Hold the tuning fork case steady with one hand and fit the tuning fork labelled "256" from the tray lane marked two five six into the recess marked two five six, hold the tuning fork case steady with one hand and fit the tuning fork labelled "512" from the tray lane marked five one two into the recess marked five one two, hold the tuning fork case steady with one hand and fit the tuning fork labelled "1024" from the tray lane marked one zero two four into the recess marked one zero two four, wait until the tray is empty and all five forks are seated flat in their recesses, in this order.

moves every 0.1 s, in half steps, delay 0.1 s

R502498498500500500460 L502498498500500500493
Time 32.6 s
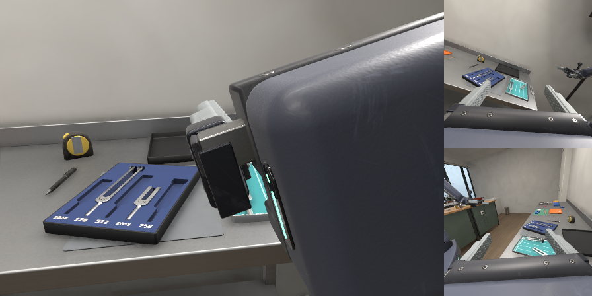C520 R592511417412507453452501588110e668450397 L512508294489510599595473513110e567441245

R498500498502500498460 L499500504
R492506497505498497460 L494504513498502502500
R482514497509494493500 L485512528491504503500
R470520497514492488460 L476522545487506504500
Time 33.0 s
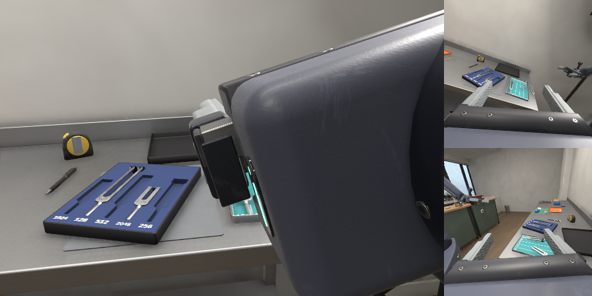C520 R591513417413510452451500587097e668450397 L511509297490511599596474513103e566441245

R460528495519490483460 L469528562483508505500
R453534492524488480461 L463534575481510507500
R450538494528488478500 L458536582478510508500
R450538494528488478500 L457538584476510508500
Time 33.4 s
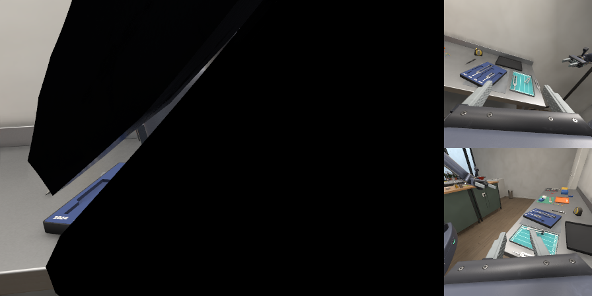C520 R581519416420528448444494583039e664451399 L504515311496524597597480509103e560443247

R450536496526488478500 L458536582476510508500
R450536496526488478500 L458536582477510506500
R450536496528488478500 L456538582477512506500
R452536496526488478500 L458536580478510508500
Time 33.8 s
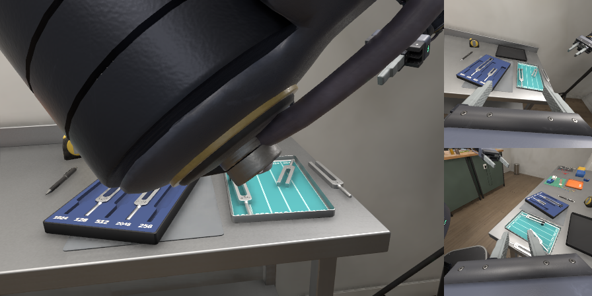C520 R570528415431551448435488575036e657452401 L494524329503540592599486503103e549448252

R450536498526486478500 L455536584478510508500
R450538498528486478500 L455536584476510508500
R452536498528488478500 L456538582476510508500
R452534498528488478500 L456536582478510508500
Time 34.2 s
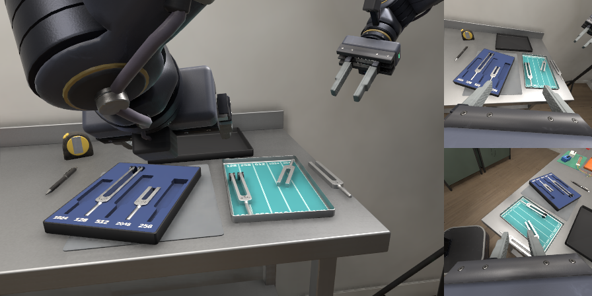C520 R559536415447571454425486565036e646453402 L485532348508555583600492496103e538454264

R460530499526488478500 L462532569476512508500
R469526501526488478500 L470530556472514509500
R479520503526488478500 L471534550474512510500
R484518501528486478500 L468544559478510508500
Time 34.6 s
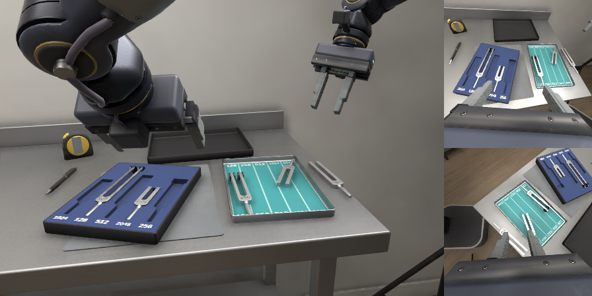C520 R550542415464586465418488555036e633455400 L477539362511570570599497488103e530462281

R478526500526486478500 L465560561483508505500
R464538500526488478500 L468572557485506506500
R451554500528488478500 L473574550487506506500
R449566501528486478500 L479568537487506506500
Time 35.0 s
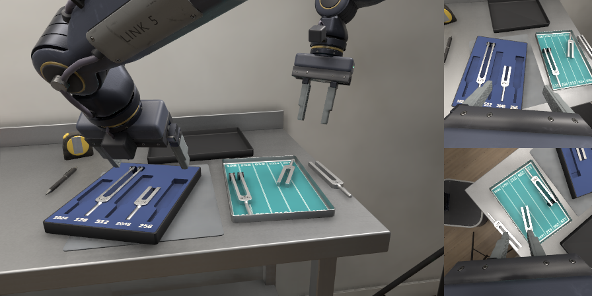C520 R544549416482596480411492545036e620457395 L470553375512579560598499482103e525477298

R457570501526486480500 L486552524489506504500
R467562501521490481500 L493532515493504503500
R480546501516492487500 L497516508495502503500
R490526500512494492500
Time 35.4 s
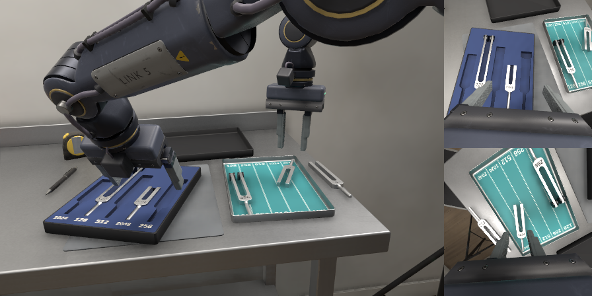C520 R535563416498600496407499536036e602468390 L467563380512583554598500478103e523490307

R498512502507498497500
L504498499
hold
hold
hold
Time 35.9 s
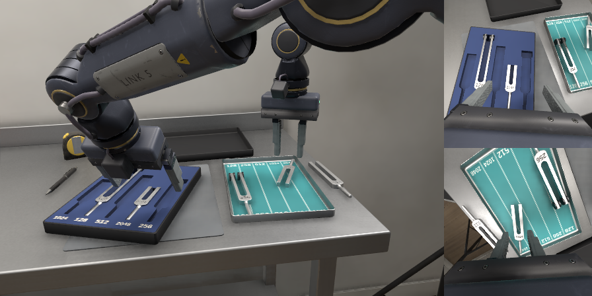C520 R534566416500600500406500534036e597471388 L466564380512584553598500478103e523491308

hold
hold
R504496499 L504496499
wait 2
L502498498
hold
R502502498 L502500500
R502510498 L505506507
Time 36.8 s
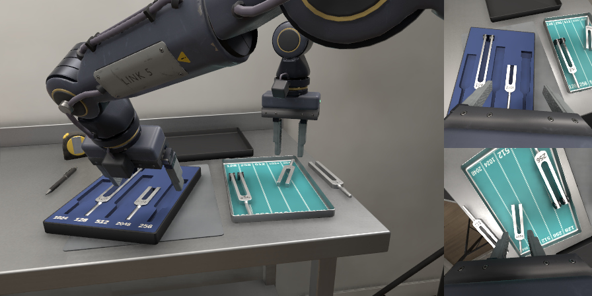C520 R534566416500600500406500534036e598470388 L467563380512584553598500478103e523491308

R502520500 L507514517
R502528502 L507522528
R502532500 L509526532
R502530498 L508526522
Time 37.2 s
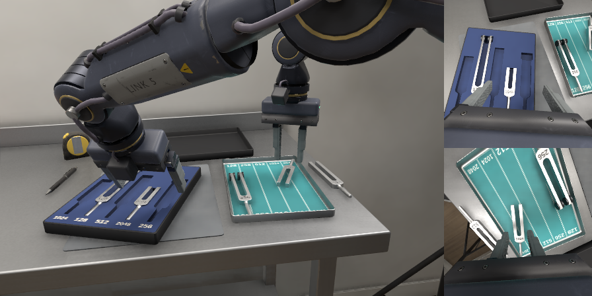C520 R534570417500600500406500534036e597472388 L467566384512584553598500478103e523495310

R502522498 L507522509
R502518498 L504520503
R500516500 L502516500
L500508498
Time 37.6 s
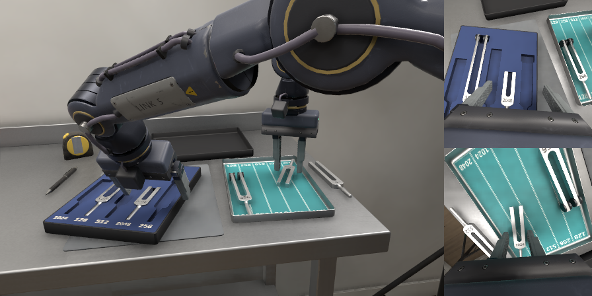C520 R534576416500600500406500534036e595475389 L468572387512584553598500478103e523499312

L502500498
R502498498
hold
R502498498500500500463 L502498498500500500467
hold
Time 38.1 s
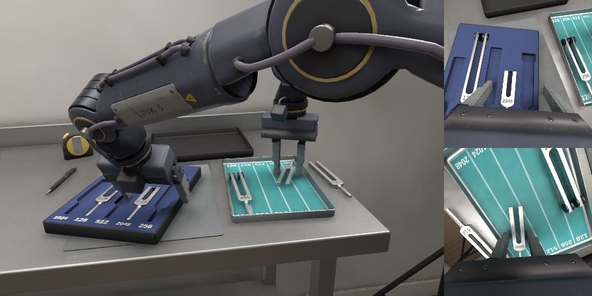C520 R534577417500600500406500534036e594476389 L468573387512584553598500478103e523500313

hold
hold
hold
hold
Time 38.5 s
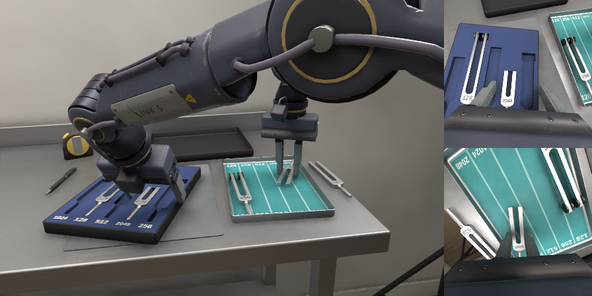C520 R534577416500600500406500534024e594476389 L468573387512584553598500478087e523500312

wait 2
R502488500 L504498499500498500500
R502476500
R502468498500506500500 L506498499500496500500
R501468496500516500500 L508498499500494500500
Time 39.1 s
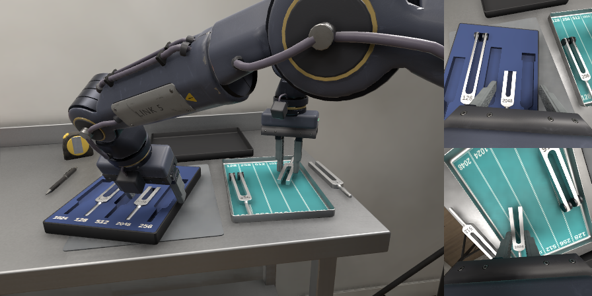C520 R534575417500600500406500534024e595474389 L468573387512584553598500478086e523500312

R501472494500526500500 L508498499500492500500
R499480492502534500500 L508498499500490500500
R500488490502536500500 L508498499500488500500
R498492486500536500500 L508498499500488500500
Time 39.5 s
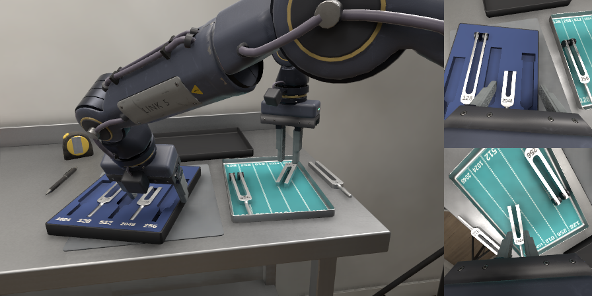C520 R534569416500600500413500550014e596471386 L469573387510584554598500482086e523496312

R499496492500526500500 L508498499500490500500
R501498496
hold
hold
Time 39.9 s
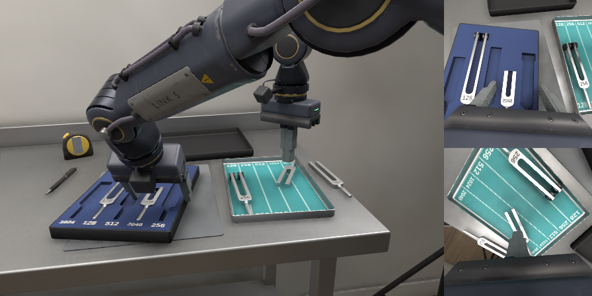C520 R533568414500600500424500565000e595471384 L471573387506584554599500488086e525493312

R502500500500496500537 L502498498500500500500
R502502502500492500500
R504506503500484500500
R503508505500476500500
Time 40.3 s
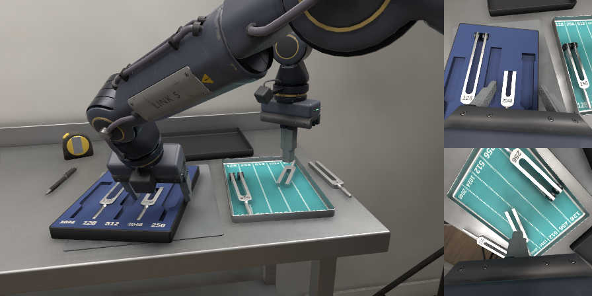C520 R533569414500600500422500563000e595471384 L471573387506584554599500488086e525492312

R503510507500470500500
R505512509500468500500
R505512505500474502500
R502510502500484502500
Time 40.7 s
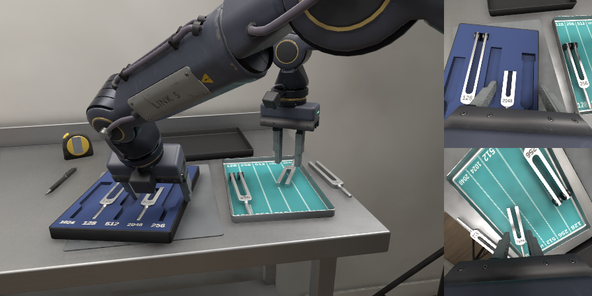C520 R534571416500600500411500546037e595473387 L471573387506584554599500488086e525492312

R502514502500492500500
R502520500
R502522498
R502518498
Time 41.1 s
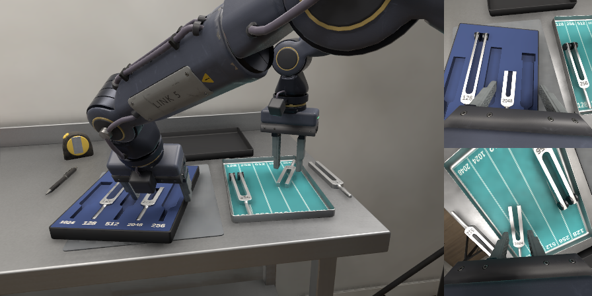C520 R534575416500600500408500539037e595474388 L471573387506584554599500488086e525492312

R502510500
hold
hold
R502498498
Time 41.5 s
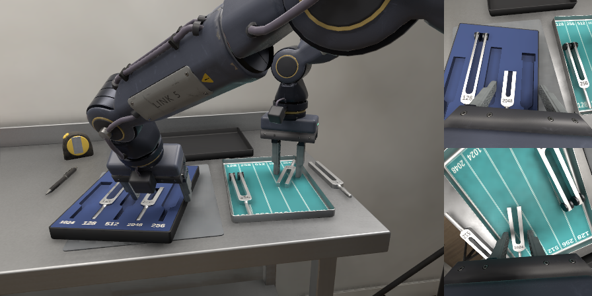C520 R534577416500600500408500539037e594476388 L471573387506584554599500488086e525492312

R502498498500500500463
hold
hold
hold
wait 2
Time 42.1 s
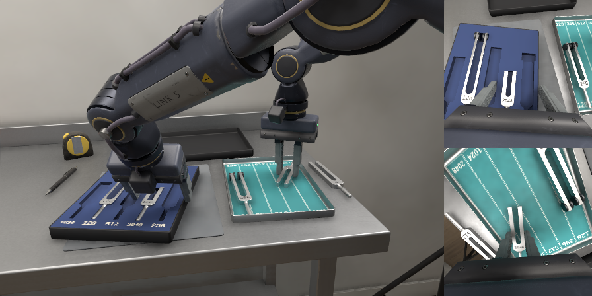C520 R534577416500600500408500539024e594476388 L471573387506584554599500488086e525492312

hold
hold
R502488498 L502498500500500500500
R502476498 L500500502500498500500
R502468498500506500500 L502500502500496500500
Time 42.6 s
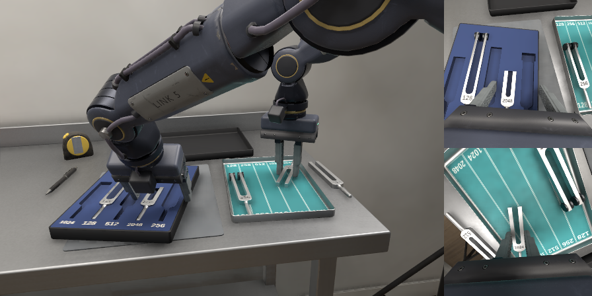C520 R534577416500600500408500539024e594475388 L471573387506584554599500489086e525492312

R500468498500514500500 L504500501500494500500
R499472496500524500500 L508500499500492500500
R499480492500532500500 L508500499500490500500
R500486488500536500500 L511500498500488500500
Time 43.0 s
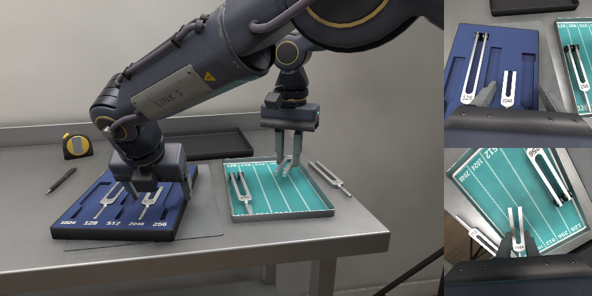C520 R534571416500600500412500548024e595472386 L471573388504584554600500492086e525491312

R500490488500536500500 L510500500500488500500
R498494489500536500500 L508500499500486500500
R497496491500536500500 L508500499500486500500
R500498490500536500500 L508500499498484500500
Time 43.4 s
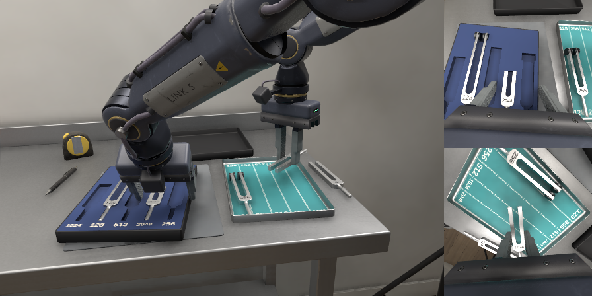C520 R533569413500600500428500570024e594471383 L472573388501584555600500498086e527488312

R500498490502536500500 L510500502498484500500
R498498486502536500500 L510500502500484500500
R496500485500536500500 L510500500500486500500
R497500483500536502500 L508500499500486500500
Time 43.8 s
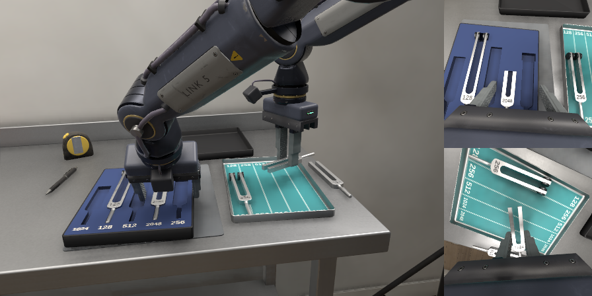C520 R532568411500600500450500586024e593470380 L474573388496584554600500508086e529484313

R497500483500536500500 L508500501500484500500
R497498481500536500500 L508500501500486500500
R497500481500536500500 L506500501500488500500
R497500483500534500500 L506500501498490500500
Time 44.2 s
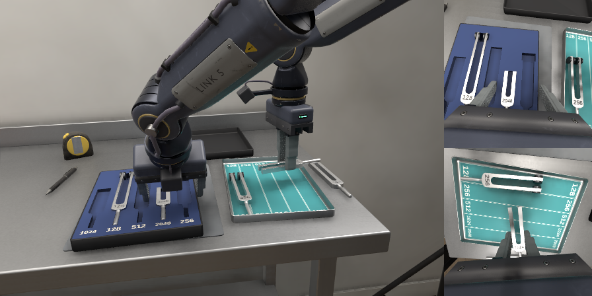C520 R531569408500600500475500597024e591470376 L475573388491584554599500516086e531481314

R497500483500534500500 L504500501498490500500
R497498483500536500500
R497500481500536500500 L502500498500494500500
R497500481500534500500
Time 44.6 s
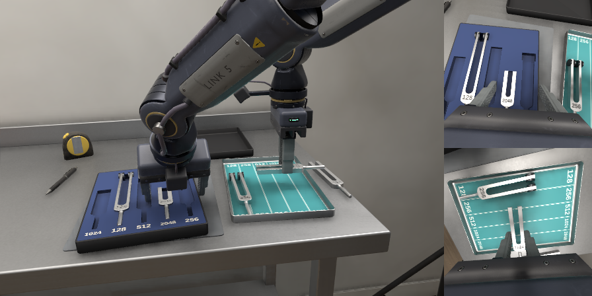C520 R530569404500600500502500600024e589470372 L476573389489584553598500520086e532480315

R497500481500534500500 L502500498
R497498483502536500500
R497500483500536500500e485508467
R497500483500536500500e478516448
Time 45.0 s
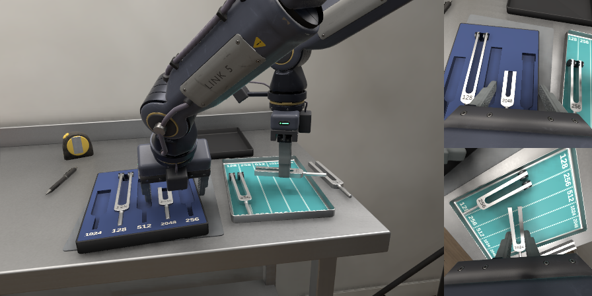C520 R529569400500600500528500596024e588470367 L476573389488584553598500521086e533480315

R497500483500536500500e470530426
R498500486500536500500e464546411
R498500489500534500500e461564406
R498508487502528500500e465572419
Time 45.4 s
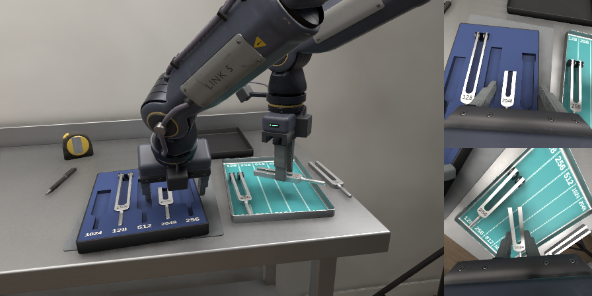C520 R528570397501600500553500585024e582476352 L476573389488584553598500521086e533480315

R496516485502520500500e472574436
R498524489500510502500e481556466
R499528496
R502524500
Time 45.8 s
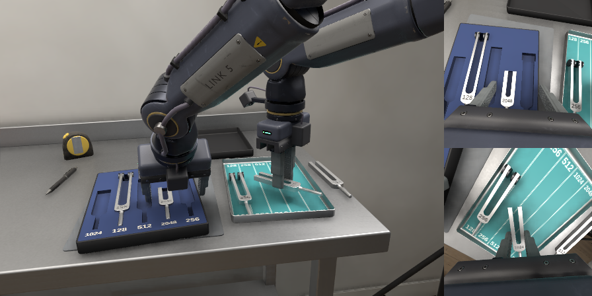C520 R527573394500600500565500576024e576490338 L476573389488584553598500521086e533480315

R504516501500500500500
R502508500
hold
hold
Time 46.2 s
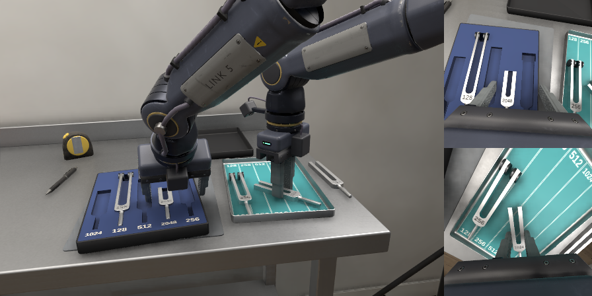C520 R527577394500600500566500575024e575492338 L476573389488584553598500521086e533480315

hold
R504498499500500500515 L502500498500496500514
R504498499500500500507 L502500498500496500511
R502498500
hold
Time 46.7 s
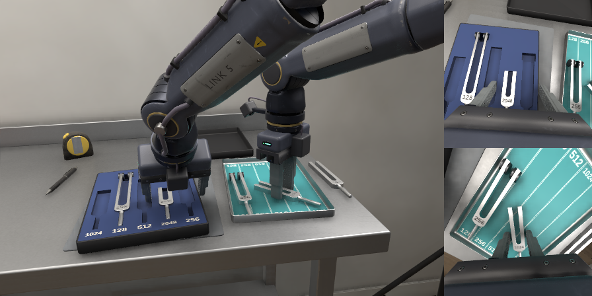C520 R527577394500600500566500575038e575492338 L476573389488584553598500521086e533480315

hold
L502496500500498500500
R502494498
R502484498
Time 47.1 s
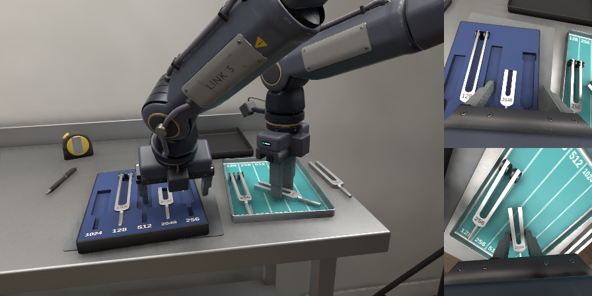C520 R527577394500600500566500575031e575492339 L476574388488584553597500522097e533480315

R499468504501498504500
R494450513504492511500
R486450524508486515500
R476464536509482520500
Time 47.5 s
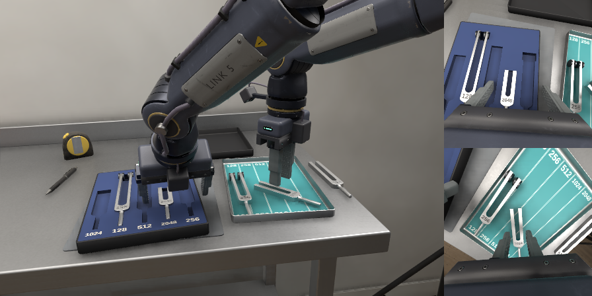C520 R525569396495600502563502578031e577488338 L476573389488584553597500523097e533480315

R467478553510480524469e501490529 L500494500
R459484564510480526500e497500542 L502484500
R450484569512480526500 L506468501
R444486566512478526500 L512452500500502500500
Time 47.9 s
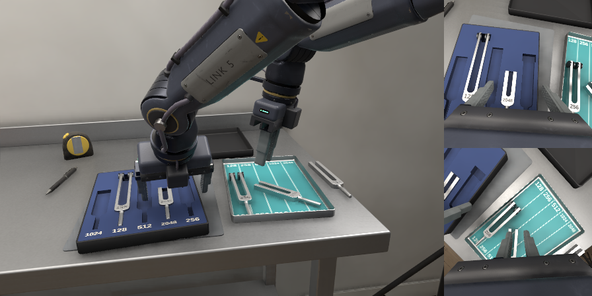C520 R517565408477597507550505587015e578484344 L476571389488584553597500523097e533479315

R438490554511478528500 L526454500498506500500
R432492543509480528500 L549474500498506500500
R428492530510480526500 L563490501498506500500
R422496519512478526500e491532541 L566498503498506500500
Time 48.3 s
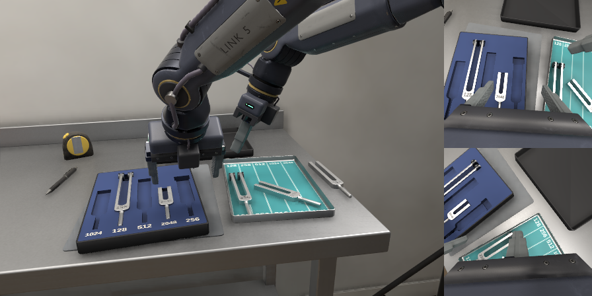C520 R503563420458590510534506594000e577486356 L483564389490584553598500519097e537472313

R417498510511478528500e490540537 L567502501498506500460
R414500504509478528500 L567502501498506500460
R417500500510480526500 L567502501498506500460
R427500500508484522500 L564502503498506500460
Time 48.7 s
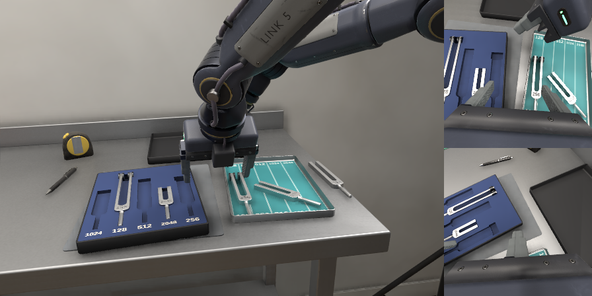C520 R485563422440580508518503598000e576493364 L497565389492585552599500515089e543466313

R445498499507488517500 L557502501498504500460
R466498498504492513500 L540500501498504500462
R482498497 L523500498
R492498497500498502500
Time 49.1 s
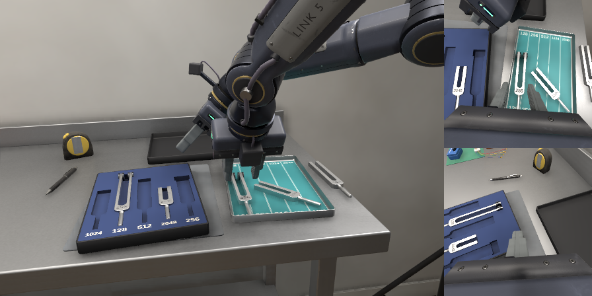C520 R475563423431572507510500599000e575501371 L507565389494586551599501512031e547462313

hold
L502498500
hold
R502502498 L501502504
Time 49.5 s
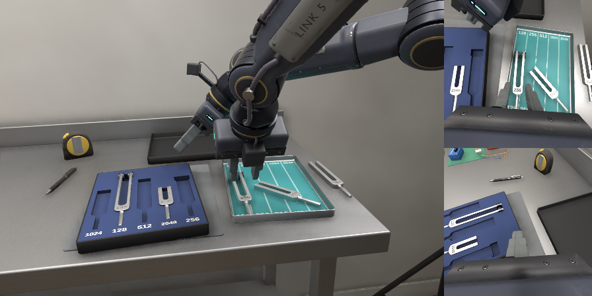C520 R474563422431572506509500600000e575503372 L508565389494586551599500511029e547462313

R502510498 L500510510
R502522498 L499518520
R502528498 L499526530
R502526498 L499528528
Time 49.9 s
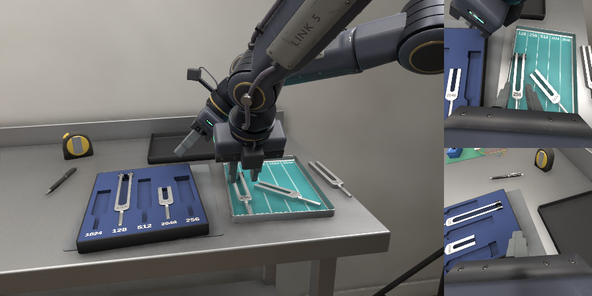C520 R474566422431572506509500600000e575504372 L508568393494586551599500511029e547464315

R502518498 L501524520
R504510499 L501520508
R504508499 L502518502
R504510499 L500512500
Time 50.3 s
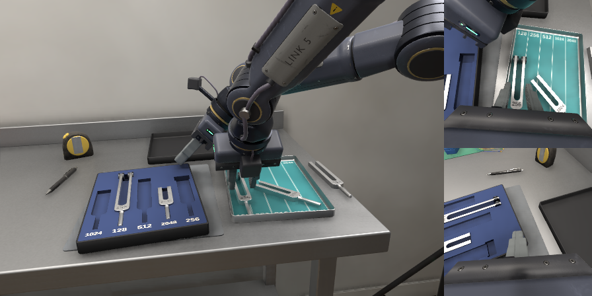C520 R474570422431572506509500600000e575507373 L508574397494586551599500511029e546469320

R502510500 L500504500
R502506500
hold
hold
hold
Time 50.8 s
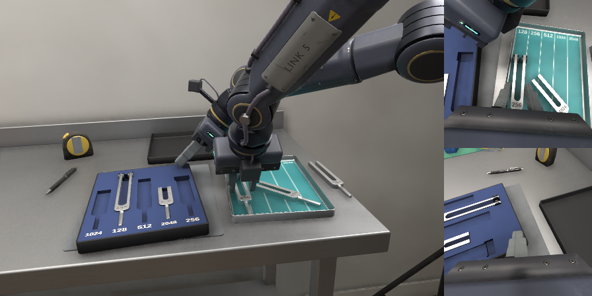C520 R474571422431572506509500600000e575508373 L507575397494586551599500511029e545471320

R502506500502500500500 L502498498500500500471
hold
R502506500500500500500
hold
hold
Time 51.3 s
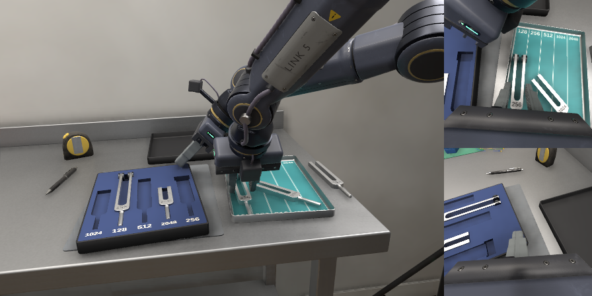C520 R474571422431572506509500600000e575507373 L508575396494586551599500511029e545471320

hold
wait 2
L500490500
L500478500
L500458500498498498500
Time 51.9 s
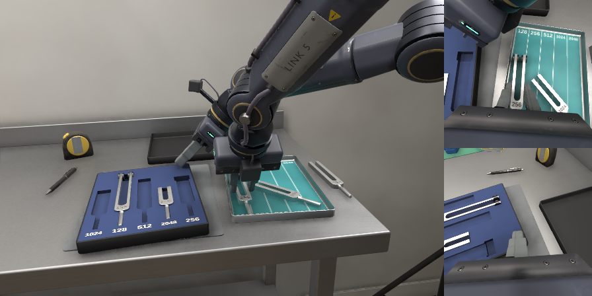C520 R474571422431572506509500600000e575507373 L507575396494586551599500511024e545470320

L496446497499498496500
L471446493497496493500
L442456486496492489500
L422476483494492489500
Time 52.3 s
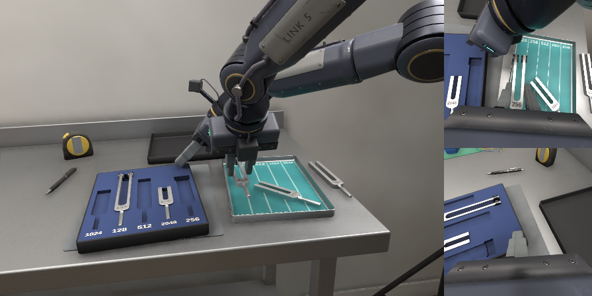C520 R474571422430572506509500600000e575508373 L505565396496587550599497513024e548466319

L414492481496492489500
L426500481497492491500
L440500484497494493500
L459504491499496496500
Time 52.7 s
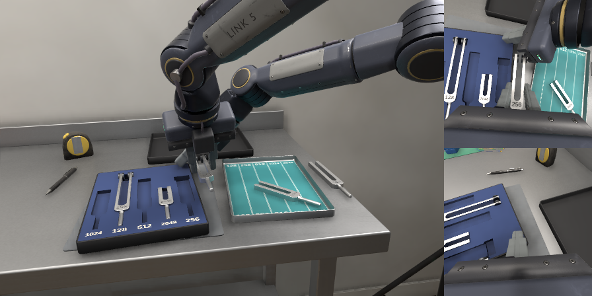C520 R474571422431572506509500600000e575507373 L488562392500589546598490520024e541474319

L472510495
L486516498
L494516499
L498510498
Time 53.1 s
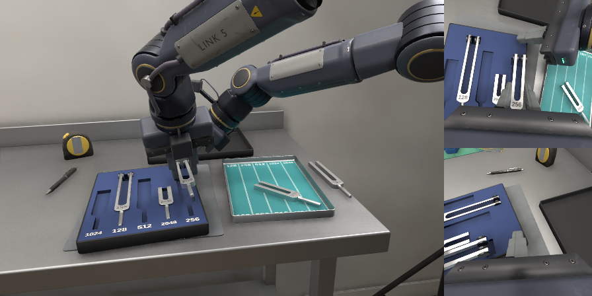C520 R474571422431572506509500600000e575507373 L481564391501589546597488521024e536480319

hold
hold
hold
L504504501
L504512501500502502500
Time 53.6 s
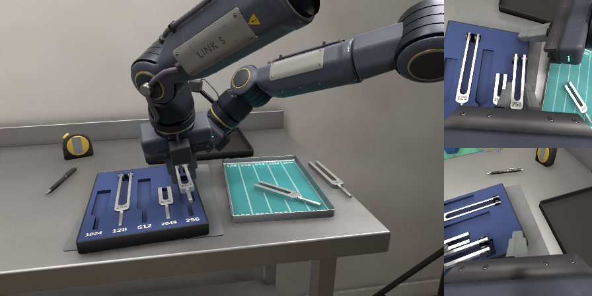C520 R474571422431572506509500600000e575507373 L481566391501589546597488521024e536481319

L504514501
L502510500
L500504498
L498502498
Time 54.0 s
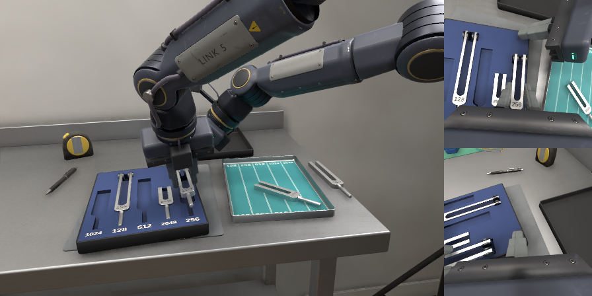C520 R474571422431572506509500600000e575507373 L481568391501589545597489521024e536482320

L498502500499500508500
L502502500496500513500
L504502501495500515500
L502504498498500514500
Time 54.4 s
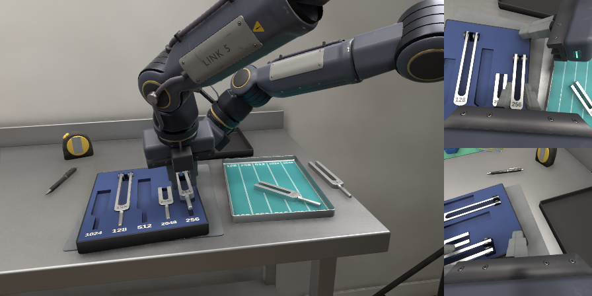C520 R474571422431572506509500600000e575507373 L480569391496590544598494521024e537481321

L502504502498500510500
L502502502501500504500
L502502502
L502502500506500501500
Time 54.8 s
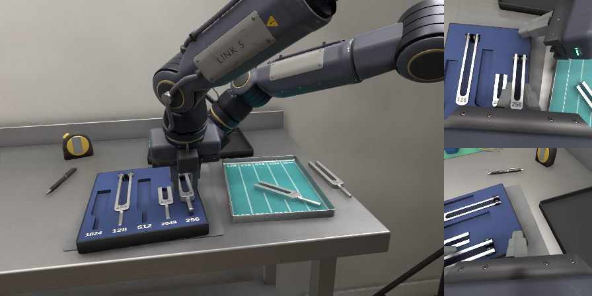C520 R474571422431572506509500600000e575507373 L481571392490590543598501521024e539480322

L502504500506500501500
L502504498506500501500
hold
hold
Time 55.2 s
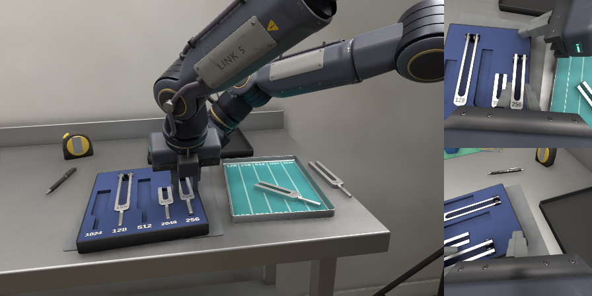C520 R474571422431572506509500600000e575507373 L481571391489588547598501521024e538479320

hold
L502498500500500500515
L502498500500500500504
hold
hold
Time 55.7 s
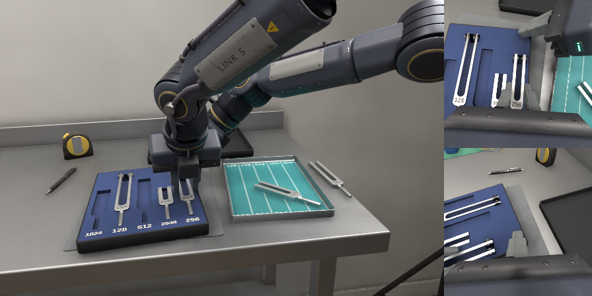C520 R474571422431572506509500600000e575507373 L481572392489588547598501521029e538479320

hold
hold
L500500498
hold
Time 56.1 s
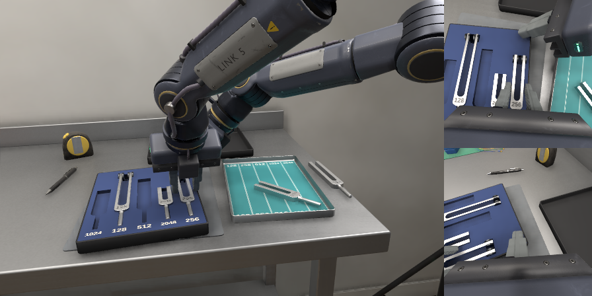C520 R474571422430572506509500600000e575507373 L481572392490588547598501521028e538479320

hold
R504496499 L502488500
R506486501 L508478499
R518470515500506498500 L530470501
R530460525499510496500 L548470504
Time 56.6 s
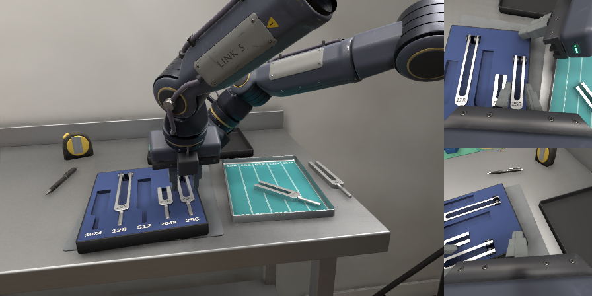C520 R474571423431572506509500600000e575506373 L481570392490588547598501521028e539478320

R523470518499508496500 L538480502500502500500e505478485
R509490506 Le478498474
L500500498e469508470
Le472508473
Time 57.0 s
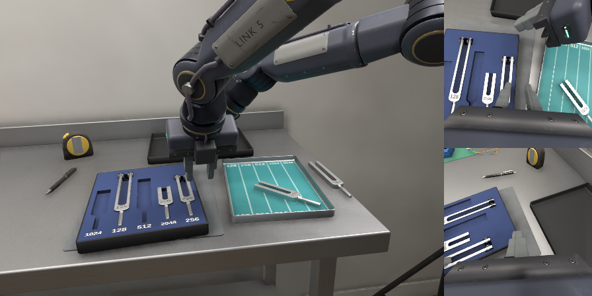C520 R478565426433574509514501599000e576502372 L488566392490588547598501520028e540472317

Le474510475
Le472512475
R516488511500504500500 L518498499502500500509e483502479
R542470538499510496500e505474497 L556498503e510482491
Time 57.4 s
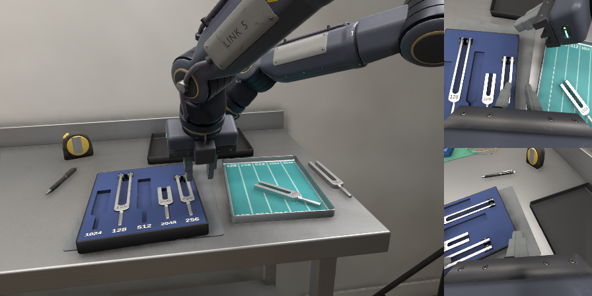C520 R478565426433574509514500599000e576502372 L488566392490588547598501520028e534474311

R564452553499516494500 L590498509502502500500
R572442555499518494500 L600496511
R575436549497520491500 L600498509500502500500
R576434543497520491500 L598498509
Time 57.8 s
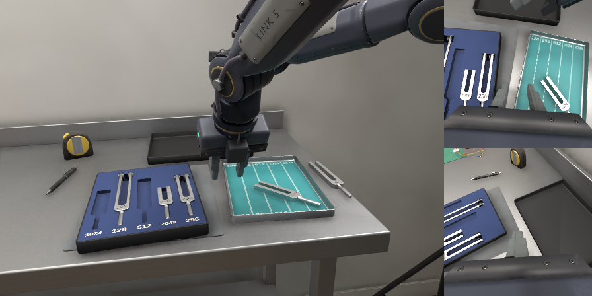C520 R489557436437576515524500597000e578492371 L503566394490587548598501519037e539467310

R570436532499518492500 L598500509502502500500
R563442525499516492500 L598498509
R548454518499512494500 L596500508e546480518
R532470514499508496500 L594498508500502500500e548482518
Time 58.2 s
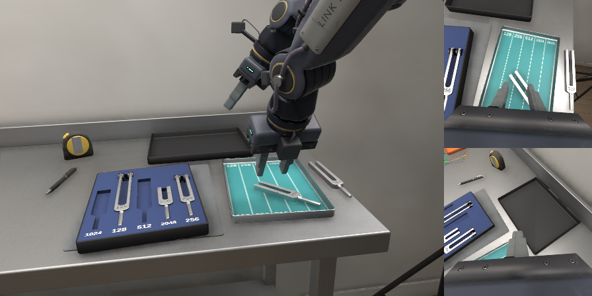C520 R504543443444580522537500593000e582480368 L524566395490587549598501518037e550460314

R517484507 L596498510502504498500e555484522
R508492501 L597500514e561486525
R504496499500502500500 L588502521502502500500
L573504535
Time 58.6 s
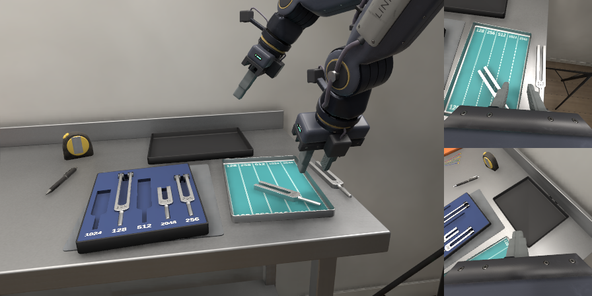C520 R508539446446581524540500591000e584478368 L544566398492586550599500516037e562456318

L550506539
L527506533
L513504520
L507500507
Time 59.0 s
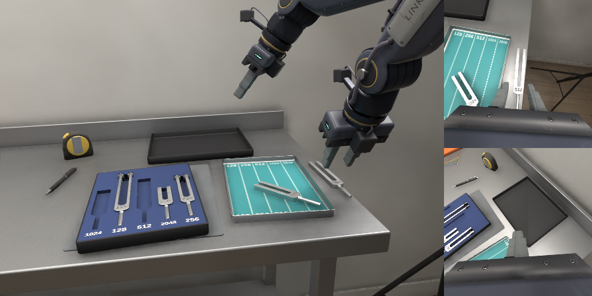C520 R508539446446581524541500591000e583477367 L556567405492586551599500516037e572458325

hold
hold
hold
hold
hold
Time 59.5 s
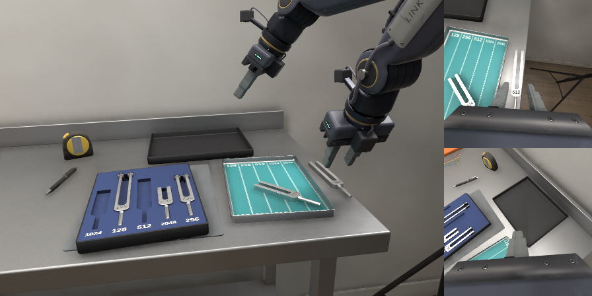C520 R508539446446581524541500591000e583477367 L556567406492586551599500516037e573458326

L498498498
hold
hold
hold
L501506506
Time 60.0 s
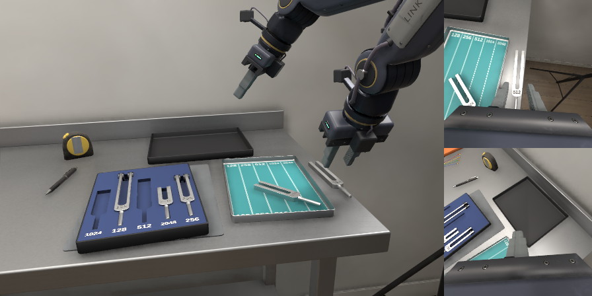C520 R508539446446581524541500591000e584477367 L556567406492586551599500516037e573458325

L500512512
L498510510
L499502504
hold
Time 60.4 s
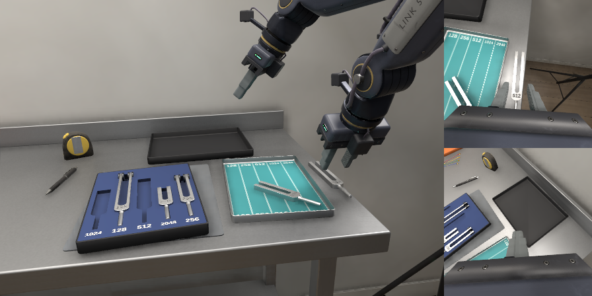C520 R508539446446581524541500591000e583478367 L556569408492586551599500516037e573460327

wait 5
R502500498
R502504498500498498500
R505514497498496498500
R507522497494494497500e506502523
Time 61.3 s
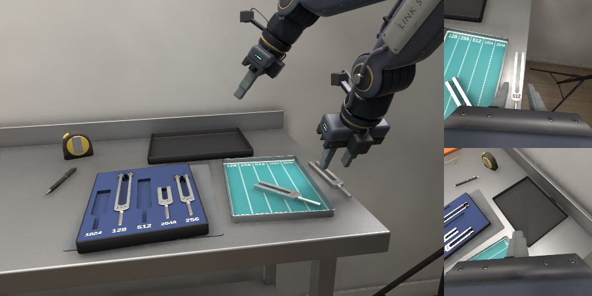C520 R508540446447581524541500591000e583478368 L556569408492586551599500516037e573460327

R509530495495490495500e512498537
R509530493495486495500e517496541
R510530491492484497500e521496546
R508526489492482499500e524494553
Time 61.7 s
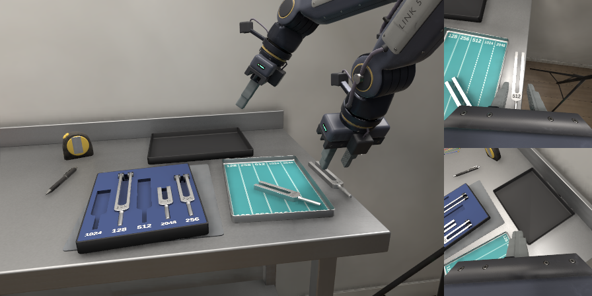C520 R510546445448584517534502594000e586477374 L556569408492586551599500516037e573460327

R504518489496482499500e527492553
R500508490498480502500e531494554
R495494491499478504500e536496553
R495484493501478508500e534496550
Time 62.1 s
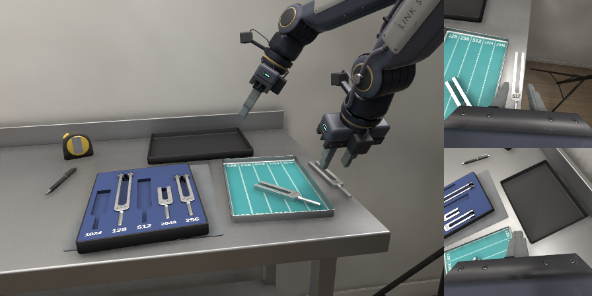C520 R510551443447584506521506598000e592475385 L556569408492586551599500516037e572460327

R493474495502480511500e535496546
R492468499504482511500e533498542
R494464501507484509500e530498536
R496464501507486509500e528498529
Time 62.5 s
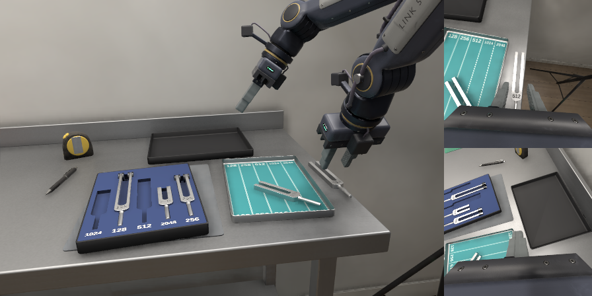C520 R509546443441581500506505600000e600473394 L556569408492586551599500516037e572460327

R495466503505490509500e522500524
R498476502503494507500e513502516
R500484500503496505500e509502510 L500498498
R500494498e503504505
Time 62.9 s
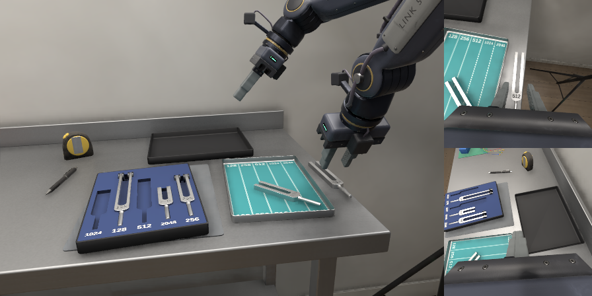C520 R507540444436577498498501600000e605472399 L556569408492586551599500516037e572460327

hold
hold
R501498496
hold
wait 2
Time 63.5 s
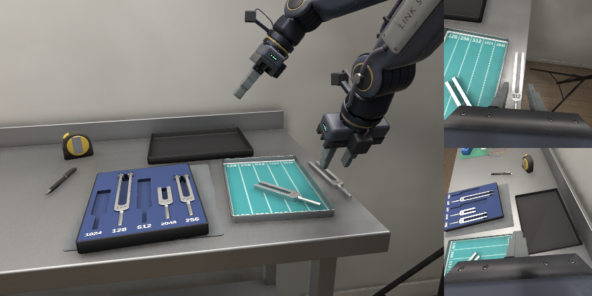C520 R507539444436576498497500600000e606472399 L556569408492586551599500516037e573460327

R499496496
hold
R501498496
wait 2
L500502502
L499508508
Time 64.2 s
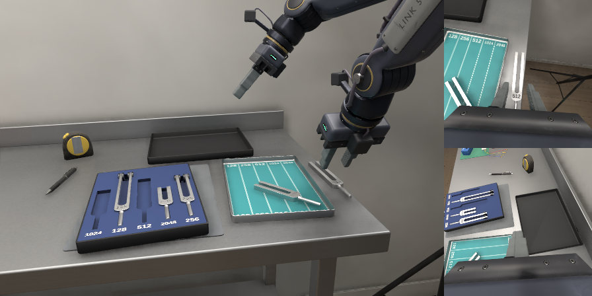C520 R507539443436576498497500600000e606472399 L556569408492586551599500516037e573460327

L497516516
L497520518
L498520512e503522521
L499518504e505516517
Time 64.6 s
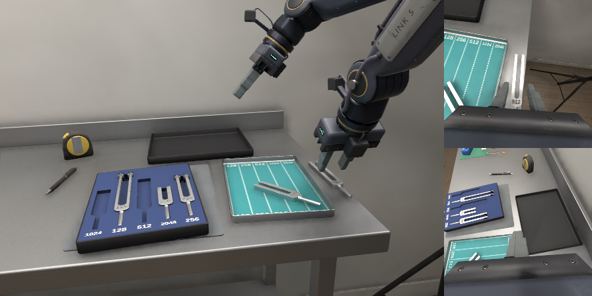C520 R507539443436576498497500600000e606472399 L555572412492586551599500516037e572464330

L502514502e502514513
L500512498e499512508
L500508498
hold
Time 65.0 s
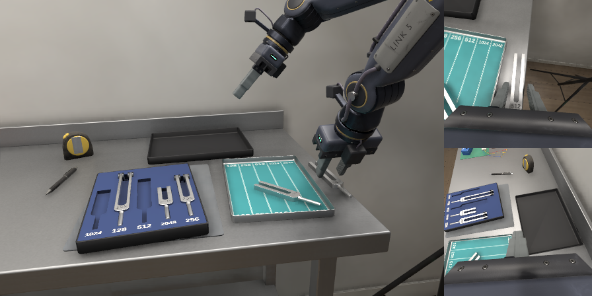C520 R507539443436577498497500600000e606472399 L555576413492586551599500516037e573466333

L500498498
hold
L500498498500500500463
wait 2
L501498496
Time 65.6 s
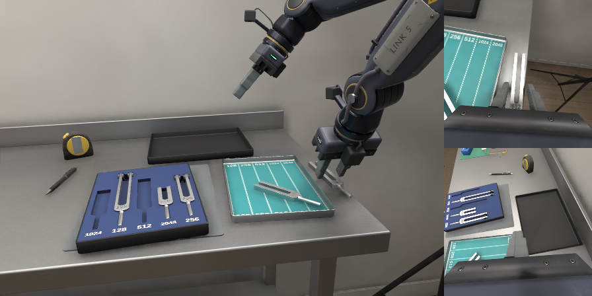C520 R507539443436576498497500600000e606472399 L555577413492586551599500516037e573467333

hold
hold
hold
hold
L500486498
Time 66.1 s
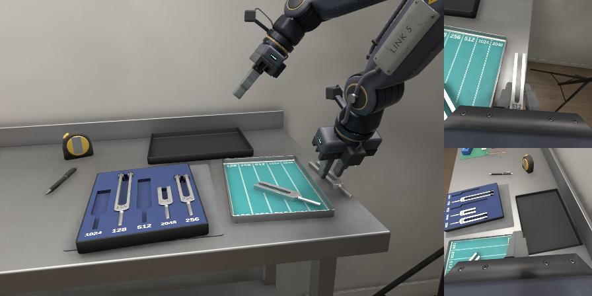C520 R507539443436576498497500600000e606472399 L555577413492586551599500516024e573467333

L498472498
L495450495e515474484
L485434491500500498500e516468476
L452444482501498496500e481476470
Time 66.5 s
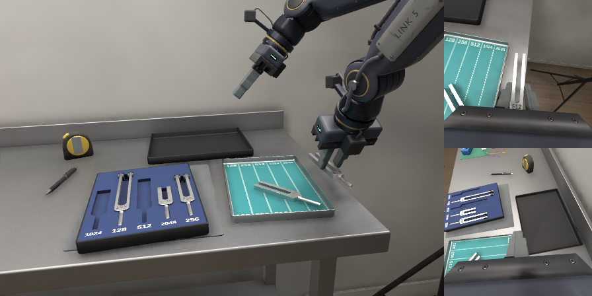C520 R507539443436576498497500600000e606472399 L554569412492586551599500516024e575463331

L420468472499498496500e440490470
L400488465499498496500e420504470
L397496462499498496500e420510470
L397498462501498496500e424516471
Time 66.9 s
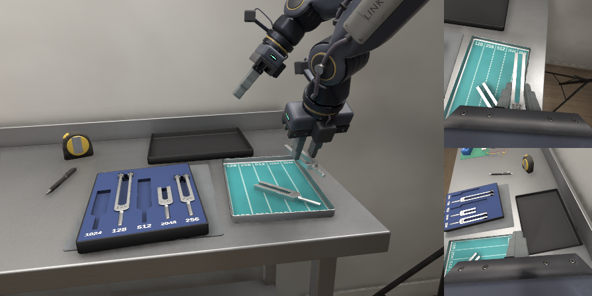C520 R507539443436577498497500600000e606472399 L537563407494587550598497517024e566460324

R501498496 L395498464501498496500
R495504493 L398498466
R486510487500500502500 L398498468501498496500
R471520479499498506500 L394498468
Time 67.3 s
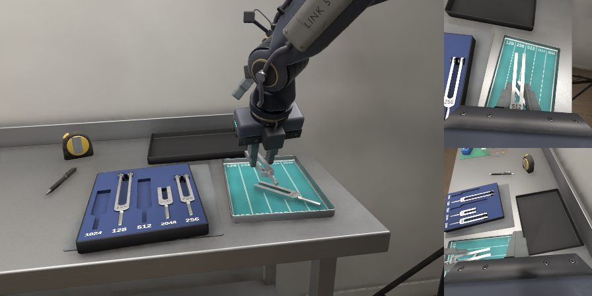C520 R506540443436576498497500600000e605472399 L514563400496587550598494518024e551463318

R457532468499496508500 L394498470499498496500
R444544460500496510500 L397498472
R435550452500496512500 L395498472500498498500
R429552449500496512500 L393500472501498496500
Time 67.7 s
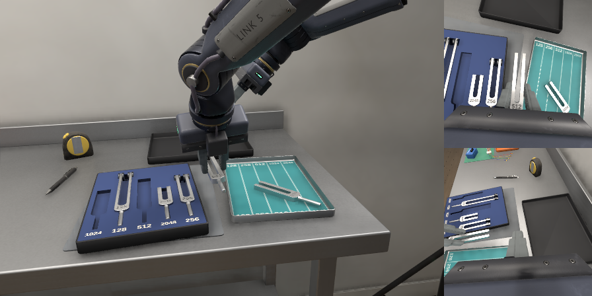C520 R496548436431572496494500600000e601478399 L491563394498587549598492519024e539471315

R429552451500496512500 L395498474501498496500
R433554452498496514500 L406498478500498498500
R439554455498496514500 L422498481500498498500
R455552468500498510500 L442502486
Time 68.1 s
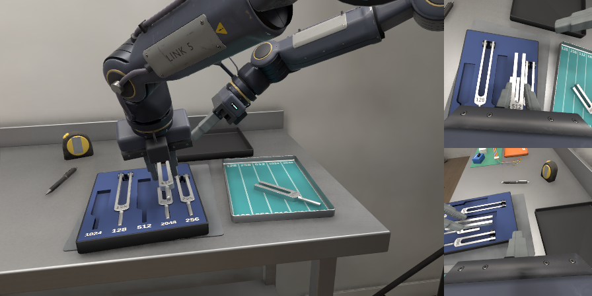C520 R480560426425566493491501600000e592491397 L470563389500587549597489521024e529485313

R473546479501498508500 L463508490
R488532488 L481514493
R495522493499500504500 L492516497500500500500
R498510498 L498512498
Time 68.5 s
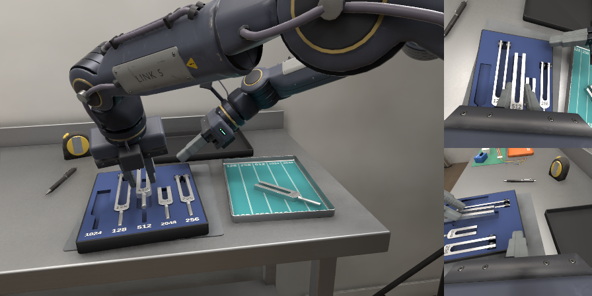C520 R474569422422562492490500599000e587503396 L462566388500587549597488521024e524496314

R502512498
R502510498
R502508498 L504496501
hold
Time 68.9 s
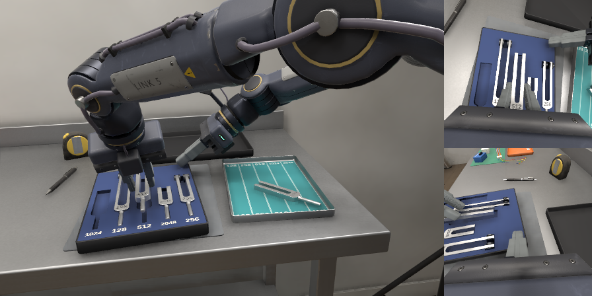C520 R474571422421561492490500600000e587505396 L462567387500587549597488521024e524498314

hold
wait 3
L504498499
hold
L504496499
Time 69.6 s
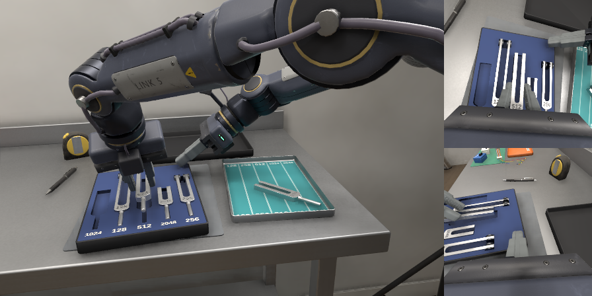C520 R474571422421561492490500600000e587506397 L462567388500587549597488521024e524498314

hold
hold
L502504500
L502510502
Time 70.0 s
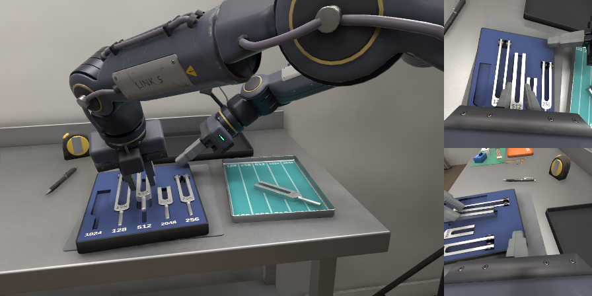C520 R474571422421561492490500600000e587506397 L462567388500587549597488521024e524498314

L502512500
L502508500
L502504500
L500500502500502502500
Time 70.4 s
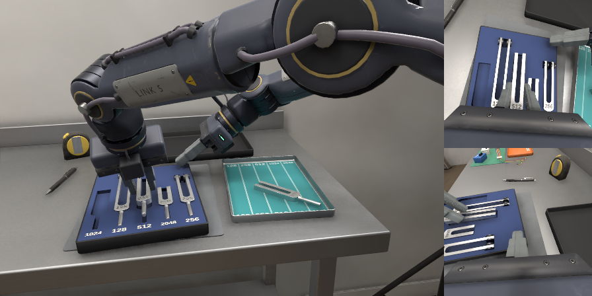C520 R474571422421561492490500600000e587506397 L462570388500587549597488521024e524500314

L500500502498502510500
L502502500497500518500
L506502501499500518500
L504504499502500513500
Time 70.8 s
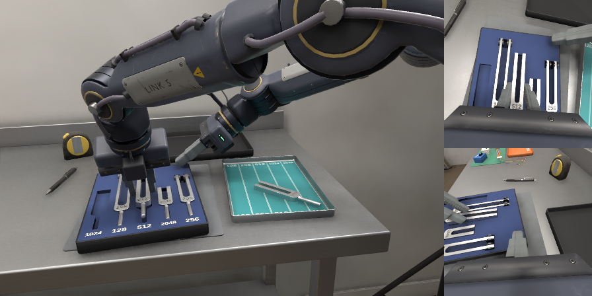C520 R474571422421561492490500600000e587506397 L462570389493588548598497521024e525497315

L504506499505500507500
L504504499
L502500498502500500500
hold
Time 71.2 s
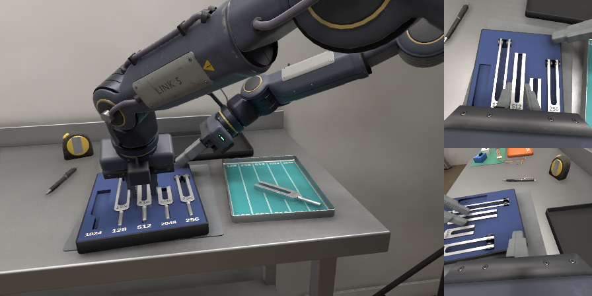C520 R474571422421561492490500600000e587506397 L462572389489586550598501520024e526492314

hold
L502498498500500500515
L502498498500500500504
hold
hold
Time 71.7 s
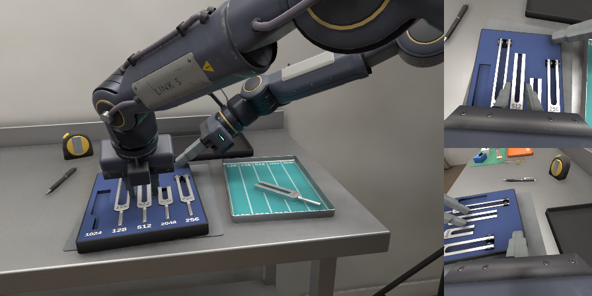C520 R474571422421561492490500600000e587506397 L462572388489586550598500520033e526492314

hold
hold
hold
hold
hold
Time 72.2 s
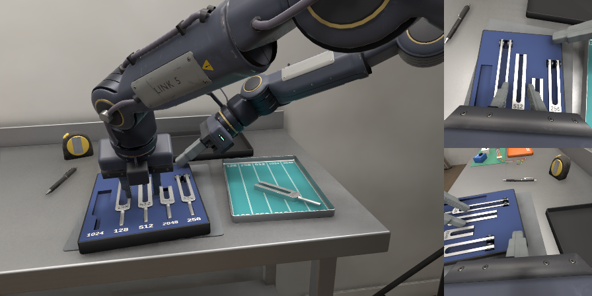C520 R474571422421561492490500600000e587506397 L461571388489586550598501521037e526492314

hold
hold
L504490501
L506478499502500500509
L518464499504494503500
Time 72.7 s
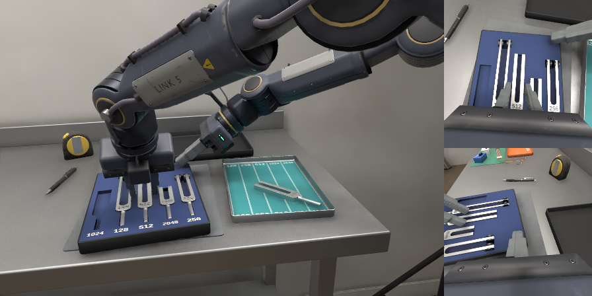C520 R474571422421561492490500600000e587506397 L462570389490586550598500520028e526492314

L536462500506486501500
L562472502511480496500
L581488502514476490500
L591496501514472488500
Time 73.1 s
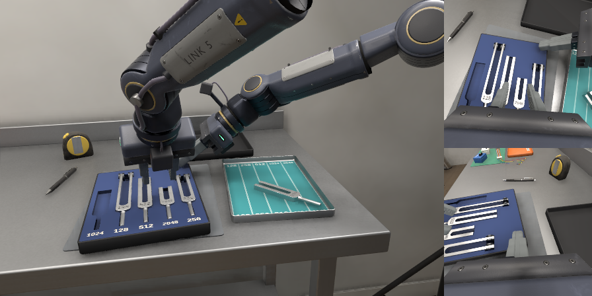C520 R474571422421561492490500600000e587506396 L472564389485583554595497531037e531479311

L595496502514470488500
L597496502514472492500
L597498502511472496500
L599500501507472497500
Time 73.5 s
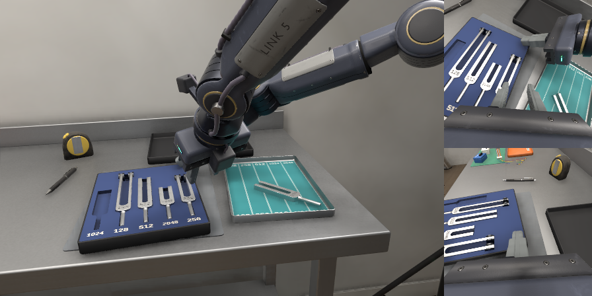C520 R474571422421561492490500600000e587506396 L492564389478578558585486550037e538466308

L597498500504474501500
L593498500503476507500
L593498500501476508500
L582500498498480510500
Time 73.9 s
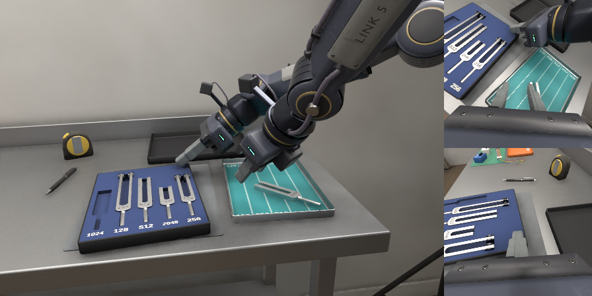C520 R474571422421561492490500600000e587506396 L513564389465576556574486566037e552458312

L571502498498486514500
L567508497495488515500
L567512497495488517500
L553514497496492513500
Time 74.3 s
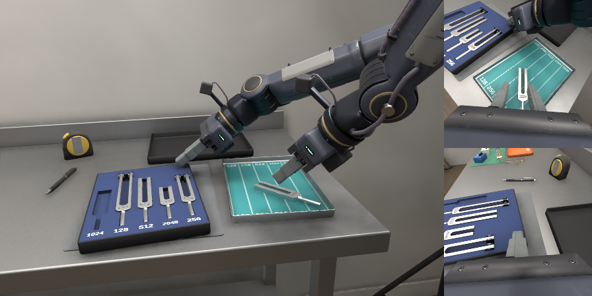C520 R474571422421561492490500600000e587506396 L528565389452572549567494574037e572455322

L531510497496496510500
L513506498497498506500
L504502499
hold
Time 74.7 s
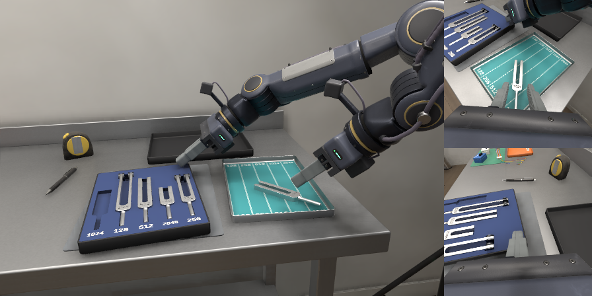C520 R474571422421561492490500600000e587506396 L534567388446570546565500576037e585457327

hold
hold
L500498498
L498498498
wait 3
L495504503
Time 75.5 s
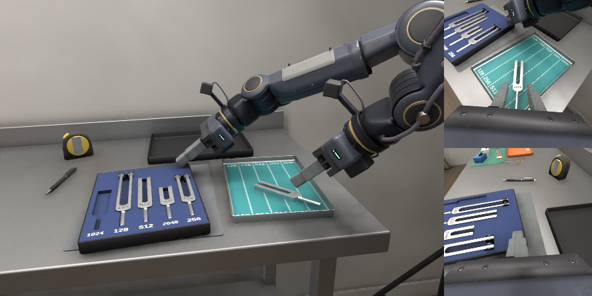C520 R474571422421561492490500600000e587506396 L534567388446570546565500576037e584457327

L488512508
L481518515
L477522518
L481524515
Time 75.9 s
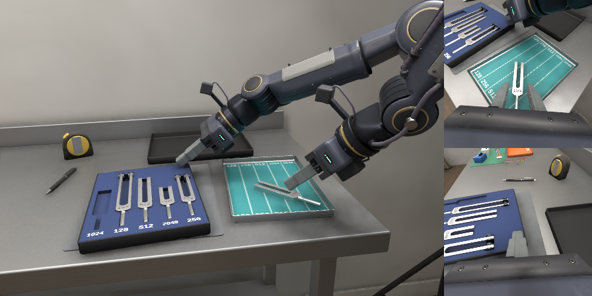C520 R474571422421561492490500600000e587506396 L531570391446570546565500576037e582460329

L491522507
L498518502
L500514500
hold
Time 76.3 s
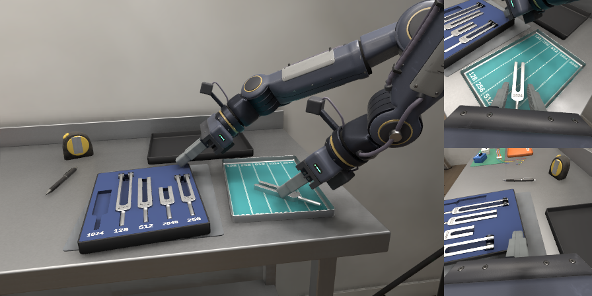C520 R474571422421561492490500600000e587506396 L529575393446570546565500576037e579464332

L500502498
hold
hold
L500498498500500500463
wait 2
L502498500
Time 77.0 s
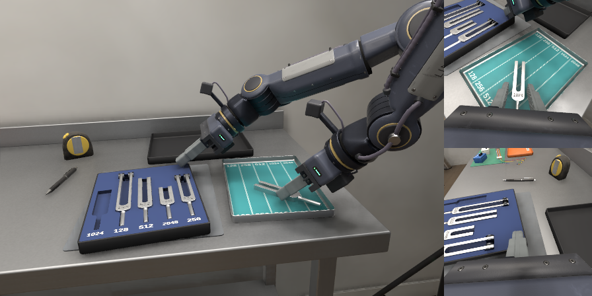C520 R474571422421561492490500600000e587506396 L528575392446570546565501576037e578465333

hold
hold
hold
hold
L500488498
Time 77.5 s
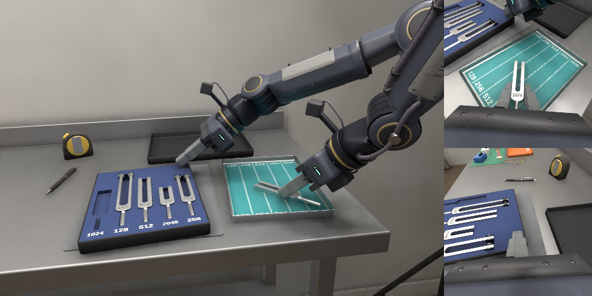C520 R474571422421561492490500600000e587506396 L529575393446570546565501576024e578465333

L500474498
L498450498500504498500
L489436496501508496500
L459444491504506489500
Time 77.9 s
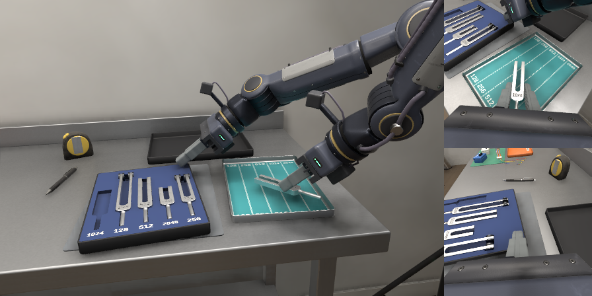C520 R474571422421561492490500600000e587506396 L528570393447571547566500575024e580461330

L431466486506504479500
L410482483506506475500
L404488482506508477500
L404492480507510481500
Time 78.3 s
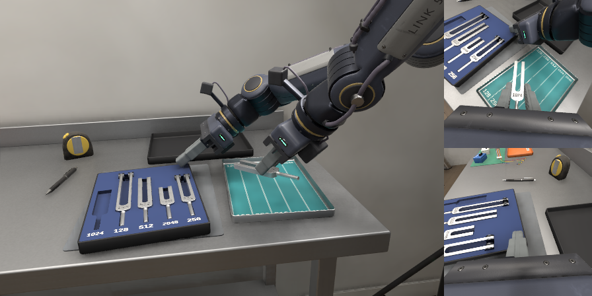C520 R474571422421561492490500600000e587506396 L515562391459575551569489572024e567456320

L406492482507512485500
L404494482506516489500
L406496482506518491500
L402498479505520495500
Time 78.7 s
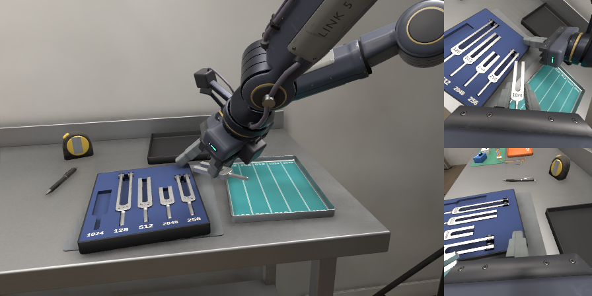C520 R474571422421561492490500600000e587506397 L495560387473578557573477564024e548460311

L406500482507522497500
L402502481506526501500
L402504481503528505500
L403504484502528511500
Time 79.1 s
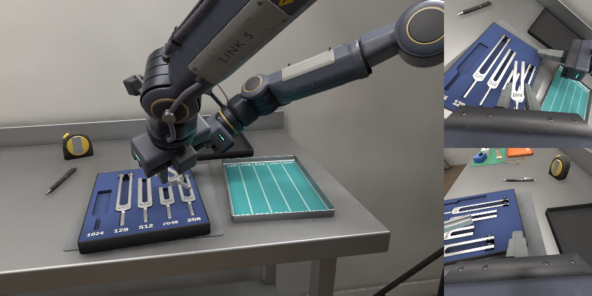C520 R474571422421561492490500600000e587506397 L473561384486576563582473550024e533472306

L405506484504530515500
L418504484503528517500
L431504486503524517500
L451506492501518516500
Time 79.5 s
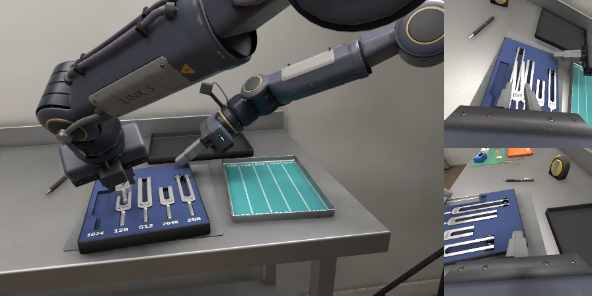C520 R474571422421561492490500600000e587506397 L453563380494574567593480530024e521491305

L470510495502512513500
L484512497
L494516497
L500510498
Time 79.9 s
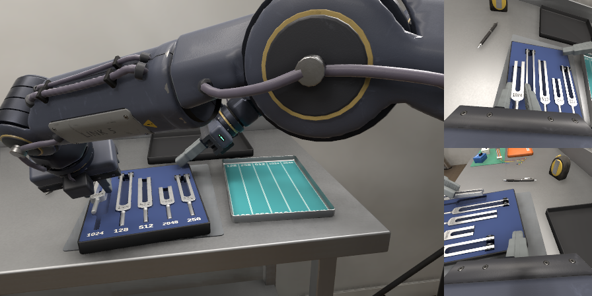C520 R474571422421561492490500600000e587506397 L445565379495573568597488521024e517506305

L502502500500500502500
hold
hold
hold
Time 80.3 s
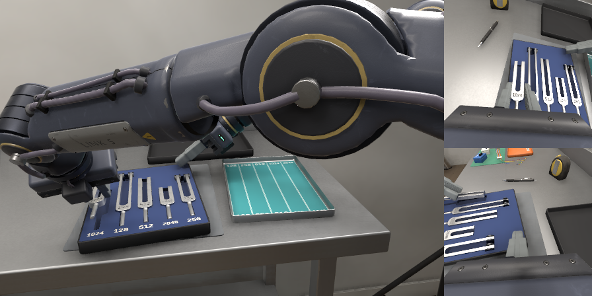C520 R474571422421561492490500600000e587506397 L444567379494573568597489521024e517508305

hold
L506496499
hold
hold
hold
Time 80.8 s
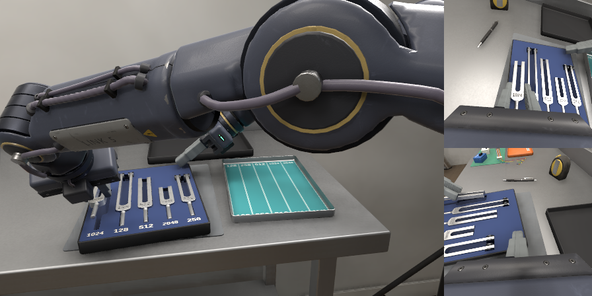C520 R474571422421561492490500600000e587506397 L444567379494573568597489521024e517507305

L506504499500498500500
L509510497
L508510499
L504506499
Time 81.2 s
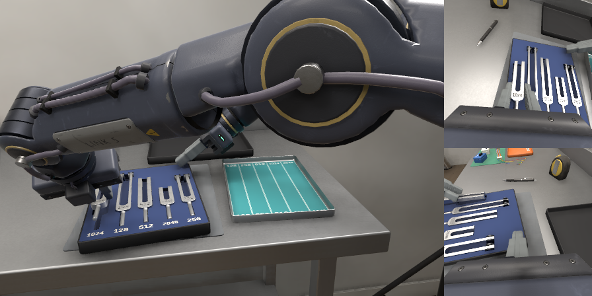C520 R474571422421561492490500600000e587506397 L445568379493573568597488522024e517505305

L500504500
L498500502500500502500
L502502502498500510500
L504502501497500518500
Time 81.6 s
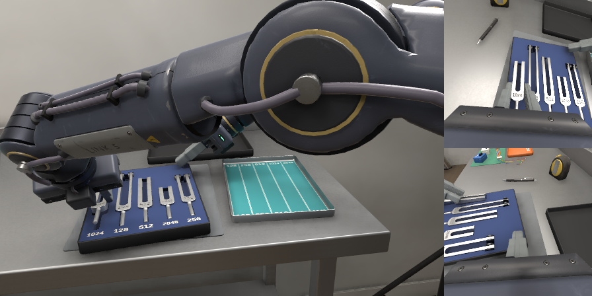C520 R474571422421561492490500600000e587506397 L445570379493573568597489522024e517507305

L506502501499500518500
L506504499502500513500
L504504499505500507500
L504504499
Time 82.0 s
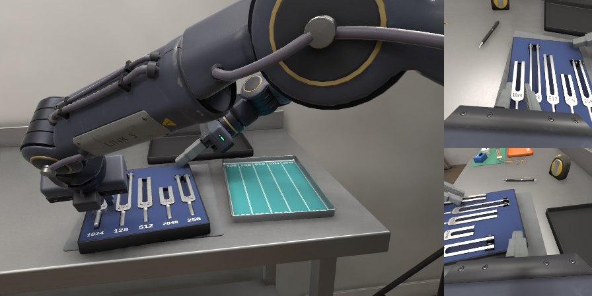C520 R474571422421561492490500600000e587506396 L445571379485572567598500522024e518499304

L504502499502500500500
hold
hold
L504498499500500500515
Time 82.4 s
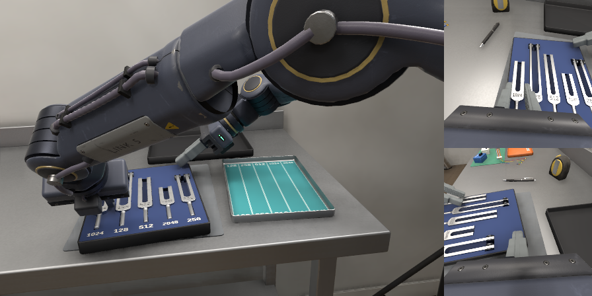C520 R474571422421561492490500600000e587506397 L445571379484571569598501522024e518499303

L504498499500500500504
hold
hold
hold
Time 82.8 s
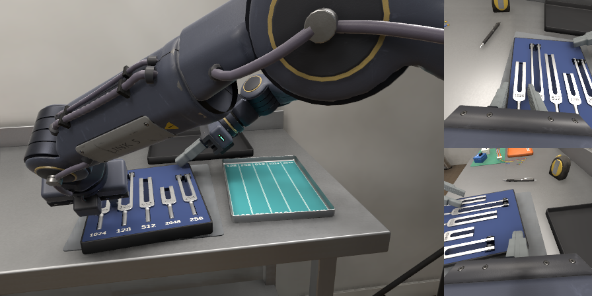C520 R474571422421561492490500600000e587506397 L445571379483571569598501522039e518498303

hold
L502498500
hold
hold
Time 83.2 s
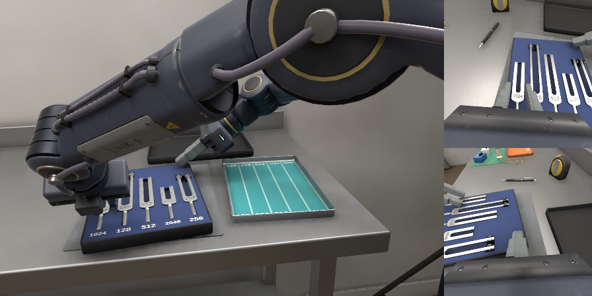C520 R474571422421561492490500600000e587506397 L445571379484571569598501522028e518498303

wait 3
L500498498
hold
hold
L502488498
L502474498
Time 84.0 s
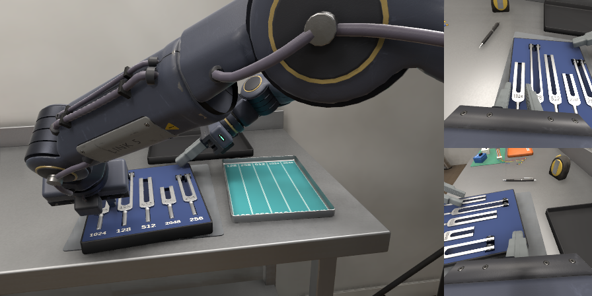C520 R474571422421561492490500600000e587506396 L445571379484571569598501522028e518499303

R504494499 L503450494
R506478499 L508430489500500500540
R509450497 L519418471500502500540
R518426499500500500540 L530416452500500500540
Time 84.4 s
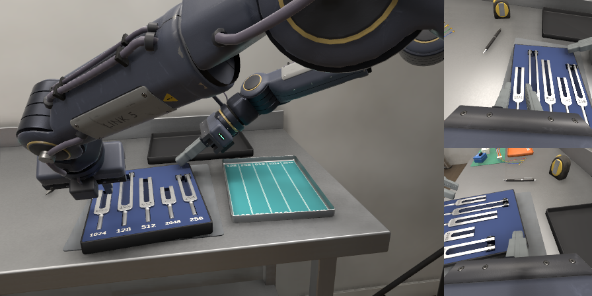C520 R474570422422562492490500599000e587504396 L445562378484571569598501522028e519492302

R541418499500500500540 L532428445500500500540
R565418499500500500540 L531440448500500500533
R571430500500500500540 L522460463
R567444501500500500540 L516476478
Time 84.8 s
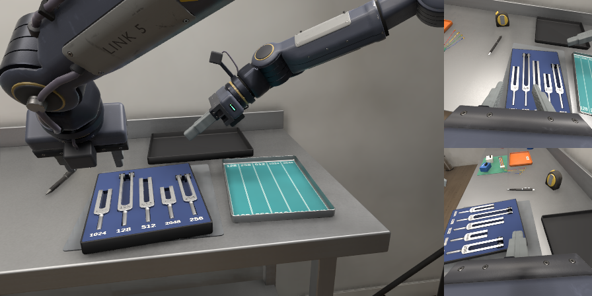C520 R482554422421561492490500600000e595486398 L451547367483570569598501522065e525474293

R546464502500498498540 L508490491
R530476501500498498540
R514490498500500500528
hold
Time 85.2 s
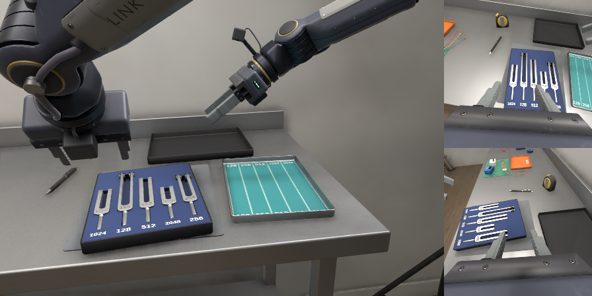C520 R492545422422562492490500599056e604475400 L453544364484571569598501522070e526470290

hold
hold
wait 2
R504500503
L502498498
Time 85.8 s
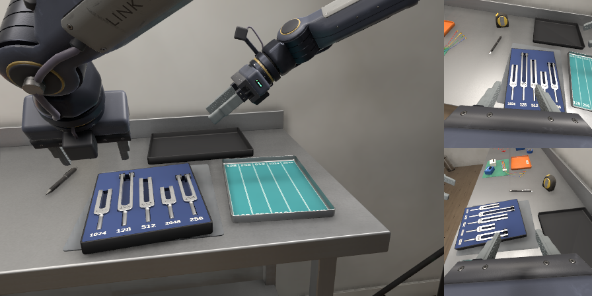C520 R492544422422562492490500600070e605474400 L453544364484571569598501522070e526471290

hold
hold
hold
hold
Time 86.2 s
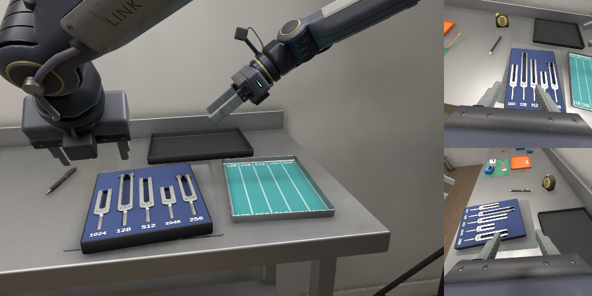C520 R493545422422562492490500600070e605474400 L453544364484571569598501522070e526471290

hold
hold
hold
hold
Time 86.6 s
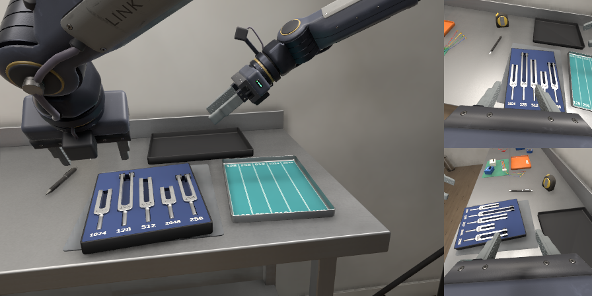C520 R493545422422562492490500600070e605474400 L453544364484571569598501522070e526471290

hold
hold
hold
hold
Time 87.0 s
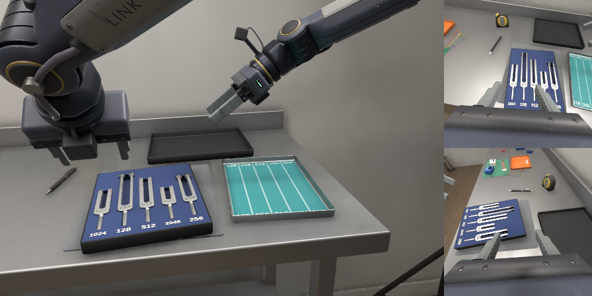C520 R493545422422562492490500600070e605474400 L453544364484571569598501522070e526471290

hold
hold
hold
hold
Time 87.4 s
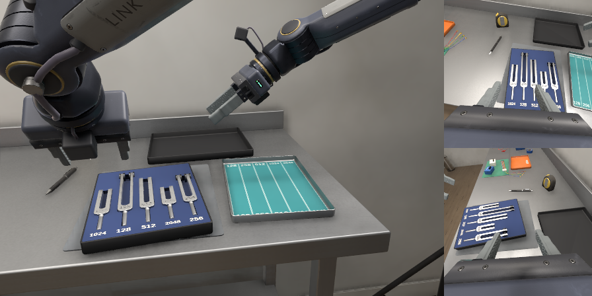C520 R493545422422562492490500600070e605474400 L453544364484571569598501522070e526471290

done
